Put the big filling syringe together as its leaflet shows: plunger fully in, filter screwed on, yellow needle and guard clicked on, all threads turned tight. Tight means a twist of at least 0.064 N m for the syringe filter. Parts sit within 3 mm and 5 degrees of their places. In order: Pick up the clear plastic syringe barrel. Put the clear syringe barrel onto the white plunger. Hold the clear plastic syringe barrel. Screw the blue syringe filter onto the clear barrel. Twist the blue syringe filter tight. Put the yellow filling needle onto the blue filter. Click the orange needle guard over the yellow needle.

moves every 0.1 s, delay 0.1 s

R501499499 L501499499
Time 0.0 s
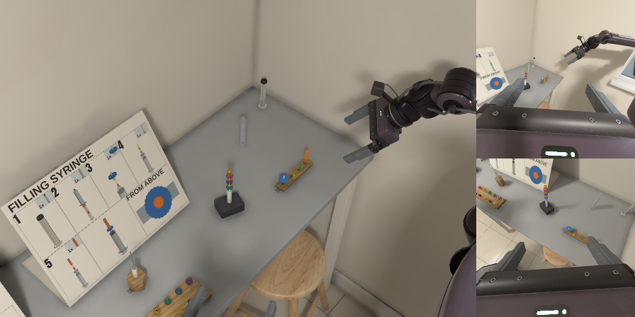C546 R567728482435574516513490599110e674667426 L502699362531511594594485470110e518726239

B503500498
B511499493
L499500499 B521499487
R497501501 B531498482
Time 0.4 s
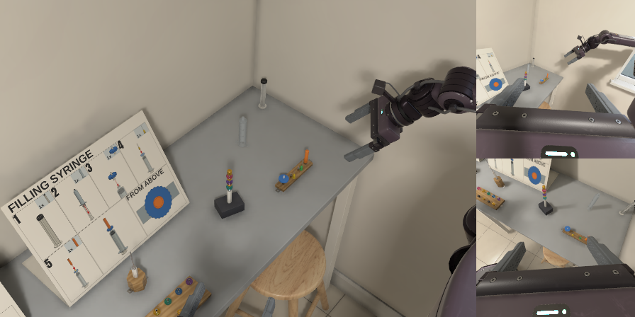C546 R568727484435574517515490598110e673667426 L501699365533511594594485469110e515726241

B540498477
B546497472
B549496470
B551496469
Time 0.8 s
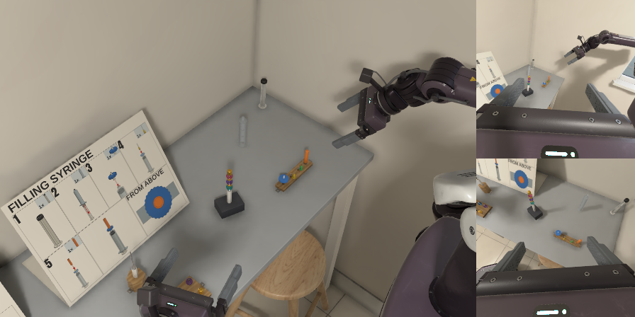C546 R563728496437574522522490597110e665667430 L487699382540511591591484462110e495726256

L503499499 B550497469
B547497471
B542497475
B536497479
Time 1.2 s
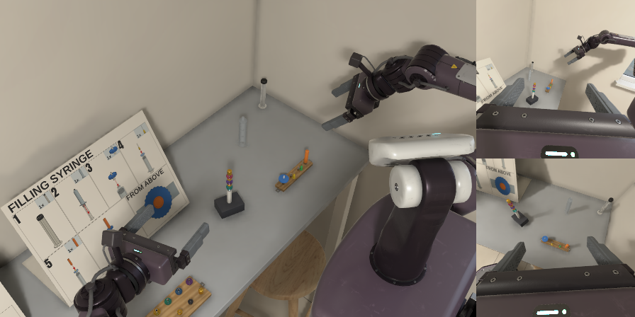C546 R560728511439574528531490595110e655667435 L474699405548511587587484454110e470726278

B527498484
B517499489
hold
hold
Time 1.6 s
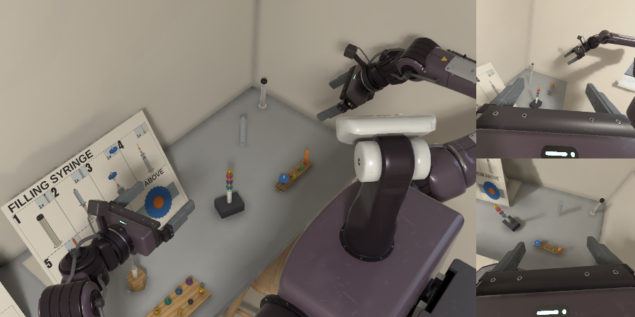C546 R559728519441575530535490593110e650667438 L469700416552511585585484450110e457726292

hold
hold
hold
hold
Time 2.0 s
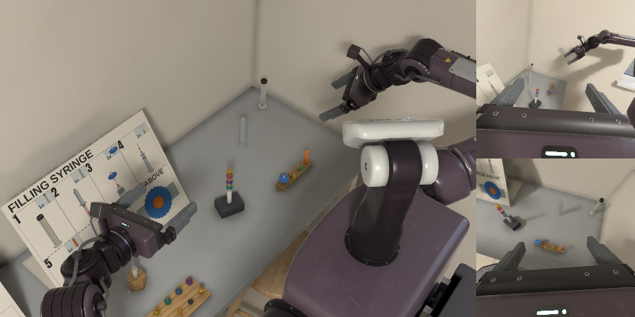C546 R560728517440574531535490593110e650667438 L470699415552511585585485450110e456726292

hold
hold
hold
hold
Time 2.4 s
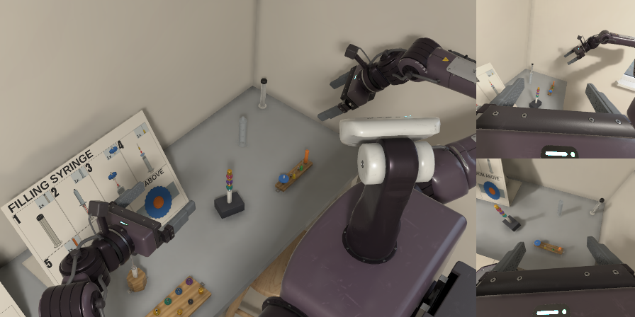C546 R559728518441574530535490593110e650667439 L469699415552511585585484450110e456726292

R492506502500501500460
R483514505500503500460
R475522509501508501460
R470527512501513503500
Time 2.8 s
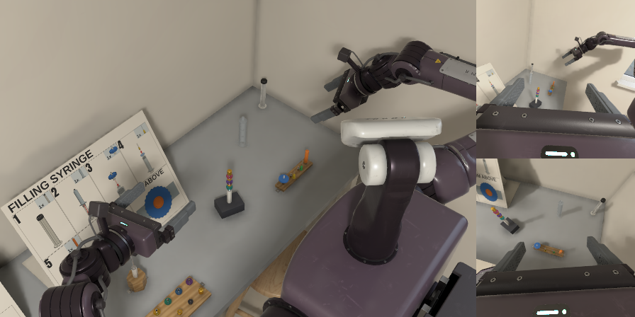C546 R554732520442574533538490592110e649668443 L469699415552511585585484450110e456726292

R467529513502516504500
R466530513502518505460
R465530513502518505472
R465530513503518505500
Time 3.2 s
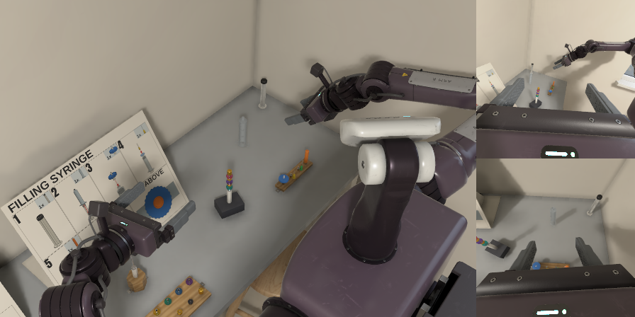C546 R539746526447570548560492579063e642675457 L469699415552511585585484450110e456726292

R465530513504518506500
R466530513503517507500
R467530514503516507500
R469529514504516507500
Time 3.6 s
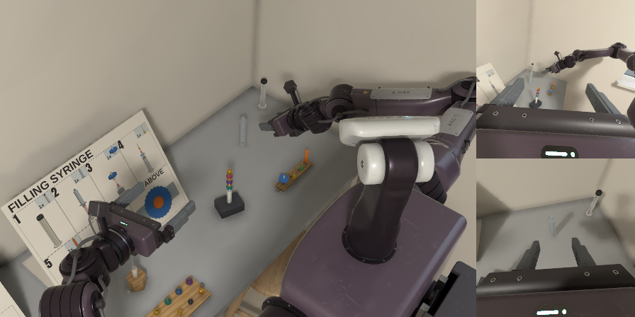C546 R524760532455564563579495561056e629689473 L469699415552511585585484450110e456726292

R475527514504513506500
R482525514503508504500
R488519513501504503500
R494515511
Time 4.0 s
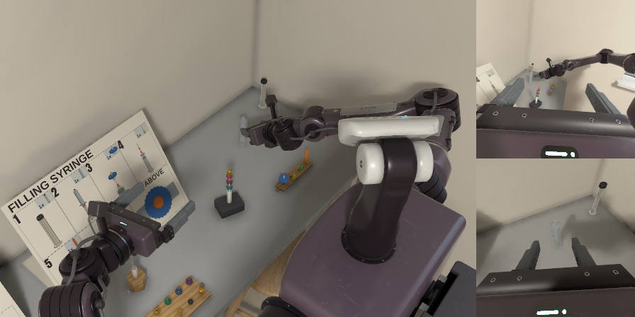C546 R513772539462558572588500547056e615703480 L469699415552511585585484450110e456726292

R498507506
R500501501501500500500
hold
hold
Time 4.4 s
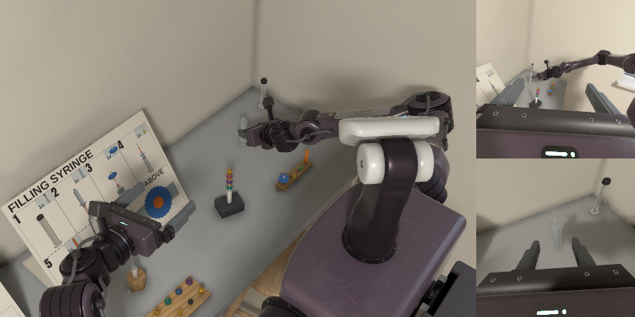C546 R512775541462557573588500547056e612706481 L469699415552511585585484450110e456726292

hold
hold
hold
R500498499
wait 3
R498504505
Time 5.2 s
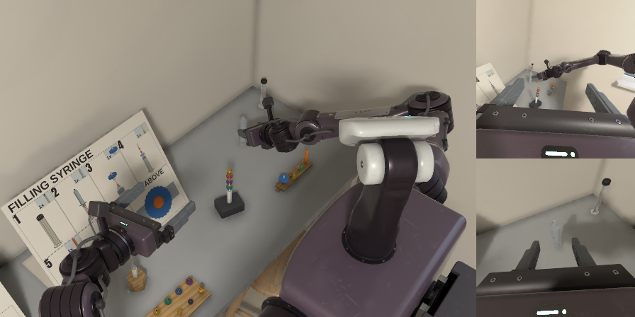C546 R512775541462557573588500547056e612706481 L469699415552511585585484450110e456726292

R495509511500500500480e487506504
R493512515
R492512515
R494510513
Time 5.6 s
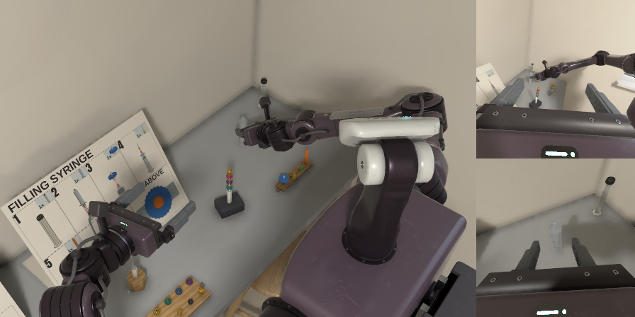C546 R509779546462557573588500547056e608708482 L469699415552511585585484450110e456727292

R495507510
R496506507
R497505505
R499502503
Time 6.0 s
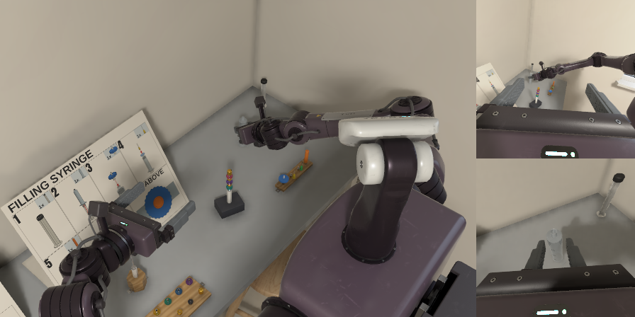C546 R507783551462557572588500547036e604711482 L469699415552511585585484450110e456727292

hold
hold
R500498498500500500464
hold
hold
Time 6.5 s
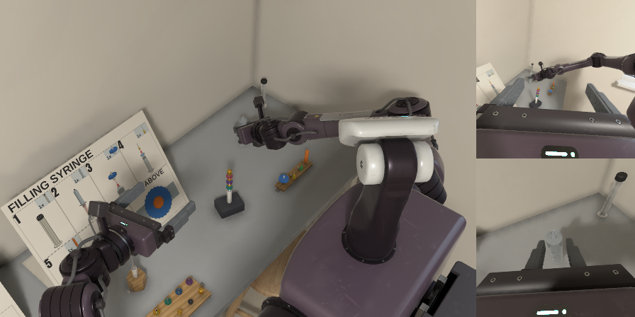C546 R506784552462557572588500547036e603711482 L469699415552511585585484450110e456727292

hold
hold
hold
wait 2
R501487500
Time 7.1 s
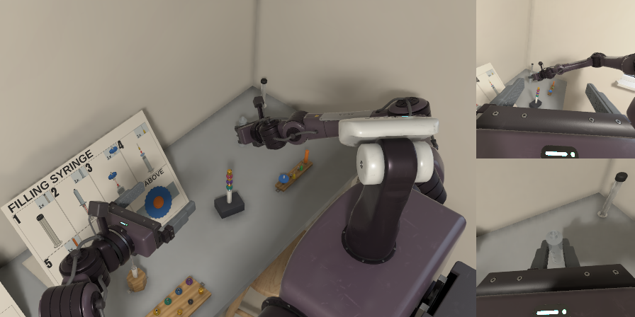C546 R506784552462557572588500547024e603711482 L469699415552511585585484450110e456727292

R502475502
R506465510
R509460518
R514462527
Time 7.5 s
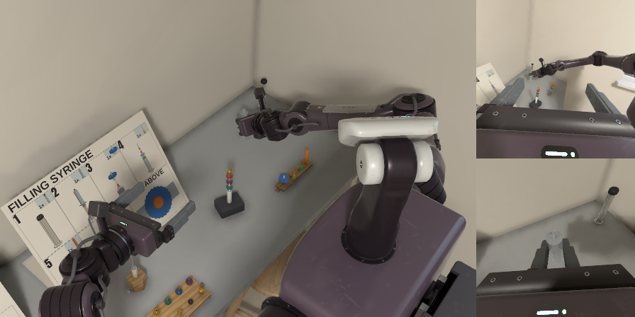C546 R507774554462557573588500547024e605708483 L469699415552511585585484450110e456727292

R517465534
R518468537
R517472535
R514478526
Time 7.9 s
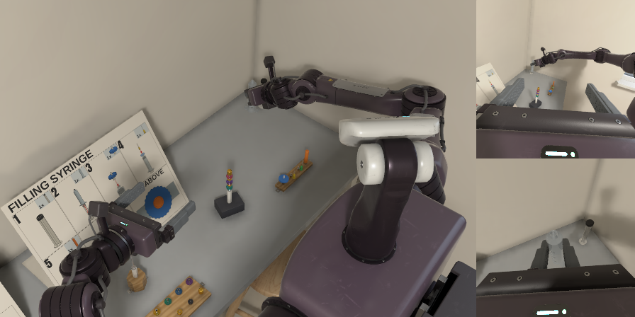C546 R514759569462557572588500547024e608703483 L469699415552511585585484450110e456727292

R509484517
R505491508
hold
hold
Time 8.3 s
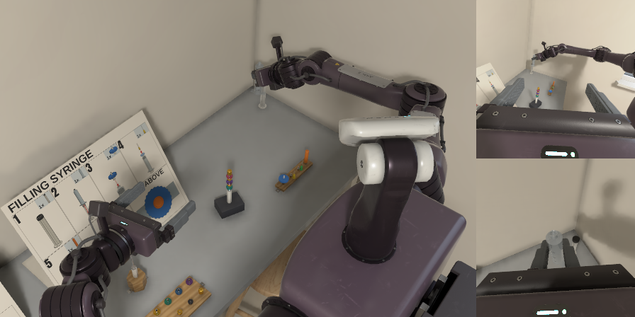C546 R518752578462558572588500547024e607701484 L469699415552511585585484450110e456727292

hold
hold
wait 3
R503499508
R506499518
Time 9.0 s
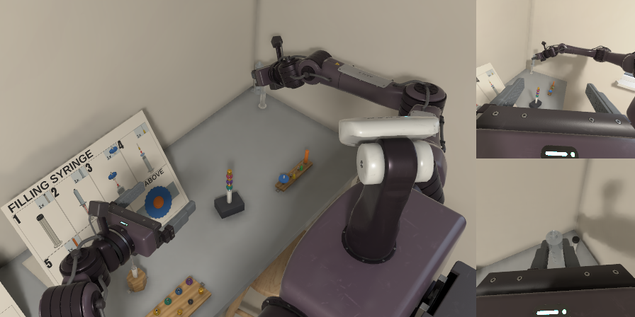C546 R518752578462557572588500547024e607701484 L469699415552511585585484450110e456727292

R508498525
R509498529
R509498529
R509500525
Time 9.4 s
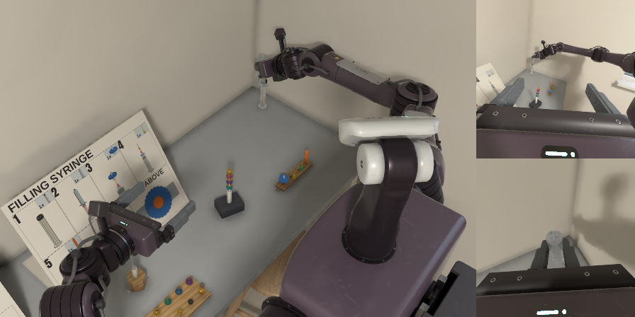C546 R521752589462558572588500547024e601703485 L469699415552511585585484450110e456727292

R506504515
R503508505
R501509499
R501510498
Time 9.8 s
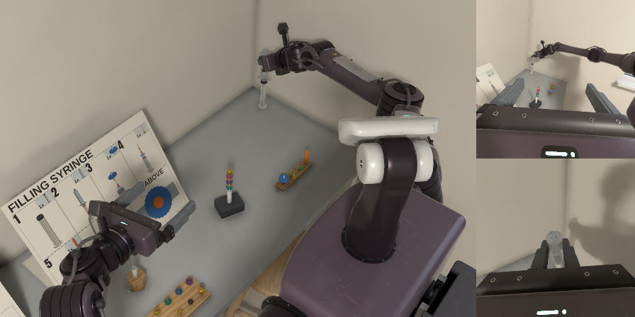C546 R523755597462557572588500547024e595704486 L469699415552511585585484450110e456727292

R500511498
R499513498
R500518498
R501523498
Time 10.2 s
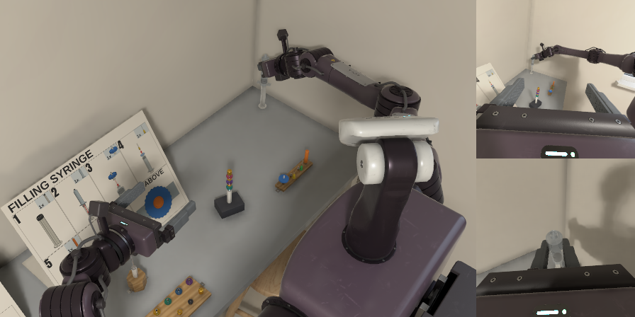C546 R523760597462557572588500547024e594706486 L469699415552511585585484450110e456727292

R501525498
R500524498
R500523498
R500524498
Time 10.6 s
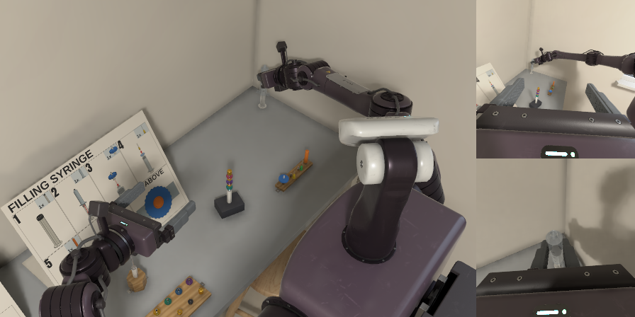C546 R523771597462557573589500547024e590710485 L469699415552511585585484450110e456727292

R500526498
R500520498
R501515498499500500500
R501513497
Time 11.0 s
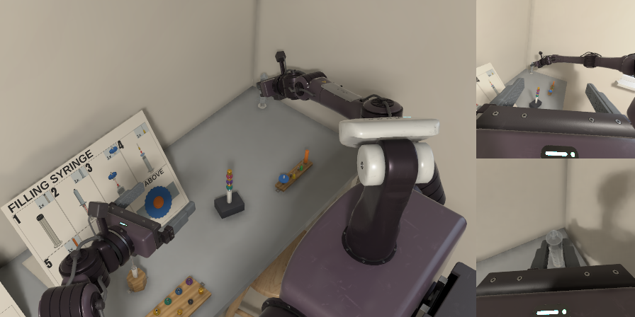C546 R523779597462557573589500546024e586714484 L469699415552511585585484450110e456727292

hold
hold
hold
R500493495
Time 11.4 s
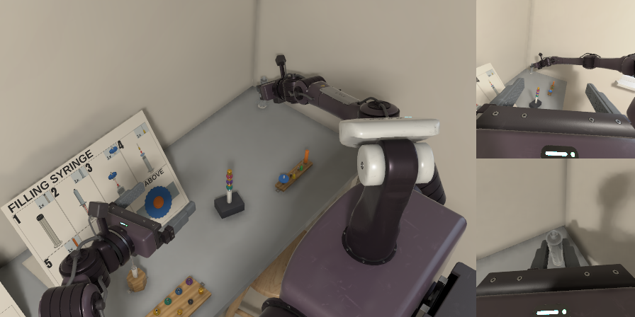C546 R523781597461556573589500546024e585715484 L469699415552511585585485450110e456727292

R500481492
R501467491
R501460486
R500460479500499500500
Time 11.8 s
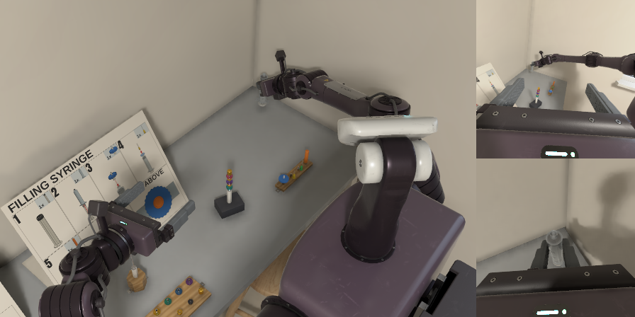C546 R523774595462557573589500546024e592711485 L469699416552511585585484450110e456727292

R498465471499497499500
R496476460498491498500
R495487450497484497500
R495495444496480496500
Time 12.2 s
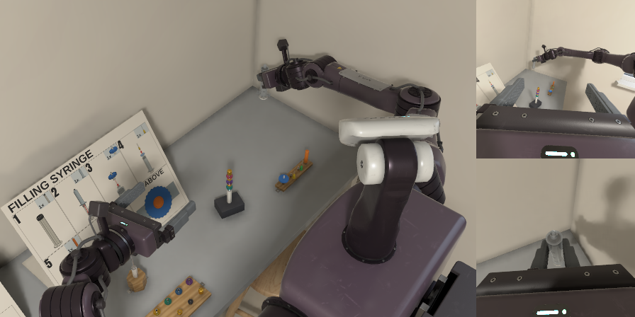C546 R522759582458558570585499552024e607704483 L469699415552511585585484450110e456727292

R494498442496477496500 L502501499500500500460
R493500441497475497500 L506507502500500500460
R494500440497475498500 L512516507500499501460
R495501441497476499500 L518526512499498502460
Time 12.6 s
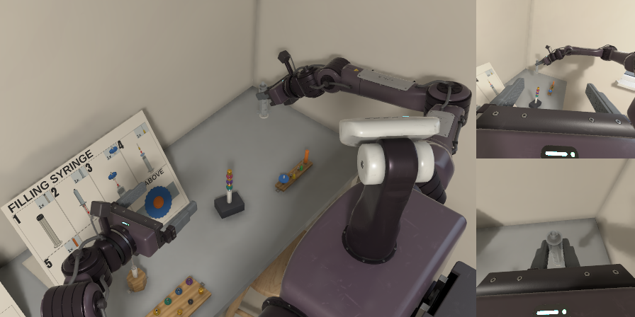C546 R520758557442564550564498577024e620696478 L470701416552511585585484450105e457727292

R495501442498476500500 L523533516497496503466
R495503443499476501500 L526536518497495504500
R495505444499476502500 L526538518496495504500
R495508446499477503500 L526539518496494505500
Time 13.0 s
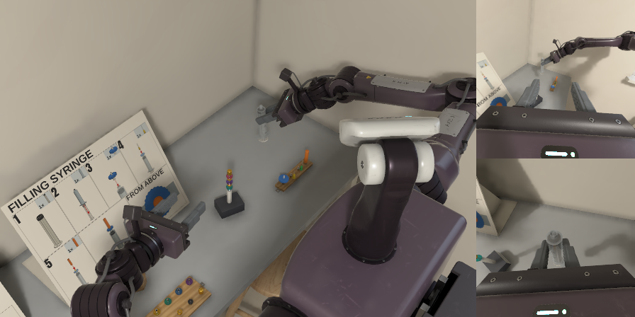C546 R518759532429565525533500595024e628690474 L480714424547516587588487455056e459732294

R496509448500478504500 L526538518496494505500
R497511450500479505500 L526538518496494505500
R497513451500480505500 L526538518496494505500
R497514453501484504500 L526539518495495505500
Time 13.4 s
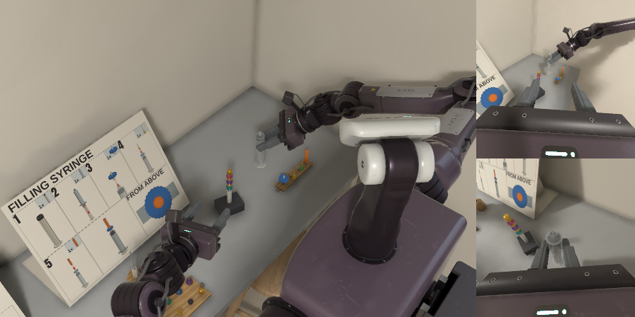C546 R517763510421561499500501600024e630688472 L491732433538525589592491463056e463740300

R497514455501488503500 L526539518495495505500e522523518
R497514455500493502500 L526539517496494505500e526524516
R498514456500497501500 L526538517496494505500e526521515
R498514457 L523537517496495505500e525518515
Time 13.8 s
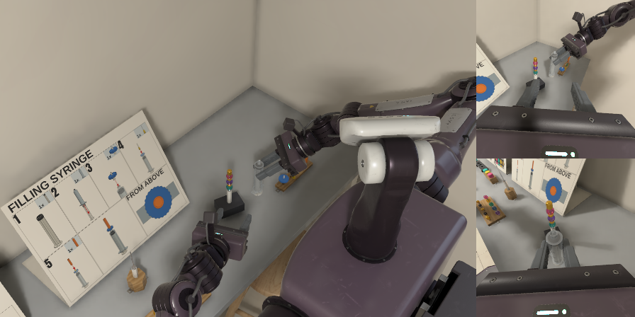C546 R515770490420558484481500598024e630688472 L503749442529533590596495471056e473751308

R498514458 L520535517497496504500
R498515462 L515533516497496503500
R498513469 L510530514
R499512482 L505524511
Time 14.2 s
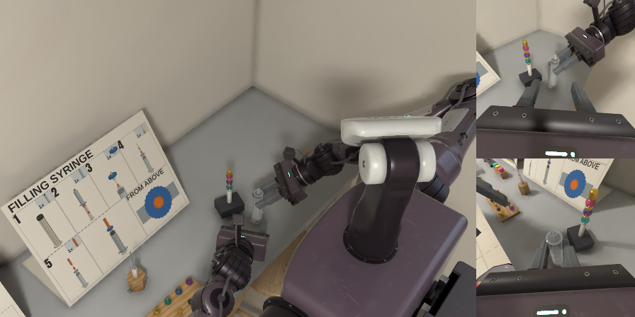C546 R515777472420557484480499598024e630689472 L512765450520540589597500478056e482757314

R500510493 L502518508
R500506498 L501509504
hold
R501501499
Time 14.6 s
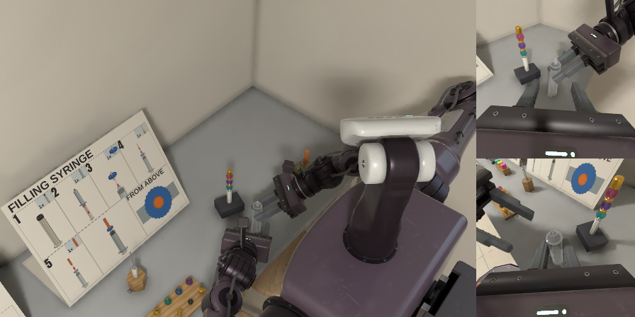C546 R514781467419557484480499598024e628692473 L514774454520540589598500478056e485759317

hold
hold
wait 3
L500498498
hold
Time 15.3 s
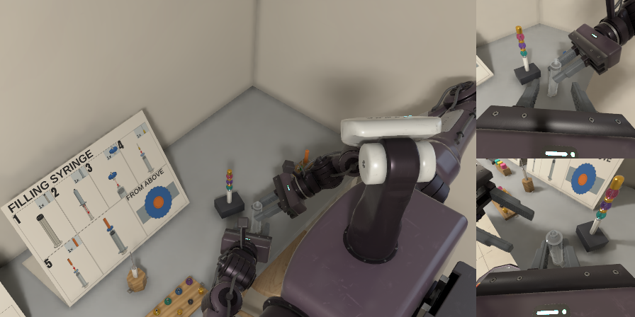C546 R514781467419557484480499598024e628692473 L514773454520540589598500478056e485759317

hold
L500500499
R501501499500500500527
hold
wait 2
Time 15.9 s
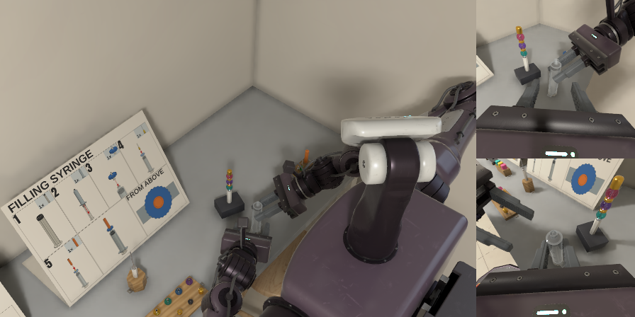C546 R514781467419556484480499598024e628692473 L514773454520540589598500478056e485759317

hold
hold
R505495500
R512489501
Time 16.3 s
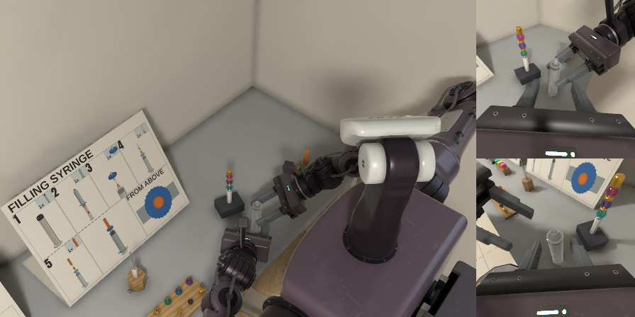C546 R514781467419557484480499598051e628692473 L513773454520540589598500478056e485759317

R519483503500500499500e514481489
R525478504
R524480513502499493495 L501501503
R521490528504499481500 L502505512
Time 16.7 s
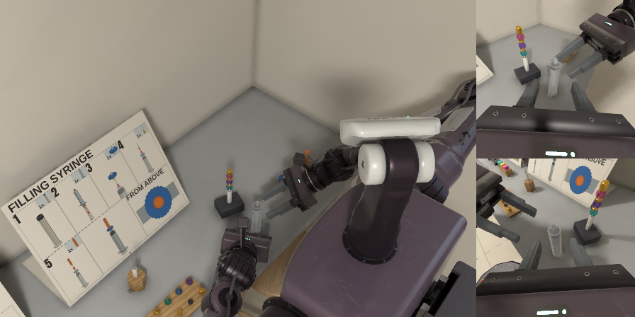C546 R522774469420558484480500598051e634683468 L514773454520540589598500478056e484759317

R516497541506499473500 L502509518500500500480
R513500545507498471500 L503510520
R511501545508498470500 L504509519e501499520
R512501544508498469500 L503507515e495496519
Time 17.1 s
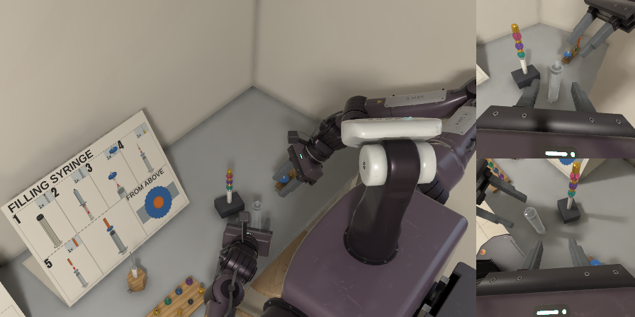C546 R530772485445583489478499597046e633684469 L515777462520541589598500478056e486760324

R512501542507498470500 L503505512e496497516
R509504531505499475500 L502504509
R505510517503499482500e460510518 L502502505
R504513512503498486500e468494514 L502501503
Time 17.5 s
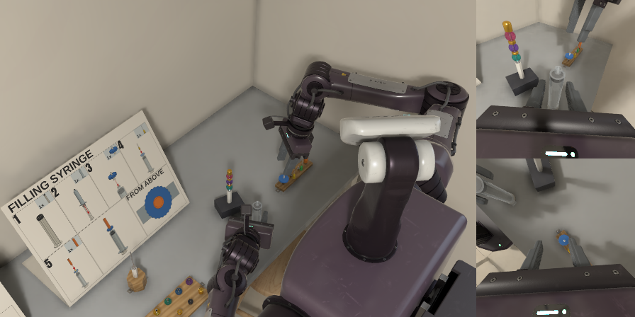C546 R535774503484599497475499597046e615699481 L516780468520541589598500478036e485759331

R504512511503499490500e473491511 L502501502500499501464
R503516505502500494500e484494506
R501515500e491499503 L500499499500500500500
R500508498e494500502
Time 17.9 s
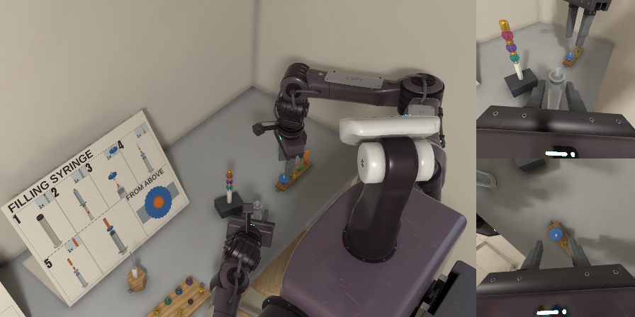C546 R536780508499600500474500596046e605696485 L516781470519541589598501479036e486759332

hold
hold
R500498499
hold
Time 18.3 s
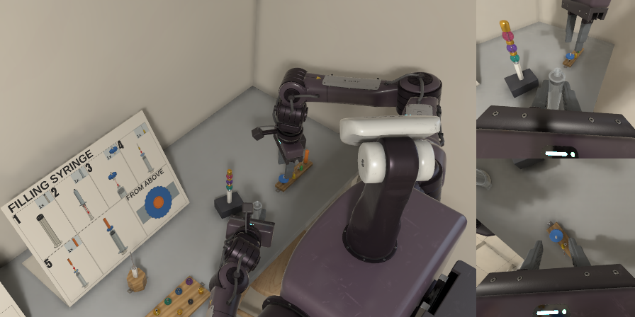C546 R536783508499600500474500596046e604696485 L516781470519541589598500479024e485759332

hold
hold
R500508499
R499517499500499499497
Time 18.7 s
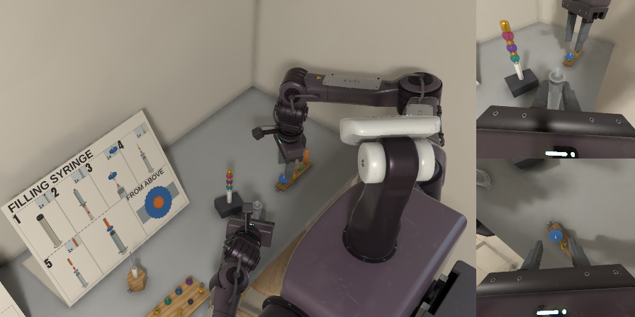C546 R536783508499600500474500596046e604696485 L516781470519541589598500479024e485759332

R499520499
R500518499
R501514499
R501510499501500500497
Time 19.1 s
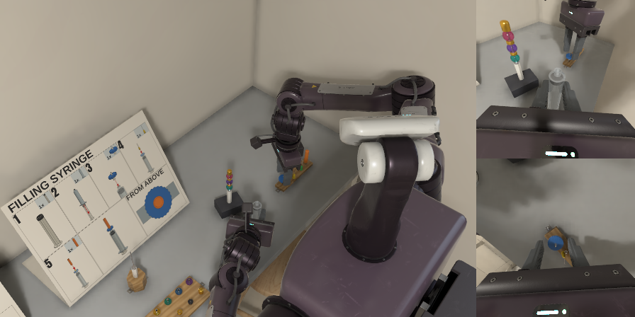C546 R536792508500600500473500596043e602699486 L516781470519541589598500479024e485759332

R500505498
hold
hold
R500498499500500501497
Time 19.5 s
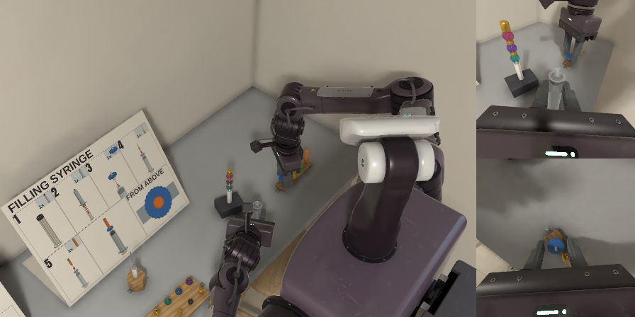C546 R536794508500600500473500596040e601700486 L516781470519541589598500479024e485759332

hold
R501499499500500500497
hold
R500499499500500500497
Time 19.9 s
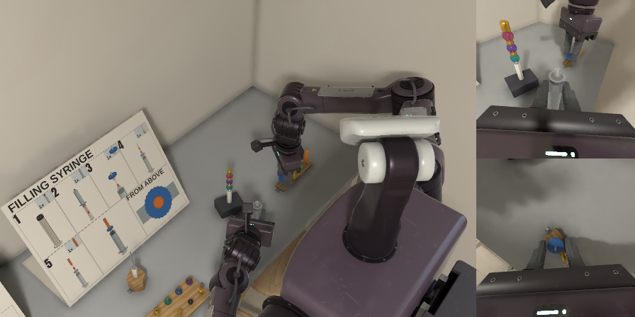C546 R536794508500600500473500596034e602699485 L516781470519541589598500479024e485759332

hold
R500499498500500500497
hold
R500499499500500500497
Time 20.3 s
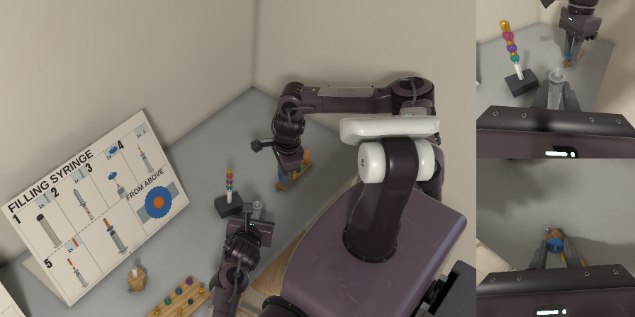C546 R536794508500600500473500596028e602699485 L516781470519541589598500479024e485759332

hold
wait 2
R500490499
R500480498
R498470494501496500500
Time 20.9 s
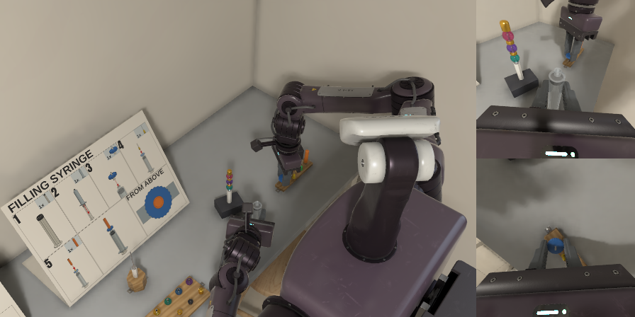C546 R536793508500600500473500596028e602699485 L516781470519541589598500479024e485759332

R495464488500490500500e501488501
R488465476500478500500e496480503
R482469465500468499500e488477505
R480472460500464499500e484476504 Le500500502
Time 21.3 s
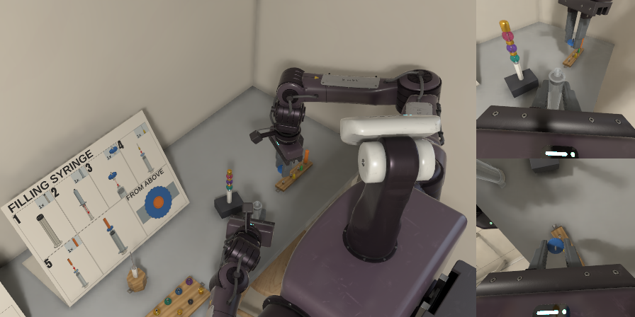C546 R533779503499600500456499590028e603693486 L516781470519541589598500479024e485759332

R479473459500463500500e481473503
R480475459500463500500e479471502
R480478459500465499500e475470501
R481485462500469499500e472471499
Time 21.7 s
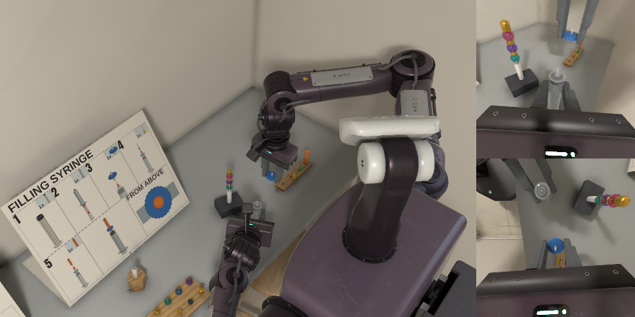C546 R524767485499600501414499552028e596681487 L516781470519541589598500479024e485759332

R483493465499474500500e474478498
R486499471499484500500e478487499
R490502479500492500500e481493499
R495502489e490499500
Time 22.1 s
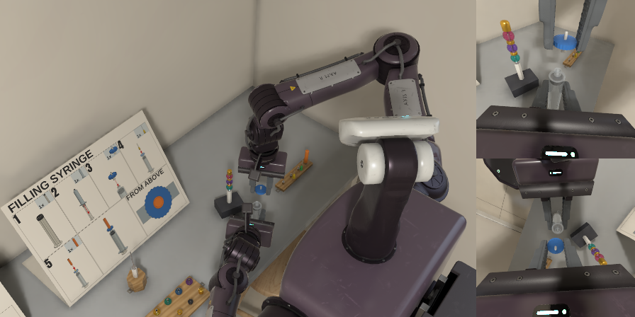C546 R517763470500600500401500515028e585671486 L516781470519541589598500479024e485759332

R498500496
R500499498
hold
hold
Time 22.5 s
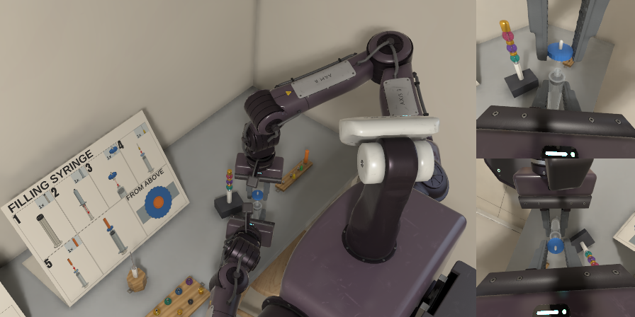C546 R515764467500600501401500513028e582671486 L516781470519541589598500479024e485759332

R500504499
R500508499
R500508498499500500500
R500506498
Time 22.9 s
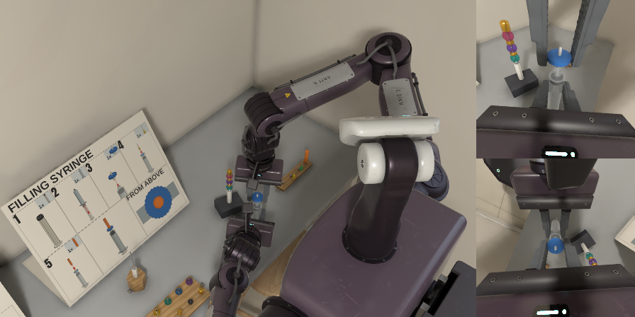C546 R515766467500600500401500513028e582672486 L516781470519541589598500479024e485759332

R501506499
R501506499
hold
hold
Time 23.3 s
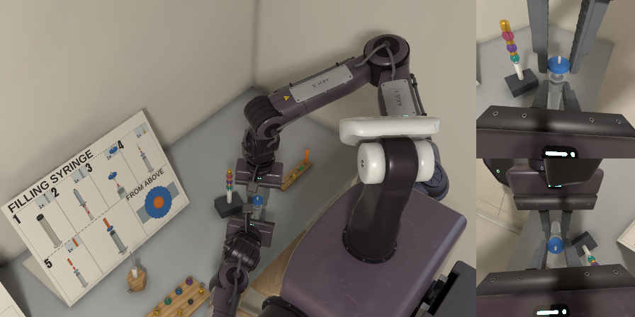C546 R516769467500600499401500513028e581673487 L516781470519541589598500479024e485759332

R500501499501523500500
R500501499500545500500
R500501499500552500500e499505501
R500501498500554500500
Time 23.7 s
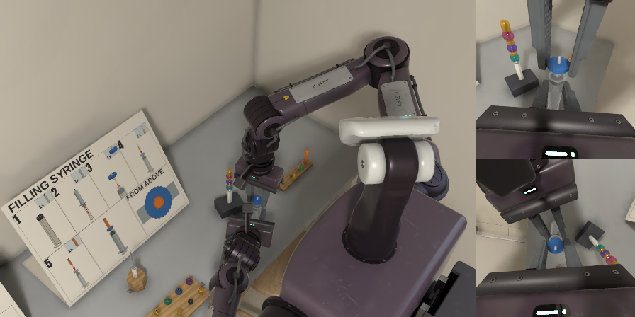C546 R515769467500600500415500553028e582675487 L516781470519541589598500479024e485759332

R500501498500554500500
R500501498500554500500e499499500
R500501499500553500500e498494499
R500501498500553500500
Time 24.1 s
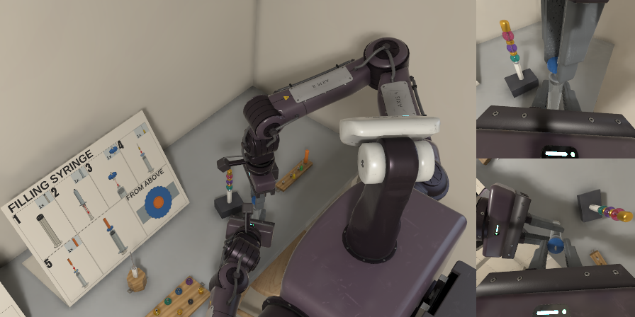C546 R515769468500600500482500598028e582675487 L516781470519541589598500479024e485759332

R500501498500554500500
R500501498500554500500e497503500
R500500498500553500500e497495499
R500500498500553500500
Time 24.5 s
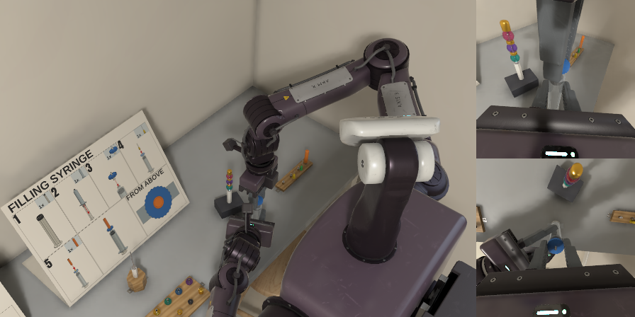C546 R515769468500600500559500581028e582676487 L516781470519541589598500479024e485759332

R500501498500553500500e500503501
R500501498500554500500
R500500498500554500500e498499500
R500500498500553500500e497495499
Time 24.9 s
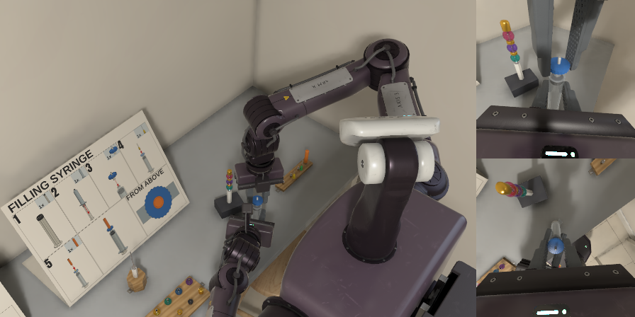C546 R515769468500600500599500512028e582676487 L516781470519541589598500479024e485759332

R500501498500553500500
R500500498500553500500
R500500498500553500500e498501500
R500500498500553500500e497494499
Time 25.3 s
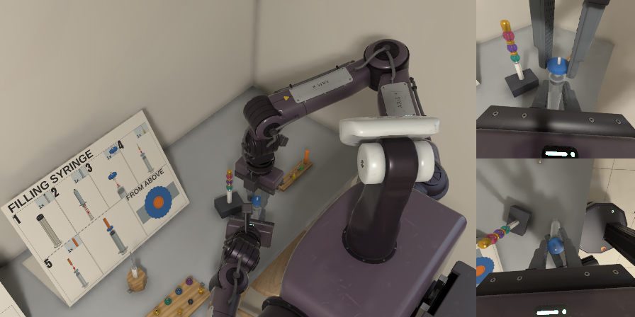C546 R516769468500600500577500436028e582677487 L516781470519541589598500479024e485759332

R500500498500553500500
R500500498500553500500e500504501
R500500498500553500500
R500500498500553500500e499497500
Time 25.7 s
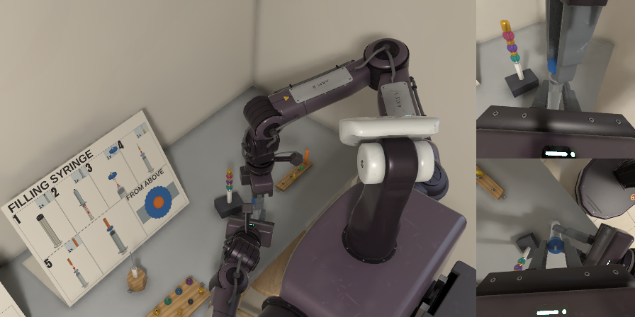C546 R516769468500600500506500400028e582676487 L516781470519541589598500479024e485759332

R500500498500553500500e497494499
R500500498500549500500
R500500498500530500500
hold
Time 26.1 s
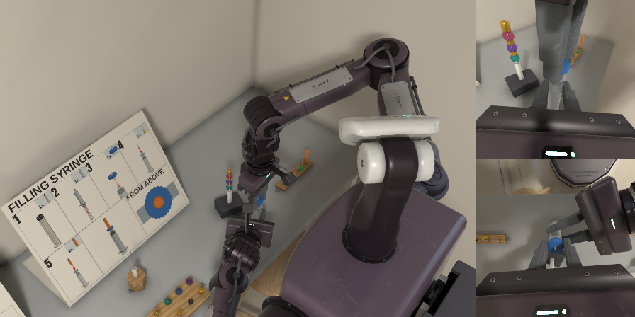C546 R516769467500600500436500423028e582676487 L516781470519541589598500479024e485759332

hold
hold
R500500499501500500510
hold
R500500499500499500500
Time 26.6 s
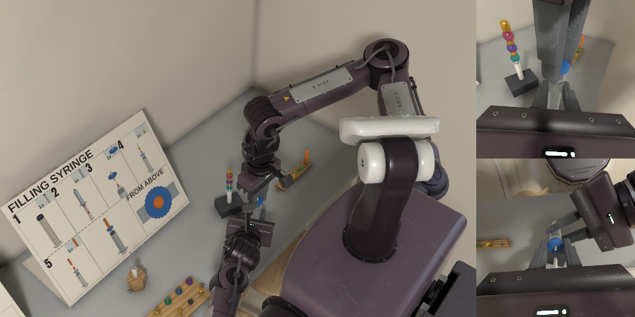C546 R516769467500600500433500426028e582676487 L516781470519541589598500479024e485759332

hold
hold
hold
R500499498500487500500
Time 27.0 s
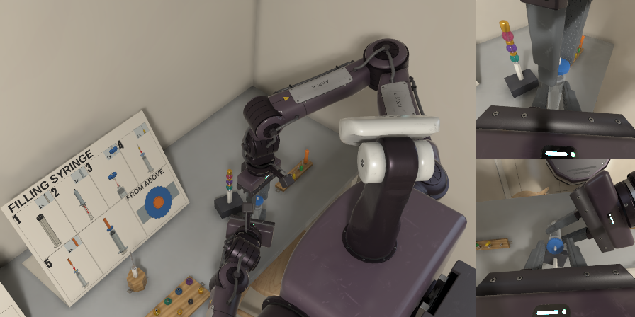C546 R516770468500600500434500425038e582676487 L516781470519541589598500479024e485759332

R500499498500465500500e497495499
R500499499500451500500
R500499499500447500500
R500499499500447501500e498493498
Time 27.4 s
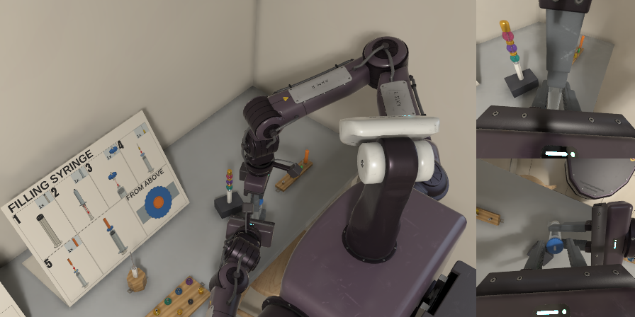C546 R515770467500600500484500401038e581675487 L516781470519541589598500479024e485759332

R500499499501446501500
R500498499501446500500
R500499498500447500500e497494499
R500500499500446500500
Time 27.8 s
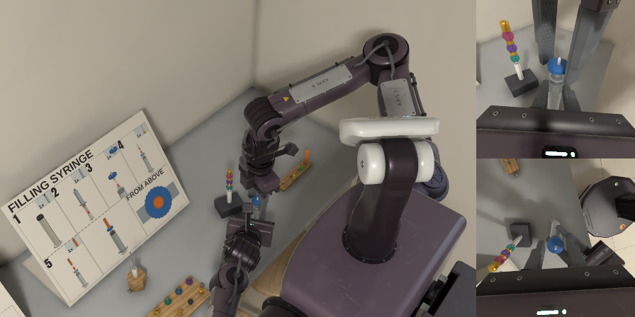C546 R515769468500600500562500421038e581672486 L516781470519541589598500479024e485760332

R500499499501446500500
R500499499501447500500e496492498
R500499498500446500500
R500499498500446500500e499500500
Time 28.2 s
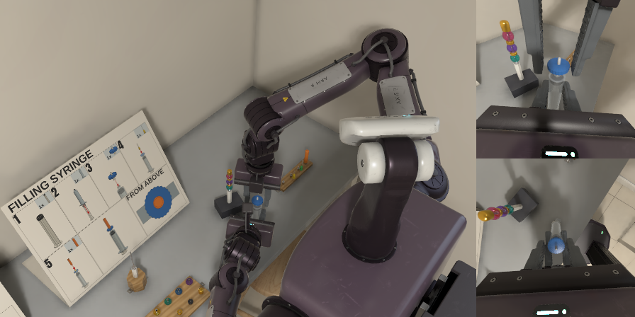C546 R515769468500600500600500492038e580669486 L516781470519541589598500479024e485759332

R500499499500446500500
R501499499500446500500
R500499498500446500500
R500499498500446500500e499503501
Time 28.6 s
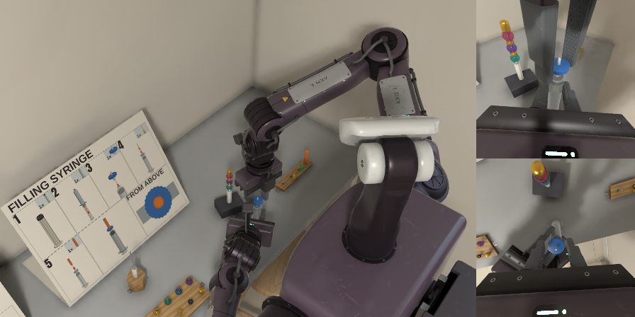C546 R515769468500600500573500569038e580668485 L516781470519541589598500479024e485759332

R500499499500447500500
R501500499500447501500
R500499498500446501500e499500500
R500499498501446500500
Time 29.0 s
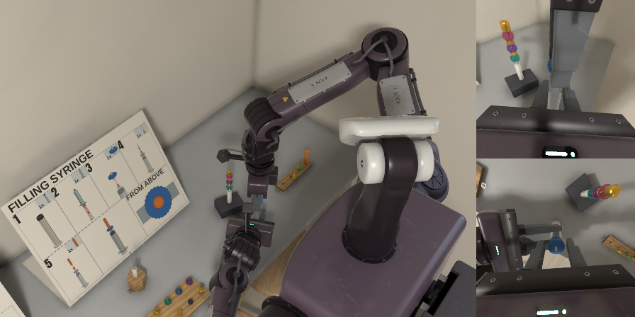C546 R515769467500600500498500600038e580668485 L516781470519541589598500479024e485759332

R500499499501446500500
R500499499500459500500
R501499498500481500500
hold
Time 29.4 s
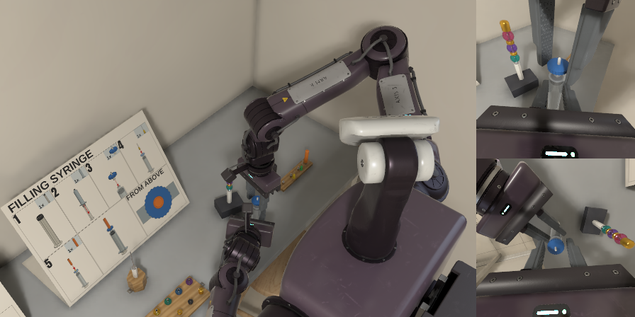C546 R515769467500600500436500577038e579667485 L516781470519541589598500479024e485759332

hold
R500499499500500500497
hold
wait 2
R500500499500501500497
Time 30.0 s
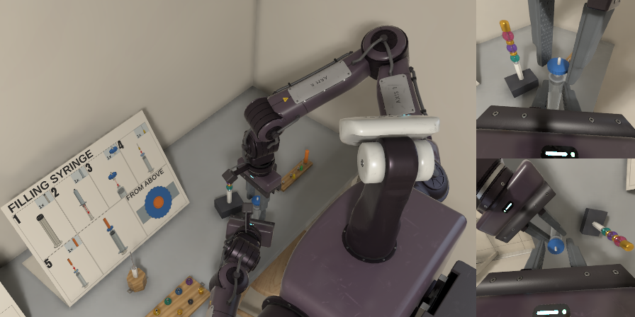C546 R515769467500600500435500576035e579667485 L516781470519541589598500479024e485759332

hold
R500499499500500500497
hold
R501499498500500500497
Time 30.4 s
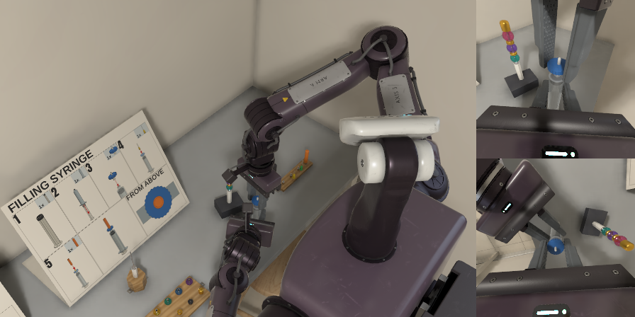C546 R515770467500600500435500576029e579667485 L516781470519541589598500479024e485759332

hold
R500499498500512500500
R500499499500534500500
R500499499500549500500
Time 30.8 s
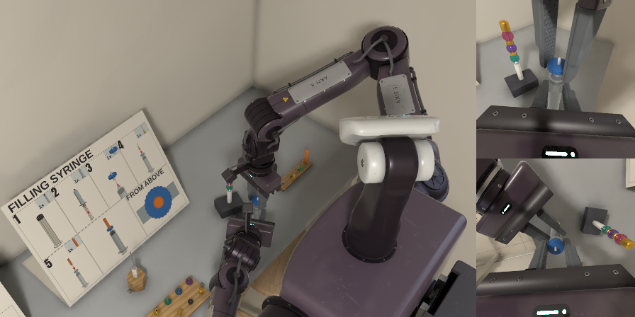C546 R515769467500600500441500581028e580668485 L516781470519541589598500479024e485759332

R500499499500554500500
R500499498500554500500e499506501
R500499498500553500500
R500499498500553500500
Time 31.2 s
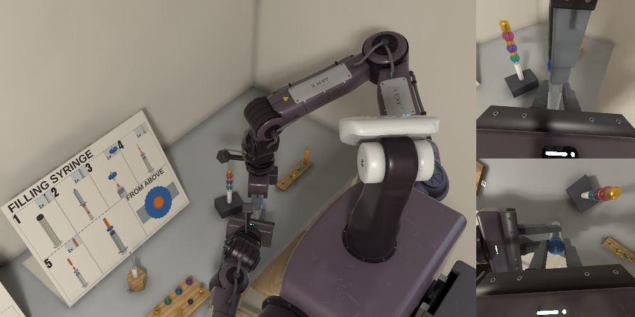C546 R515770468500600500516500599028e580671486 L516781470519541589598501479024e485759332

R500499498500554500500e499504501
R501499498500554500500
R501499498500554500500
R500500498500554500500
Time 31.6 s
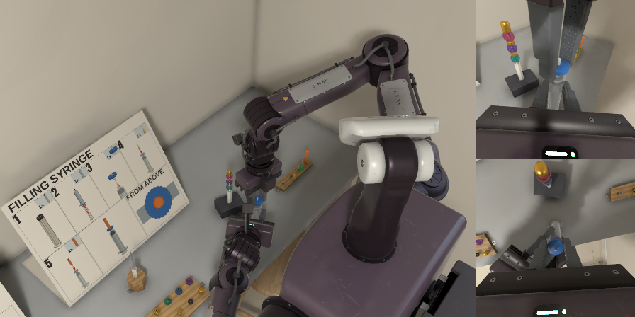C546 R515770468500600500584500555028e581674487 L516780470519540589598500479024e485759332

R500500498500554500500e499505501
R500499498500553500500
R500499498500553500500e498500500
R500499498500554500500e497494499
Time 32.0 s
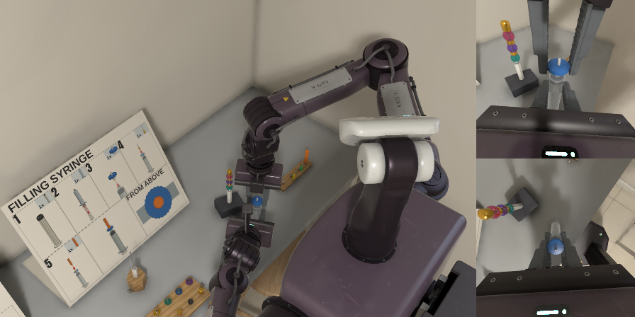C546 R515770468500600500597500475028e582676487 L516781470519540589598500479024e485759332

R500499498500554500500
R500499498500554501500
R500499498500554501500e502504501
R500499498500554500500e496495499
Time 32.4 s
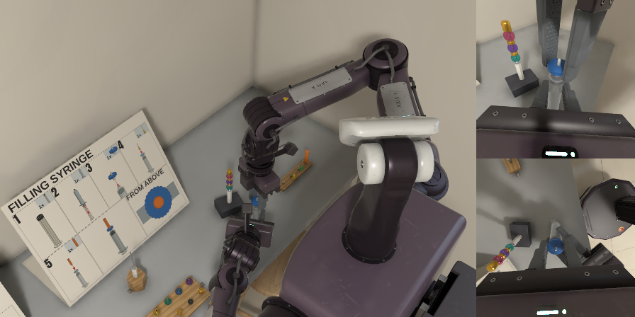C546 R516770468500600500547500412028e582677487 L516780470519541589598500479024e485759332

R499499498500553500500
R499499498500553500500e500502501
R500499498500554500500 L501500499
R500499499500542500500
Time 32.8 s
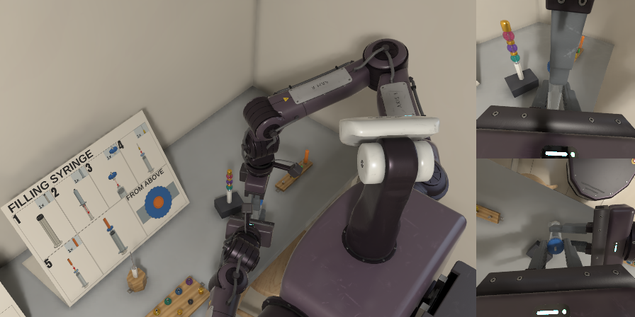C546 R516770467500600500467500406029e582676487 L516780470519541589598500479024e485759332

R500499498500520500500
R500499498
hold
hold
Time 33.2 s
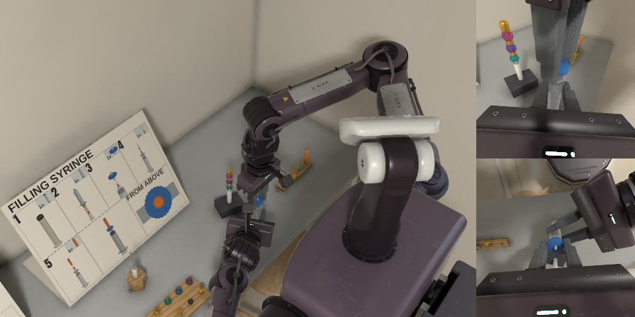C546 R515770468500600500434500425028e582678488 L516781470520540589598500478024e485759332

R500499498500511501500
R500499498500520501500e501499500
R501499498500514500500
R500499498500505500500
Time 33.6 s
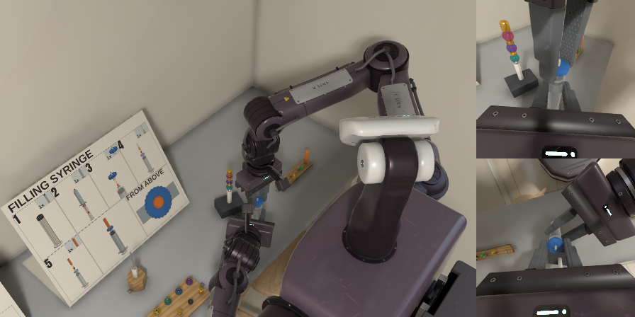C546 R515770468500600500422500437029e582678488 L516781470519541589598500479024e485759332

hold
hold
R500499498500500500517
hold
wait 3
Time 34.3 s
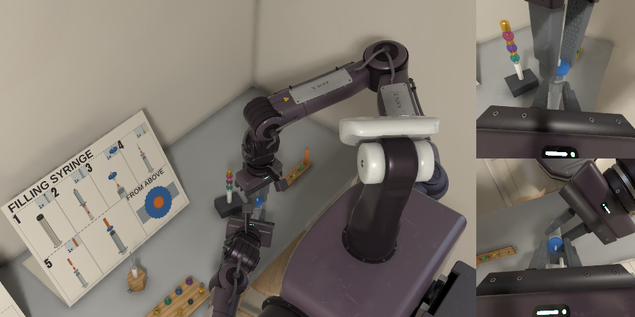C546 R515770467500600500421500439029e582677488 L516781470519540589598500479024e485759332

hold
R501494499
R501484499e502487498
R503476501500499500500e504481496
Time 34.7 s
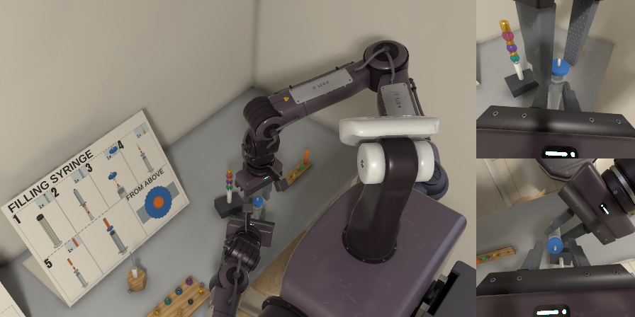C546 R515769467500600500421500439045e582677487 L516781470519541589598500479024e485759332

R507472505500498500500e511480495
R513480511501488502475e523487496
R518497517504471506500e536502497
R520509519506460508500e541513496
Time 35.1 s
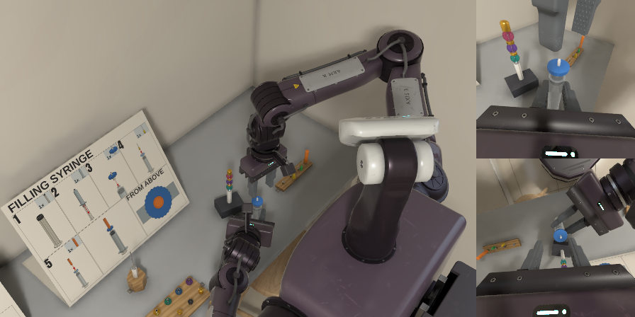C546 R519759470498600501426499432045e589670486 L516781470519541589598500479024e485759332

R518511517508457508500
R515509515510456507500
R514509514512456506500
R514509514513457506500
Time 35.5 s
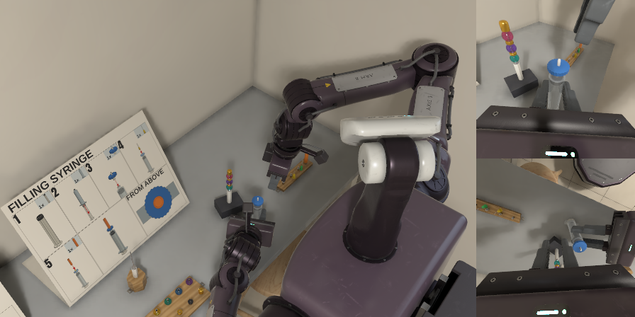C546 R526763479484598506482503402020e608677483 L516781470519541589598501479024e485759332

R515508514514457506500
R516508515517457505500
R515509515519458504500
R515509515520459503500e532515473
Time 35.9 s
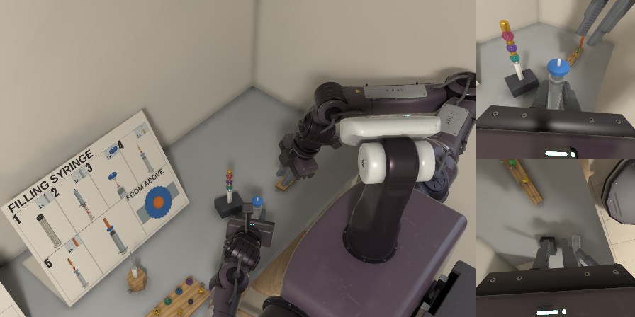C546 R533768486469594511545525414020e627690474 L516781470519541589598500479024e485759332

R515508515521460503500e530511470
R516508514523460502500
R515507514524460502500
R515508515525462501500
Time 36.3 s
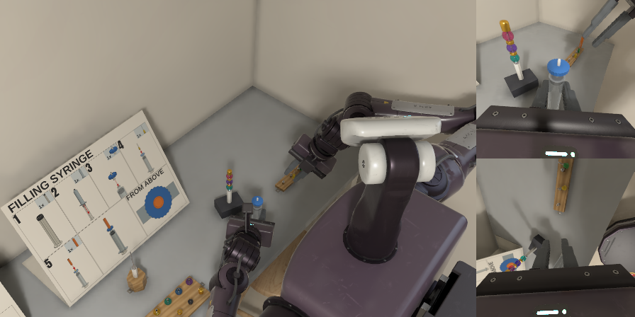C546 R539772493455588517581548467020e641696461 L516781470519541589598500479024e485759332

R515508515527463501500e516503475
R515508514529463501500e513503477
R515508514530465500500e510499482
R515508514531466499500e506496489
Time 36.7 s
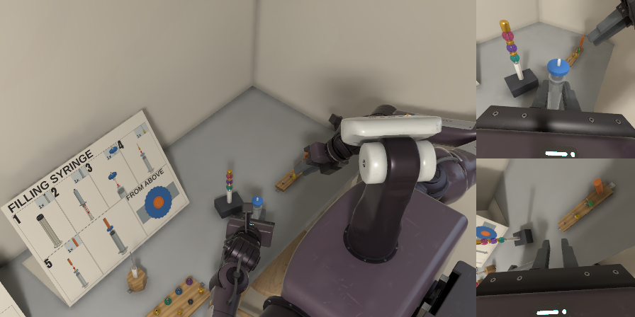C546 R546776500443579521580548536020e648697450 L516781470519541589598500479024e485759332

R515509515532467499500e504495493
R512513515531470499500e500496501
R506518515528476499500e492494516
R499519513520483499500e486489527
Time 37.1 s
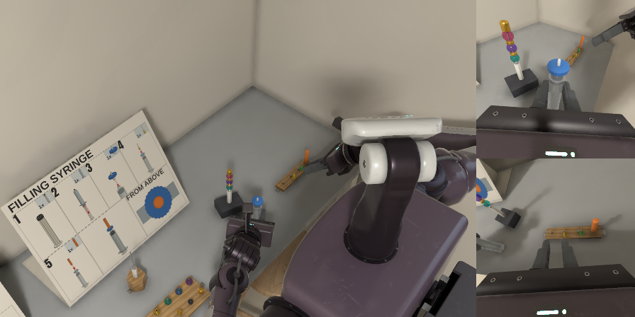C546 R552781507432568525549518585020e650696447 L516781470519541589598500479024e485759332

R493517507510492499500e483491529
R491512502e487497520
R496504499501500500500e494499509
R500499499
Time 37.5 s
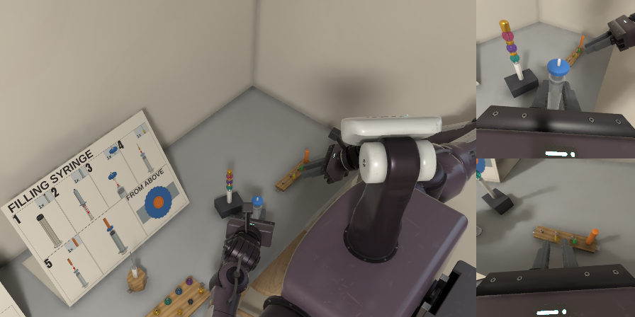C546 R550789512428564526535500594020e644692457 L516781470519541589598500479024e485759332

hold
R500499499
hold
hold
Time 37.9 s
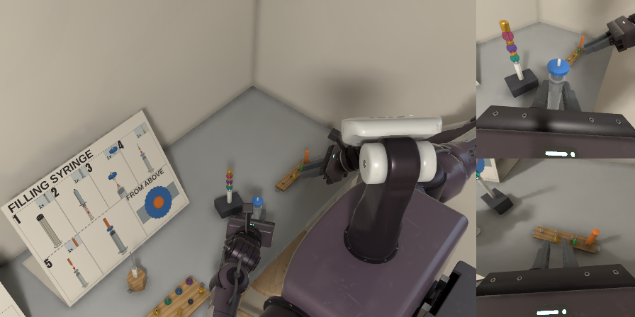C546 R550789512428564527535500594020e644692458 L516781470519541589598500479024e485759332

R499499499
hold
hold
hold
R495504502
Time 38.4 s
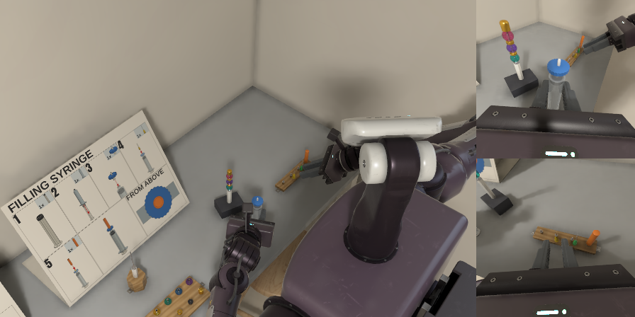C546 R550789512428564527535500594020e644692458 L516781470519541589598500479024e485759332

R490509504500500500496e485498520
R487510504e481498523
R488510504e482500520
R490507503e486500516
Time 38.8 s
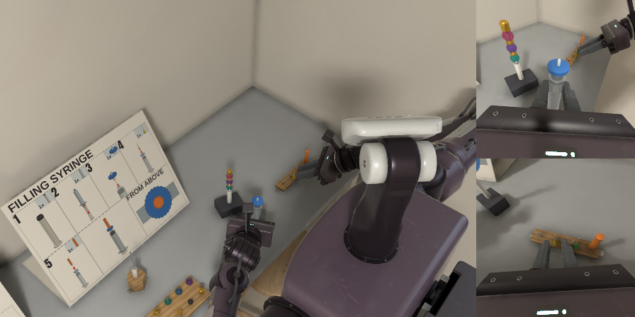C546 R546792513428564526535500594020e638692464 L516781470519541589598500479024e485759332

R493504501e489500511
R497502500
hold
hold
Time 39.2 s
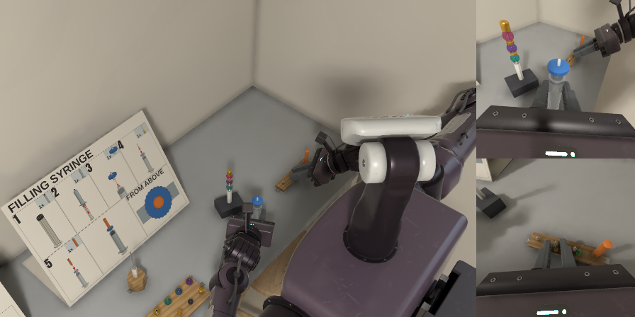C546 R543795515428564527535500594016e634692469 L516781470519541589598500479024e485759332

R500498498500500500484
hold
R500499499
hold
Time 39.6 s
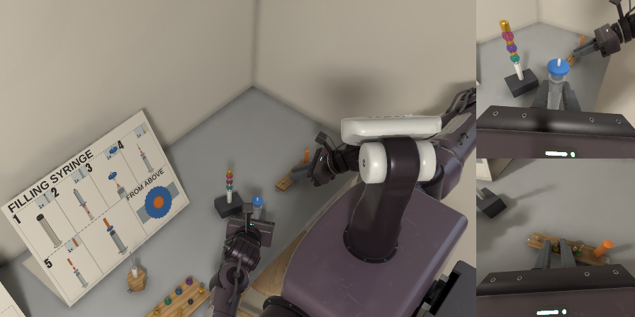C546 R543795515428564527535500594016e634692469 L516781470519541589598500479024e485759332

hold
hold
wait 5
R501499498
hold
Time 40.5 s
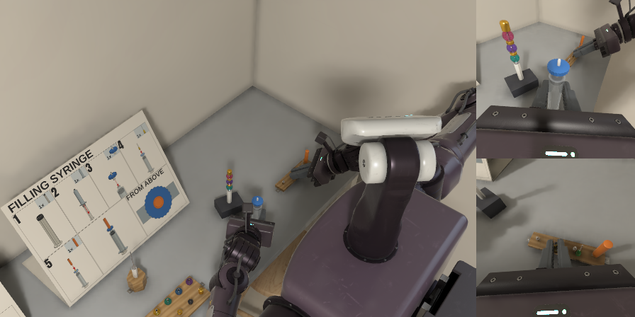C546 R543795515428564527535500594007e634692469 L516781470519541589598500479024e485759332

hold
hold
R500491499
R500483499
R499474497500499500500e512493488 Le499500502
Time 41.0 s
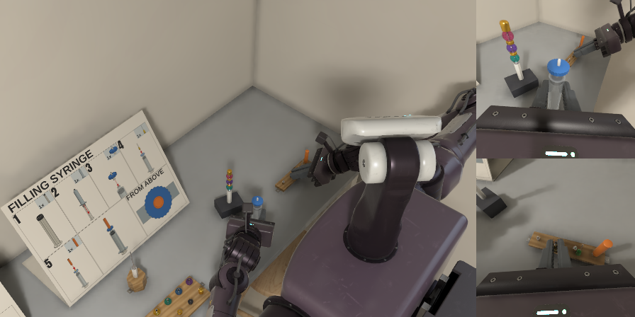C546 R543794514428564527535500594007e635691468 L516781470519541589598500479024e485759332

R496467493500496500500
R490466482500491498500
R483467473500485498500
R480470466499482498500
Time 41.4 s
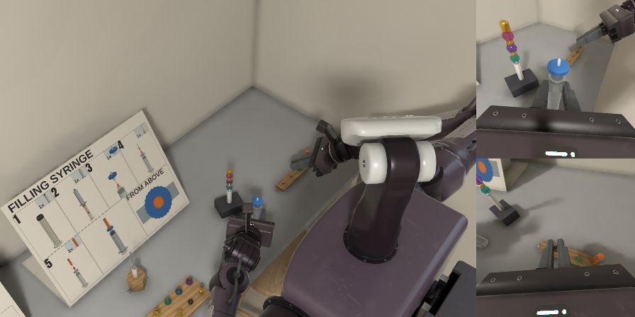C546 R541781511427565522528500596007e641688462 L516781470519541589598500479024e485759332

R478471464499481499500
R478471463499480500500
R478472462500480500500
R478475463500481501500
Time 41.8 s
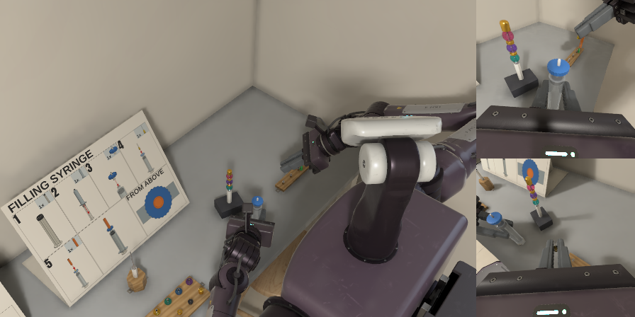C546 R532768496425566500500500600007e642687460 L516781470519541589598500479024e485759332

R479479465499482502500e492506510
R480487467499485502500
R482494469500488501500
R486499474500492501500
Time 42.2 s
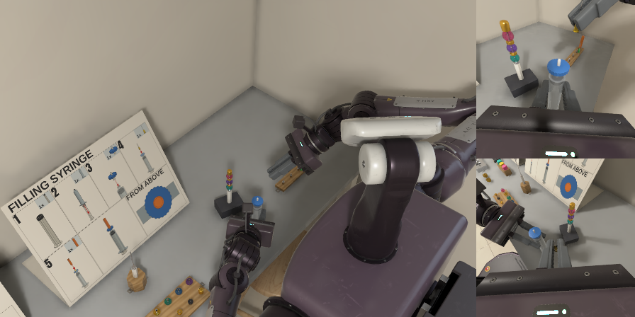C546 R523759480427565480474500596007e639688464 L516781470519541589598500479024e485759332

R489501482
R494501490
R499500496500500500500
hold
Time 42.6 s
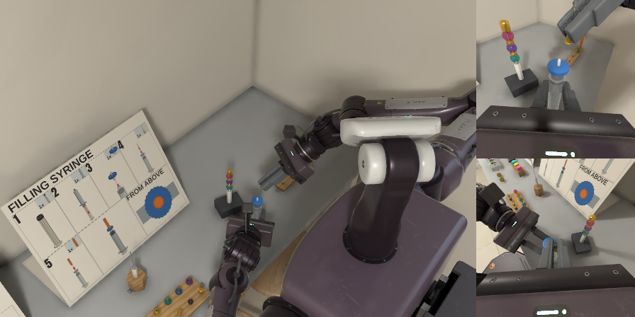C546 R518760472428564474467500594007e636689467 L516781470519541589598500479024e485759332

hold
R496500493
R491502487501500499500
R491503486
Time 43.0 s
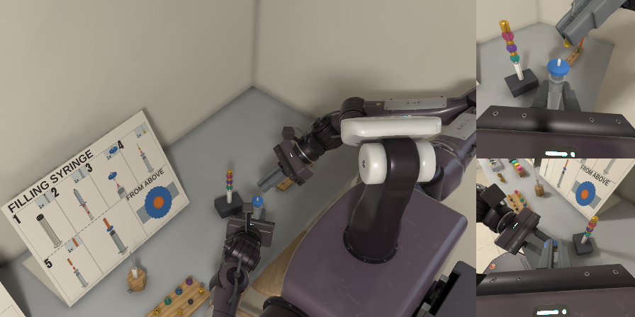C546 R517760470428564474466500594007e636689467 L516781470519541589598500479024e485759332

R493504489
R497505493
R500506497
R500506499
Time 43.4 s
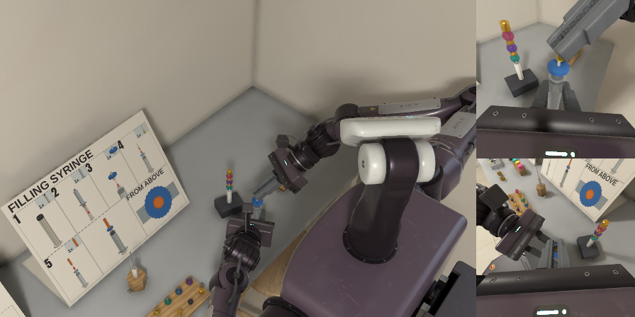C546 R514762467428565475466500594007e633689469 L516781470519541589598500479024e485759332

R500506499
R500503499
hold
hold
R501504499
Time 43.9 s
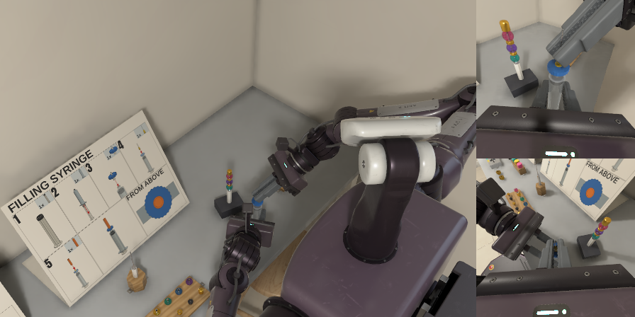C546 R514764467428565475466500594007e633690470 L516781470519541589598500479024e485759332

R501507499
R501509499
R501511499
hold
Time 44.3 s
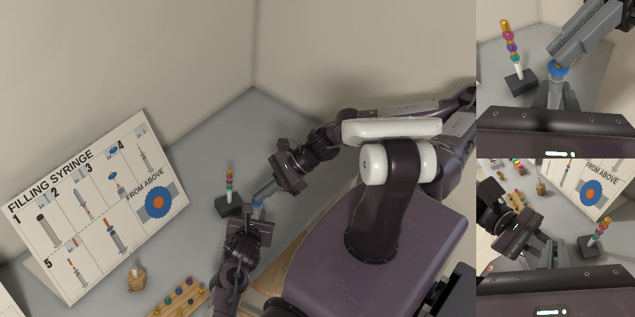C546 R514765467427564474466499594007e633690470 L516781470519541589598500479024e485759333

hold
R501506499
R501502499
R501499499
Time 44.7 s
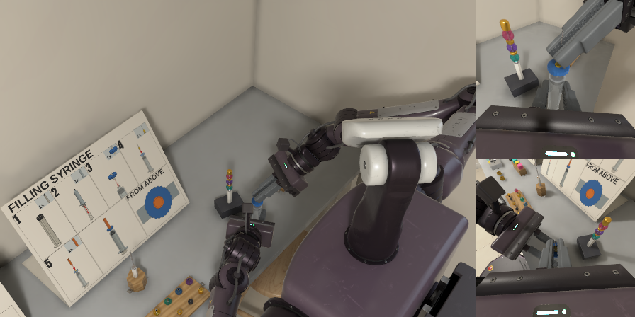C546 R514765467427564474466499594007e633690470 L516781470519541589598500479024e485759333

R501496498
R501495498
hold
hold
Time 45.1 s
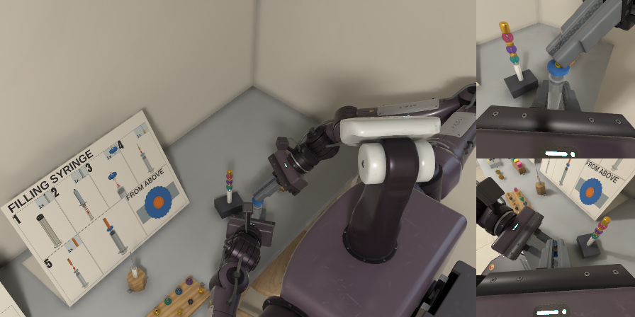C546 R514764467428565475467500594007e633690470 L516780470519540589598500479024e485759332

hold
R500498499500500500520
hold
hold
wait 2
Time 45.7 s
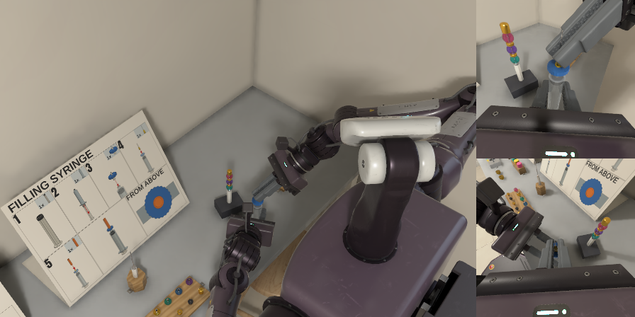C546 R514764467428565475467500594014e633690470 L516780470519541589598500479024e485759332

hold
R502498499
R507491501
R514484504
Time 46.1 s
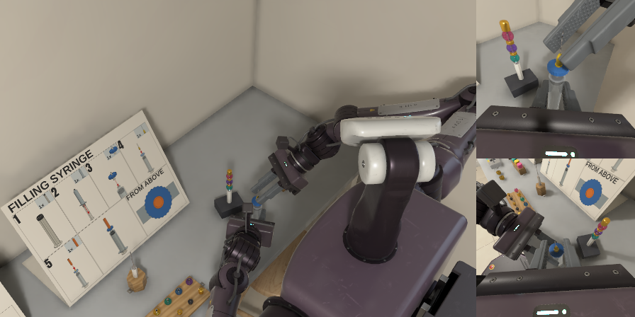C546 R514763467428565475467500594027e633689469 L516781470519541589598500479024e485759332

R521479507
R525478511500501500504e519498478
R527489523500506499500e517500479
R529502534500512498500
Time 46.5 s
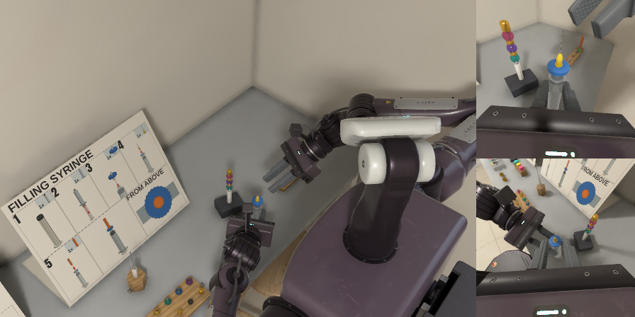C546 R523755471428565475467500595027e641688461 L516781470519541589598500479024e485759332

R530512541500517497500
R529515544501520498500
R529516544501521498500e508500488
R530515544501522499500e506502489
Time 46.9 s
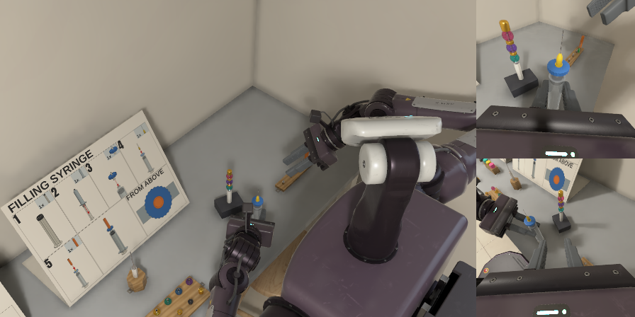C546 R536759489426567493491500600031e647686453 L516781470519541589598500479024e485759332

R530515544501522501500e506501491
R530515544501521501500e504503495
R529515543501521502500
R528516542501521503500
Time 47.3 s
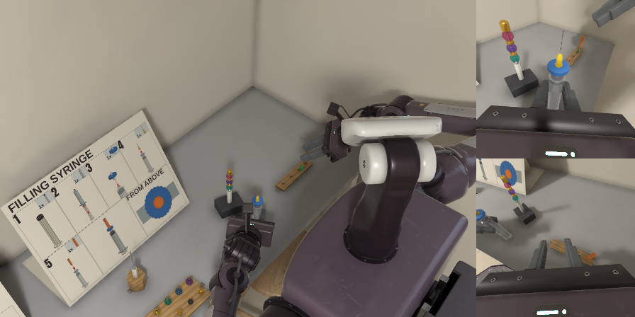C546 R549766509428567518524500597031e649687449 L516781470519541589598500479024e485759332

R520520534501516502500
R510524524501511502500
R501523514501506501500
R496519505501502500500
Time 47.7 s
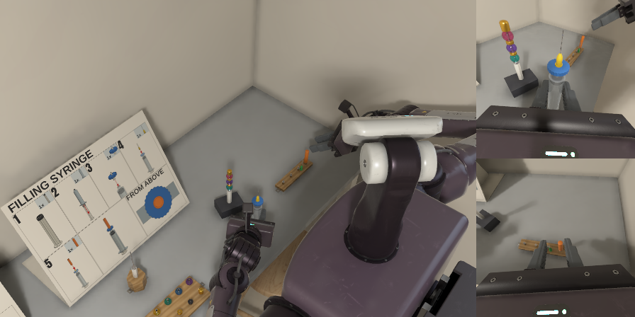C546 R558775525432564536547500588031e647689453 L516781470519541589598500479024e485759332

R496511500
hold
hold
hold
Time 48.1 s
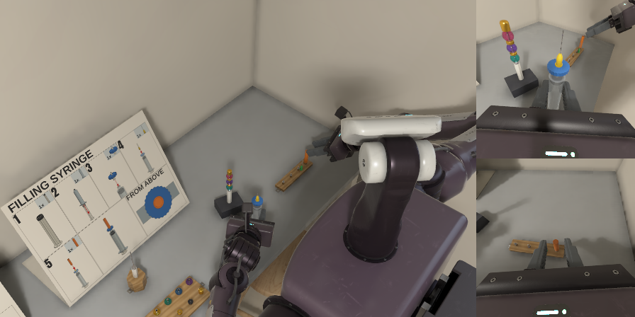C546 R556781527433564537549500587031e644689457 L516781470519541589598500479024e485759332

R497506501500500500492e494504507
R494514503500500500491e489505514
R492516503e486503518
R493515503e485500519
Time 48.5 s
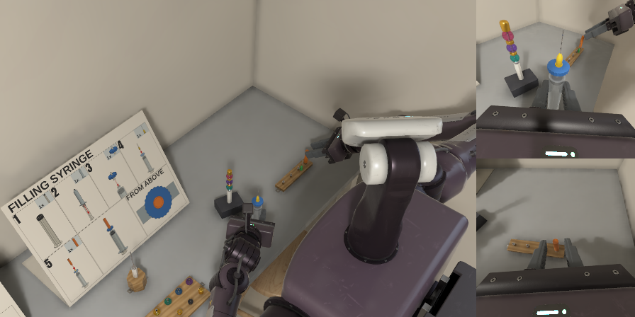C546 R555784528433564537549500587031e642691460 L516781470519541589598500479024e485759332

R494512502e486500516
R496508500
R498504499
hold
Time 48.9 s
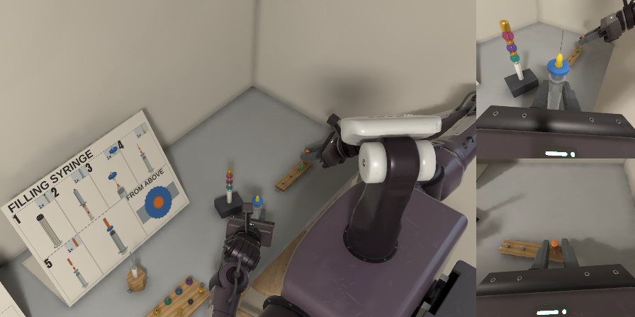C546 R552790529433564537549500587022e637691466 L516781470519541589598500479024e485759332

hold
R500498499500500500479
hold
hold
hold
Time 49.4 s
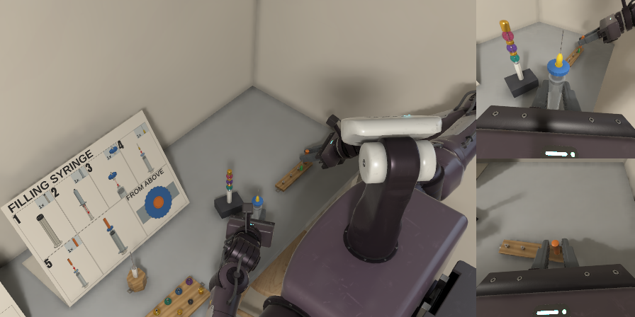C546 R552791529433564537549500587022e637691466 L516781470519541589598500479024e485759332

hold
hold
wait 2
R500492499
R500483498
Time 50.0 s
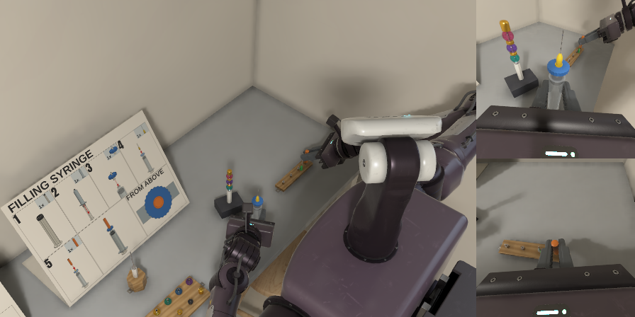C546 R552791529433564537549500587010e637691466 L516781470519541589598500479024e485759332

R499473496500499500500
R497466493500497499500
R490466482499491498500
R482469471499486498500
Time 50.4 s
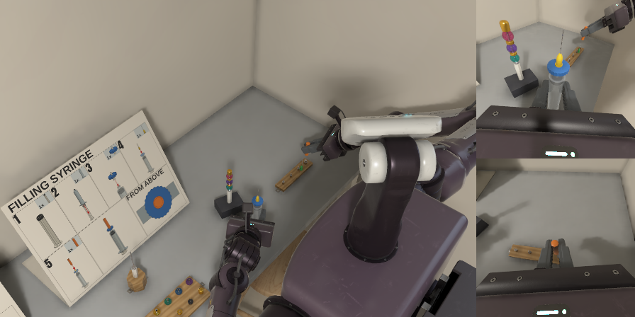C546 R551780528433565536547500588010e642689460 L516781470519541589598500479024e485759332

R478470465499482498500
R478471463499480498500
R478473462499480499500e500501499
R477473462499479499500
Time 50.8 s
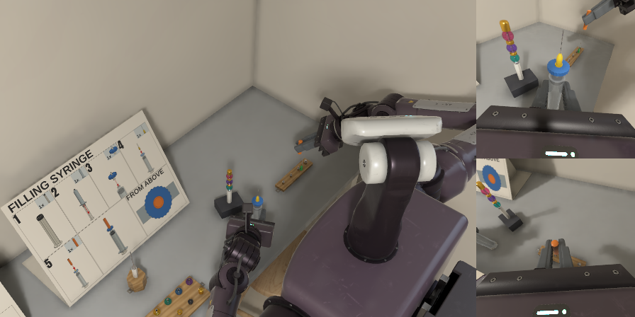C546 R543767514428567518523500597010e645686456 L516781470519541589598500479024e485759332

R477471462500479500500
R477472461500479501500
R478475462499480502500
R479478463499482502500
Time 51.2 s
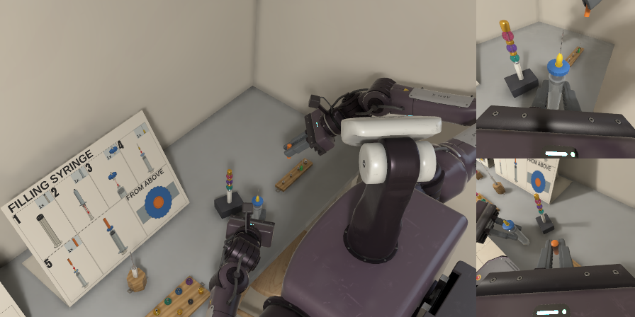C546 R533755497426567494492500600010e644687458 L516781470519541589598500479024e485759332

R480486466499485503500
R482494469500488503500
R485499475500493502500
R489501481
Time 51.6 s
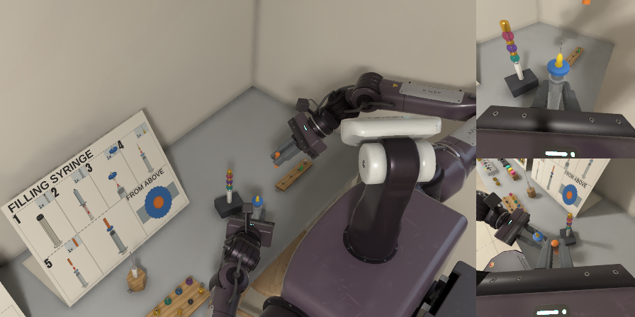C546 R525749483427565476469500595010e641687462 L516781470519541589598500479024e485759332

R495501490500499500500
R499500496
hold
hold
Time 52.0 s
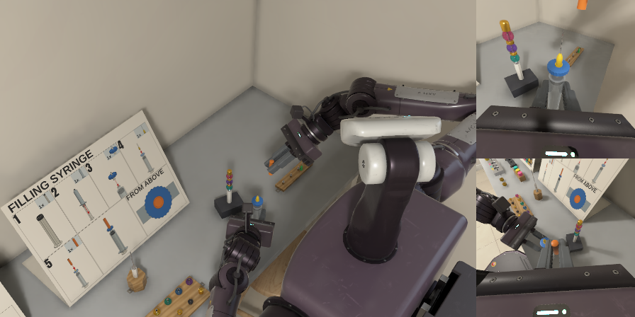C546 R522749478428564474466500594010e639687463 L516781470519541589598500479024e485759332

R494500491
R489500484
R486501480
R486501479500501499500
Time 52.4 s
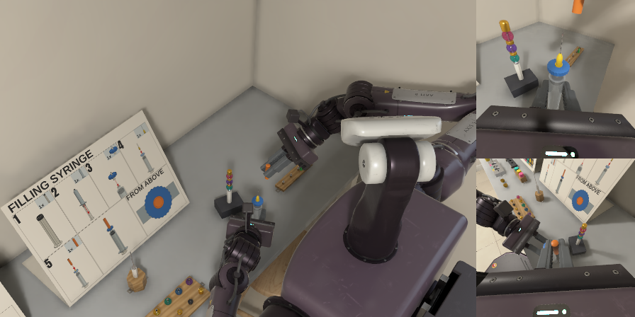C546 R518750474428564474466500594010e638687464 L516781470519541589598500479024e485759332

R488502482
R491504486
R495506492
R499507497
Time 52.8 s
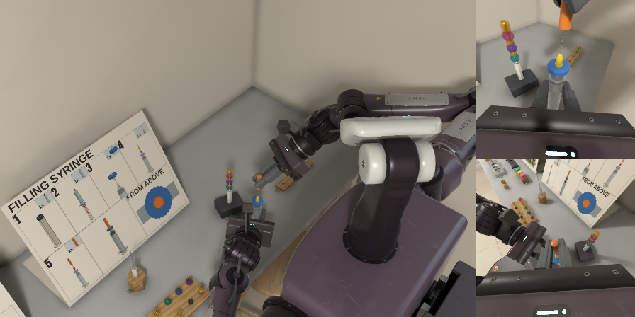C546 R514751467428565475467500594010e636688467 L516781470519541589598500479024e485759332

R500510499
R500512499
R500511499
R501510498
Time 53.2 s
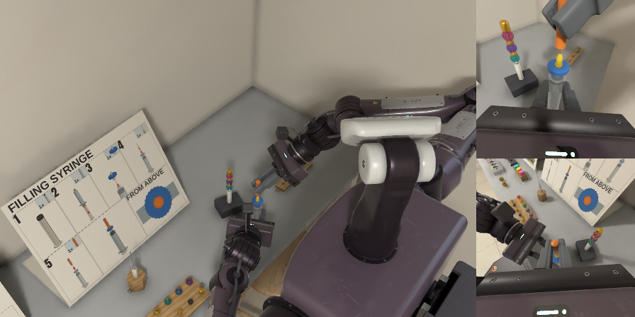C546 R513756467428565475467500594010e634688468 L516781470519541589598500479024e485759332

R500508498
R500508499
R501508499
R500507499
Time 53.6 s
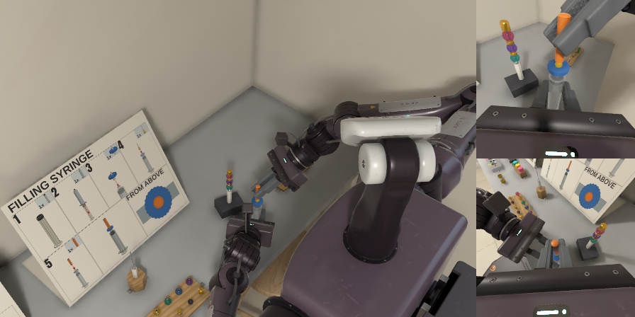C546 R513761467428565474467500594010e633689469 L516781470519541589598500479024e485759332

hold
R501502498
hold
hold
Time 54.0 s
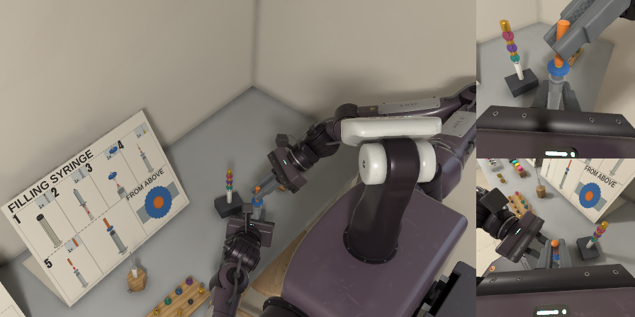C546 R513761467428564475467500594010e633689470 L516781470519541589598500479024e485759332

R500504499
R500507499
R501509499
R501511499
hold
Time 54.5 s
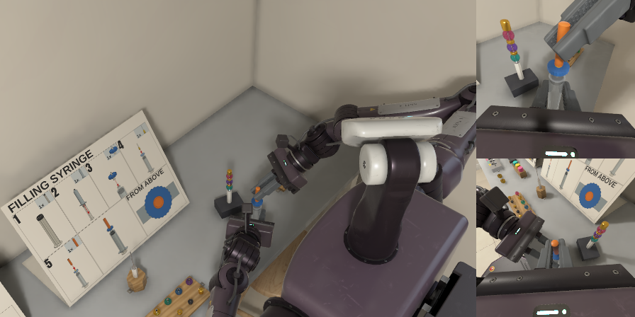C546 R513762467427564474467500594010e633689470 L516781470519541589598500479024e485759333

hold
R501507499
R501503499
R500499499
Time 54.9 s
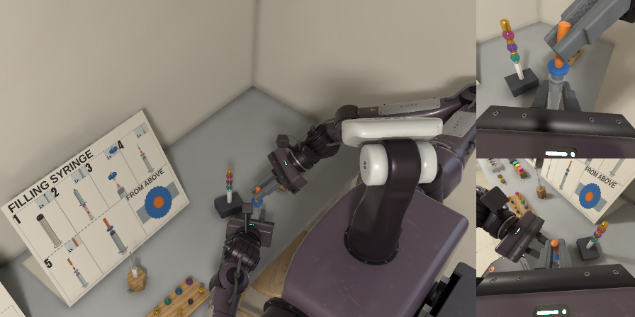C546 R513762467427564474467500594010e633689470 L516781470519541589598500479024e485759333

R500496498
R500495498
hold
hold
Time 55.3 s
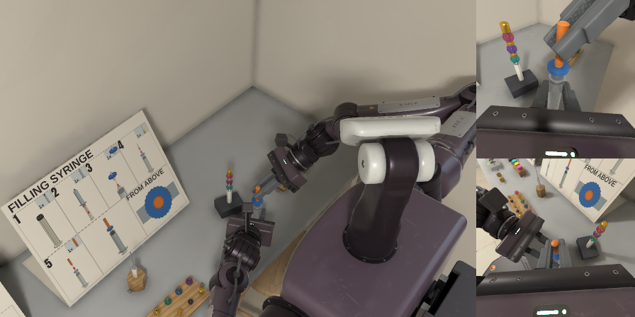C546 R513761467428565475467500594010e633689470 L516780470519540589598500479024e485759332

hold
hold
R500500499
R500502499500500501525 L500502498499500500531
hold
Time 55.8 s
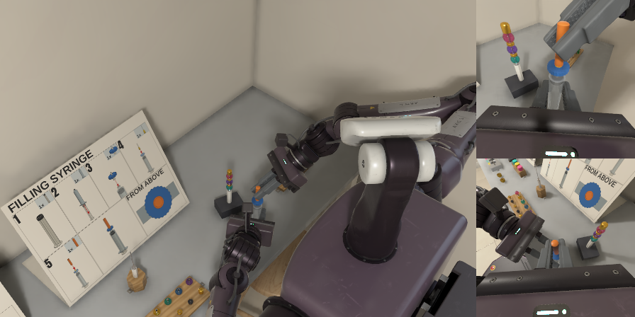C546 R513761467428565475467500594010e633689470 L516780470519540589598500479024e485759332

hold
hold
hold
hold
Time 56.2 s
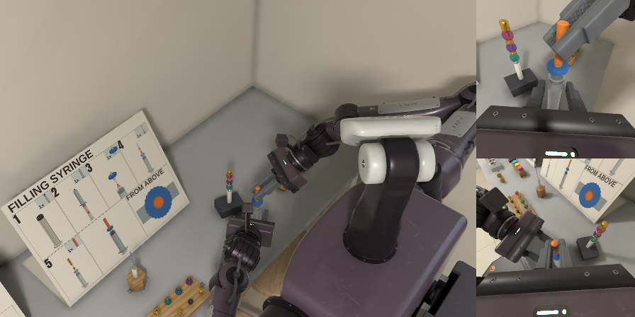C546 R513761467428564475467500594017e633689470 L516781470519541589598500479044e485759332

hold
hold
R501499499 L500499498
R508493501 L498495490
R515485503e514499487 L496491481
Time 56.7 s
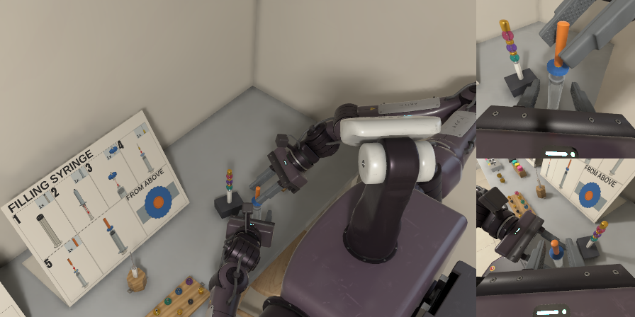C546 R514762467428564475467500594035e633689470 L516781470519541589598500479055e485759332

R521478504e518499480 L494485473
R524472506 L494480469
R523467506 L494475470
R520466506 L494473474
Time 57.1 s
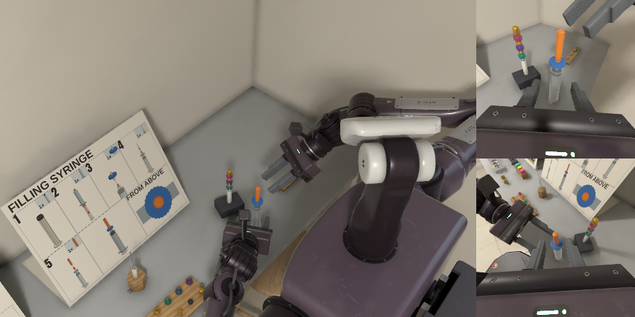C546 R522753470428564475467500594035e641687461 L514774459519541589598500479055e481758322

R515472505 L495477480
R510480503 L497484486e497497491
R505489501 L499491493
L500497498
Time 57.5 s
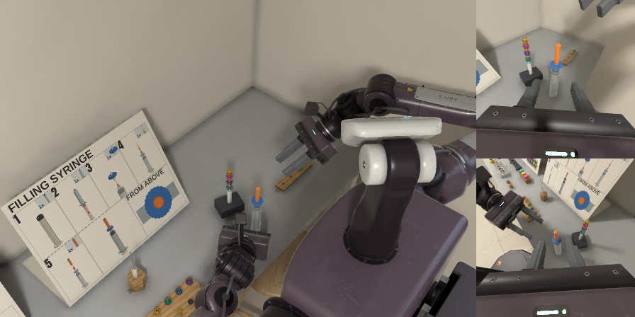C546 R529740472428564475467500594035e647686453 L512765450519541589598500479055e478755315

hold
L500499499
hold
hold
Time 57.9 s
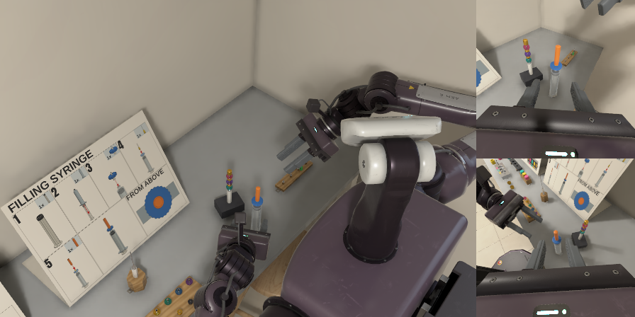C546 R530740473428564475467500594035e647686453 L512764450519541589598500479055e478755315

hold
hold
hold
hold
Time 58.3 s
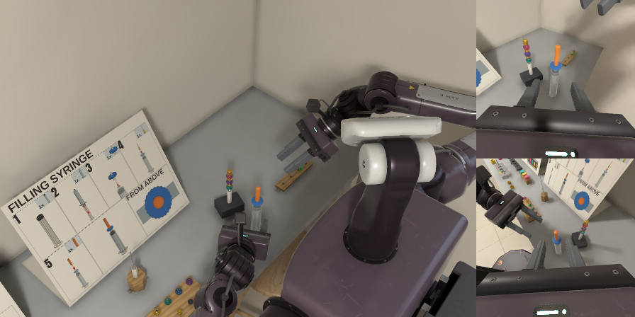C546 R530740473428564475467500594035e647686453 L512764450519541589598500479055e478755315

hold
hold
hold
hold
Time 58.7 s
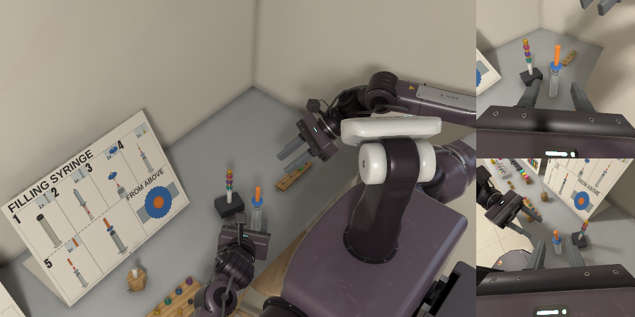C546 R530740473428564475467500594035e647686453 L512764450519541589598500479055e478755315

done
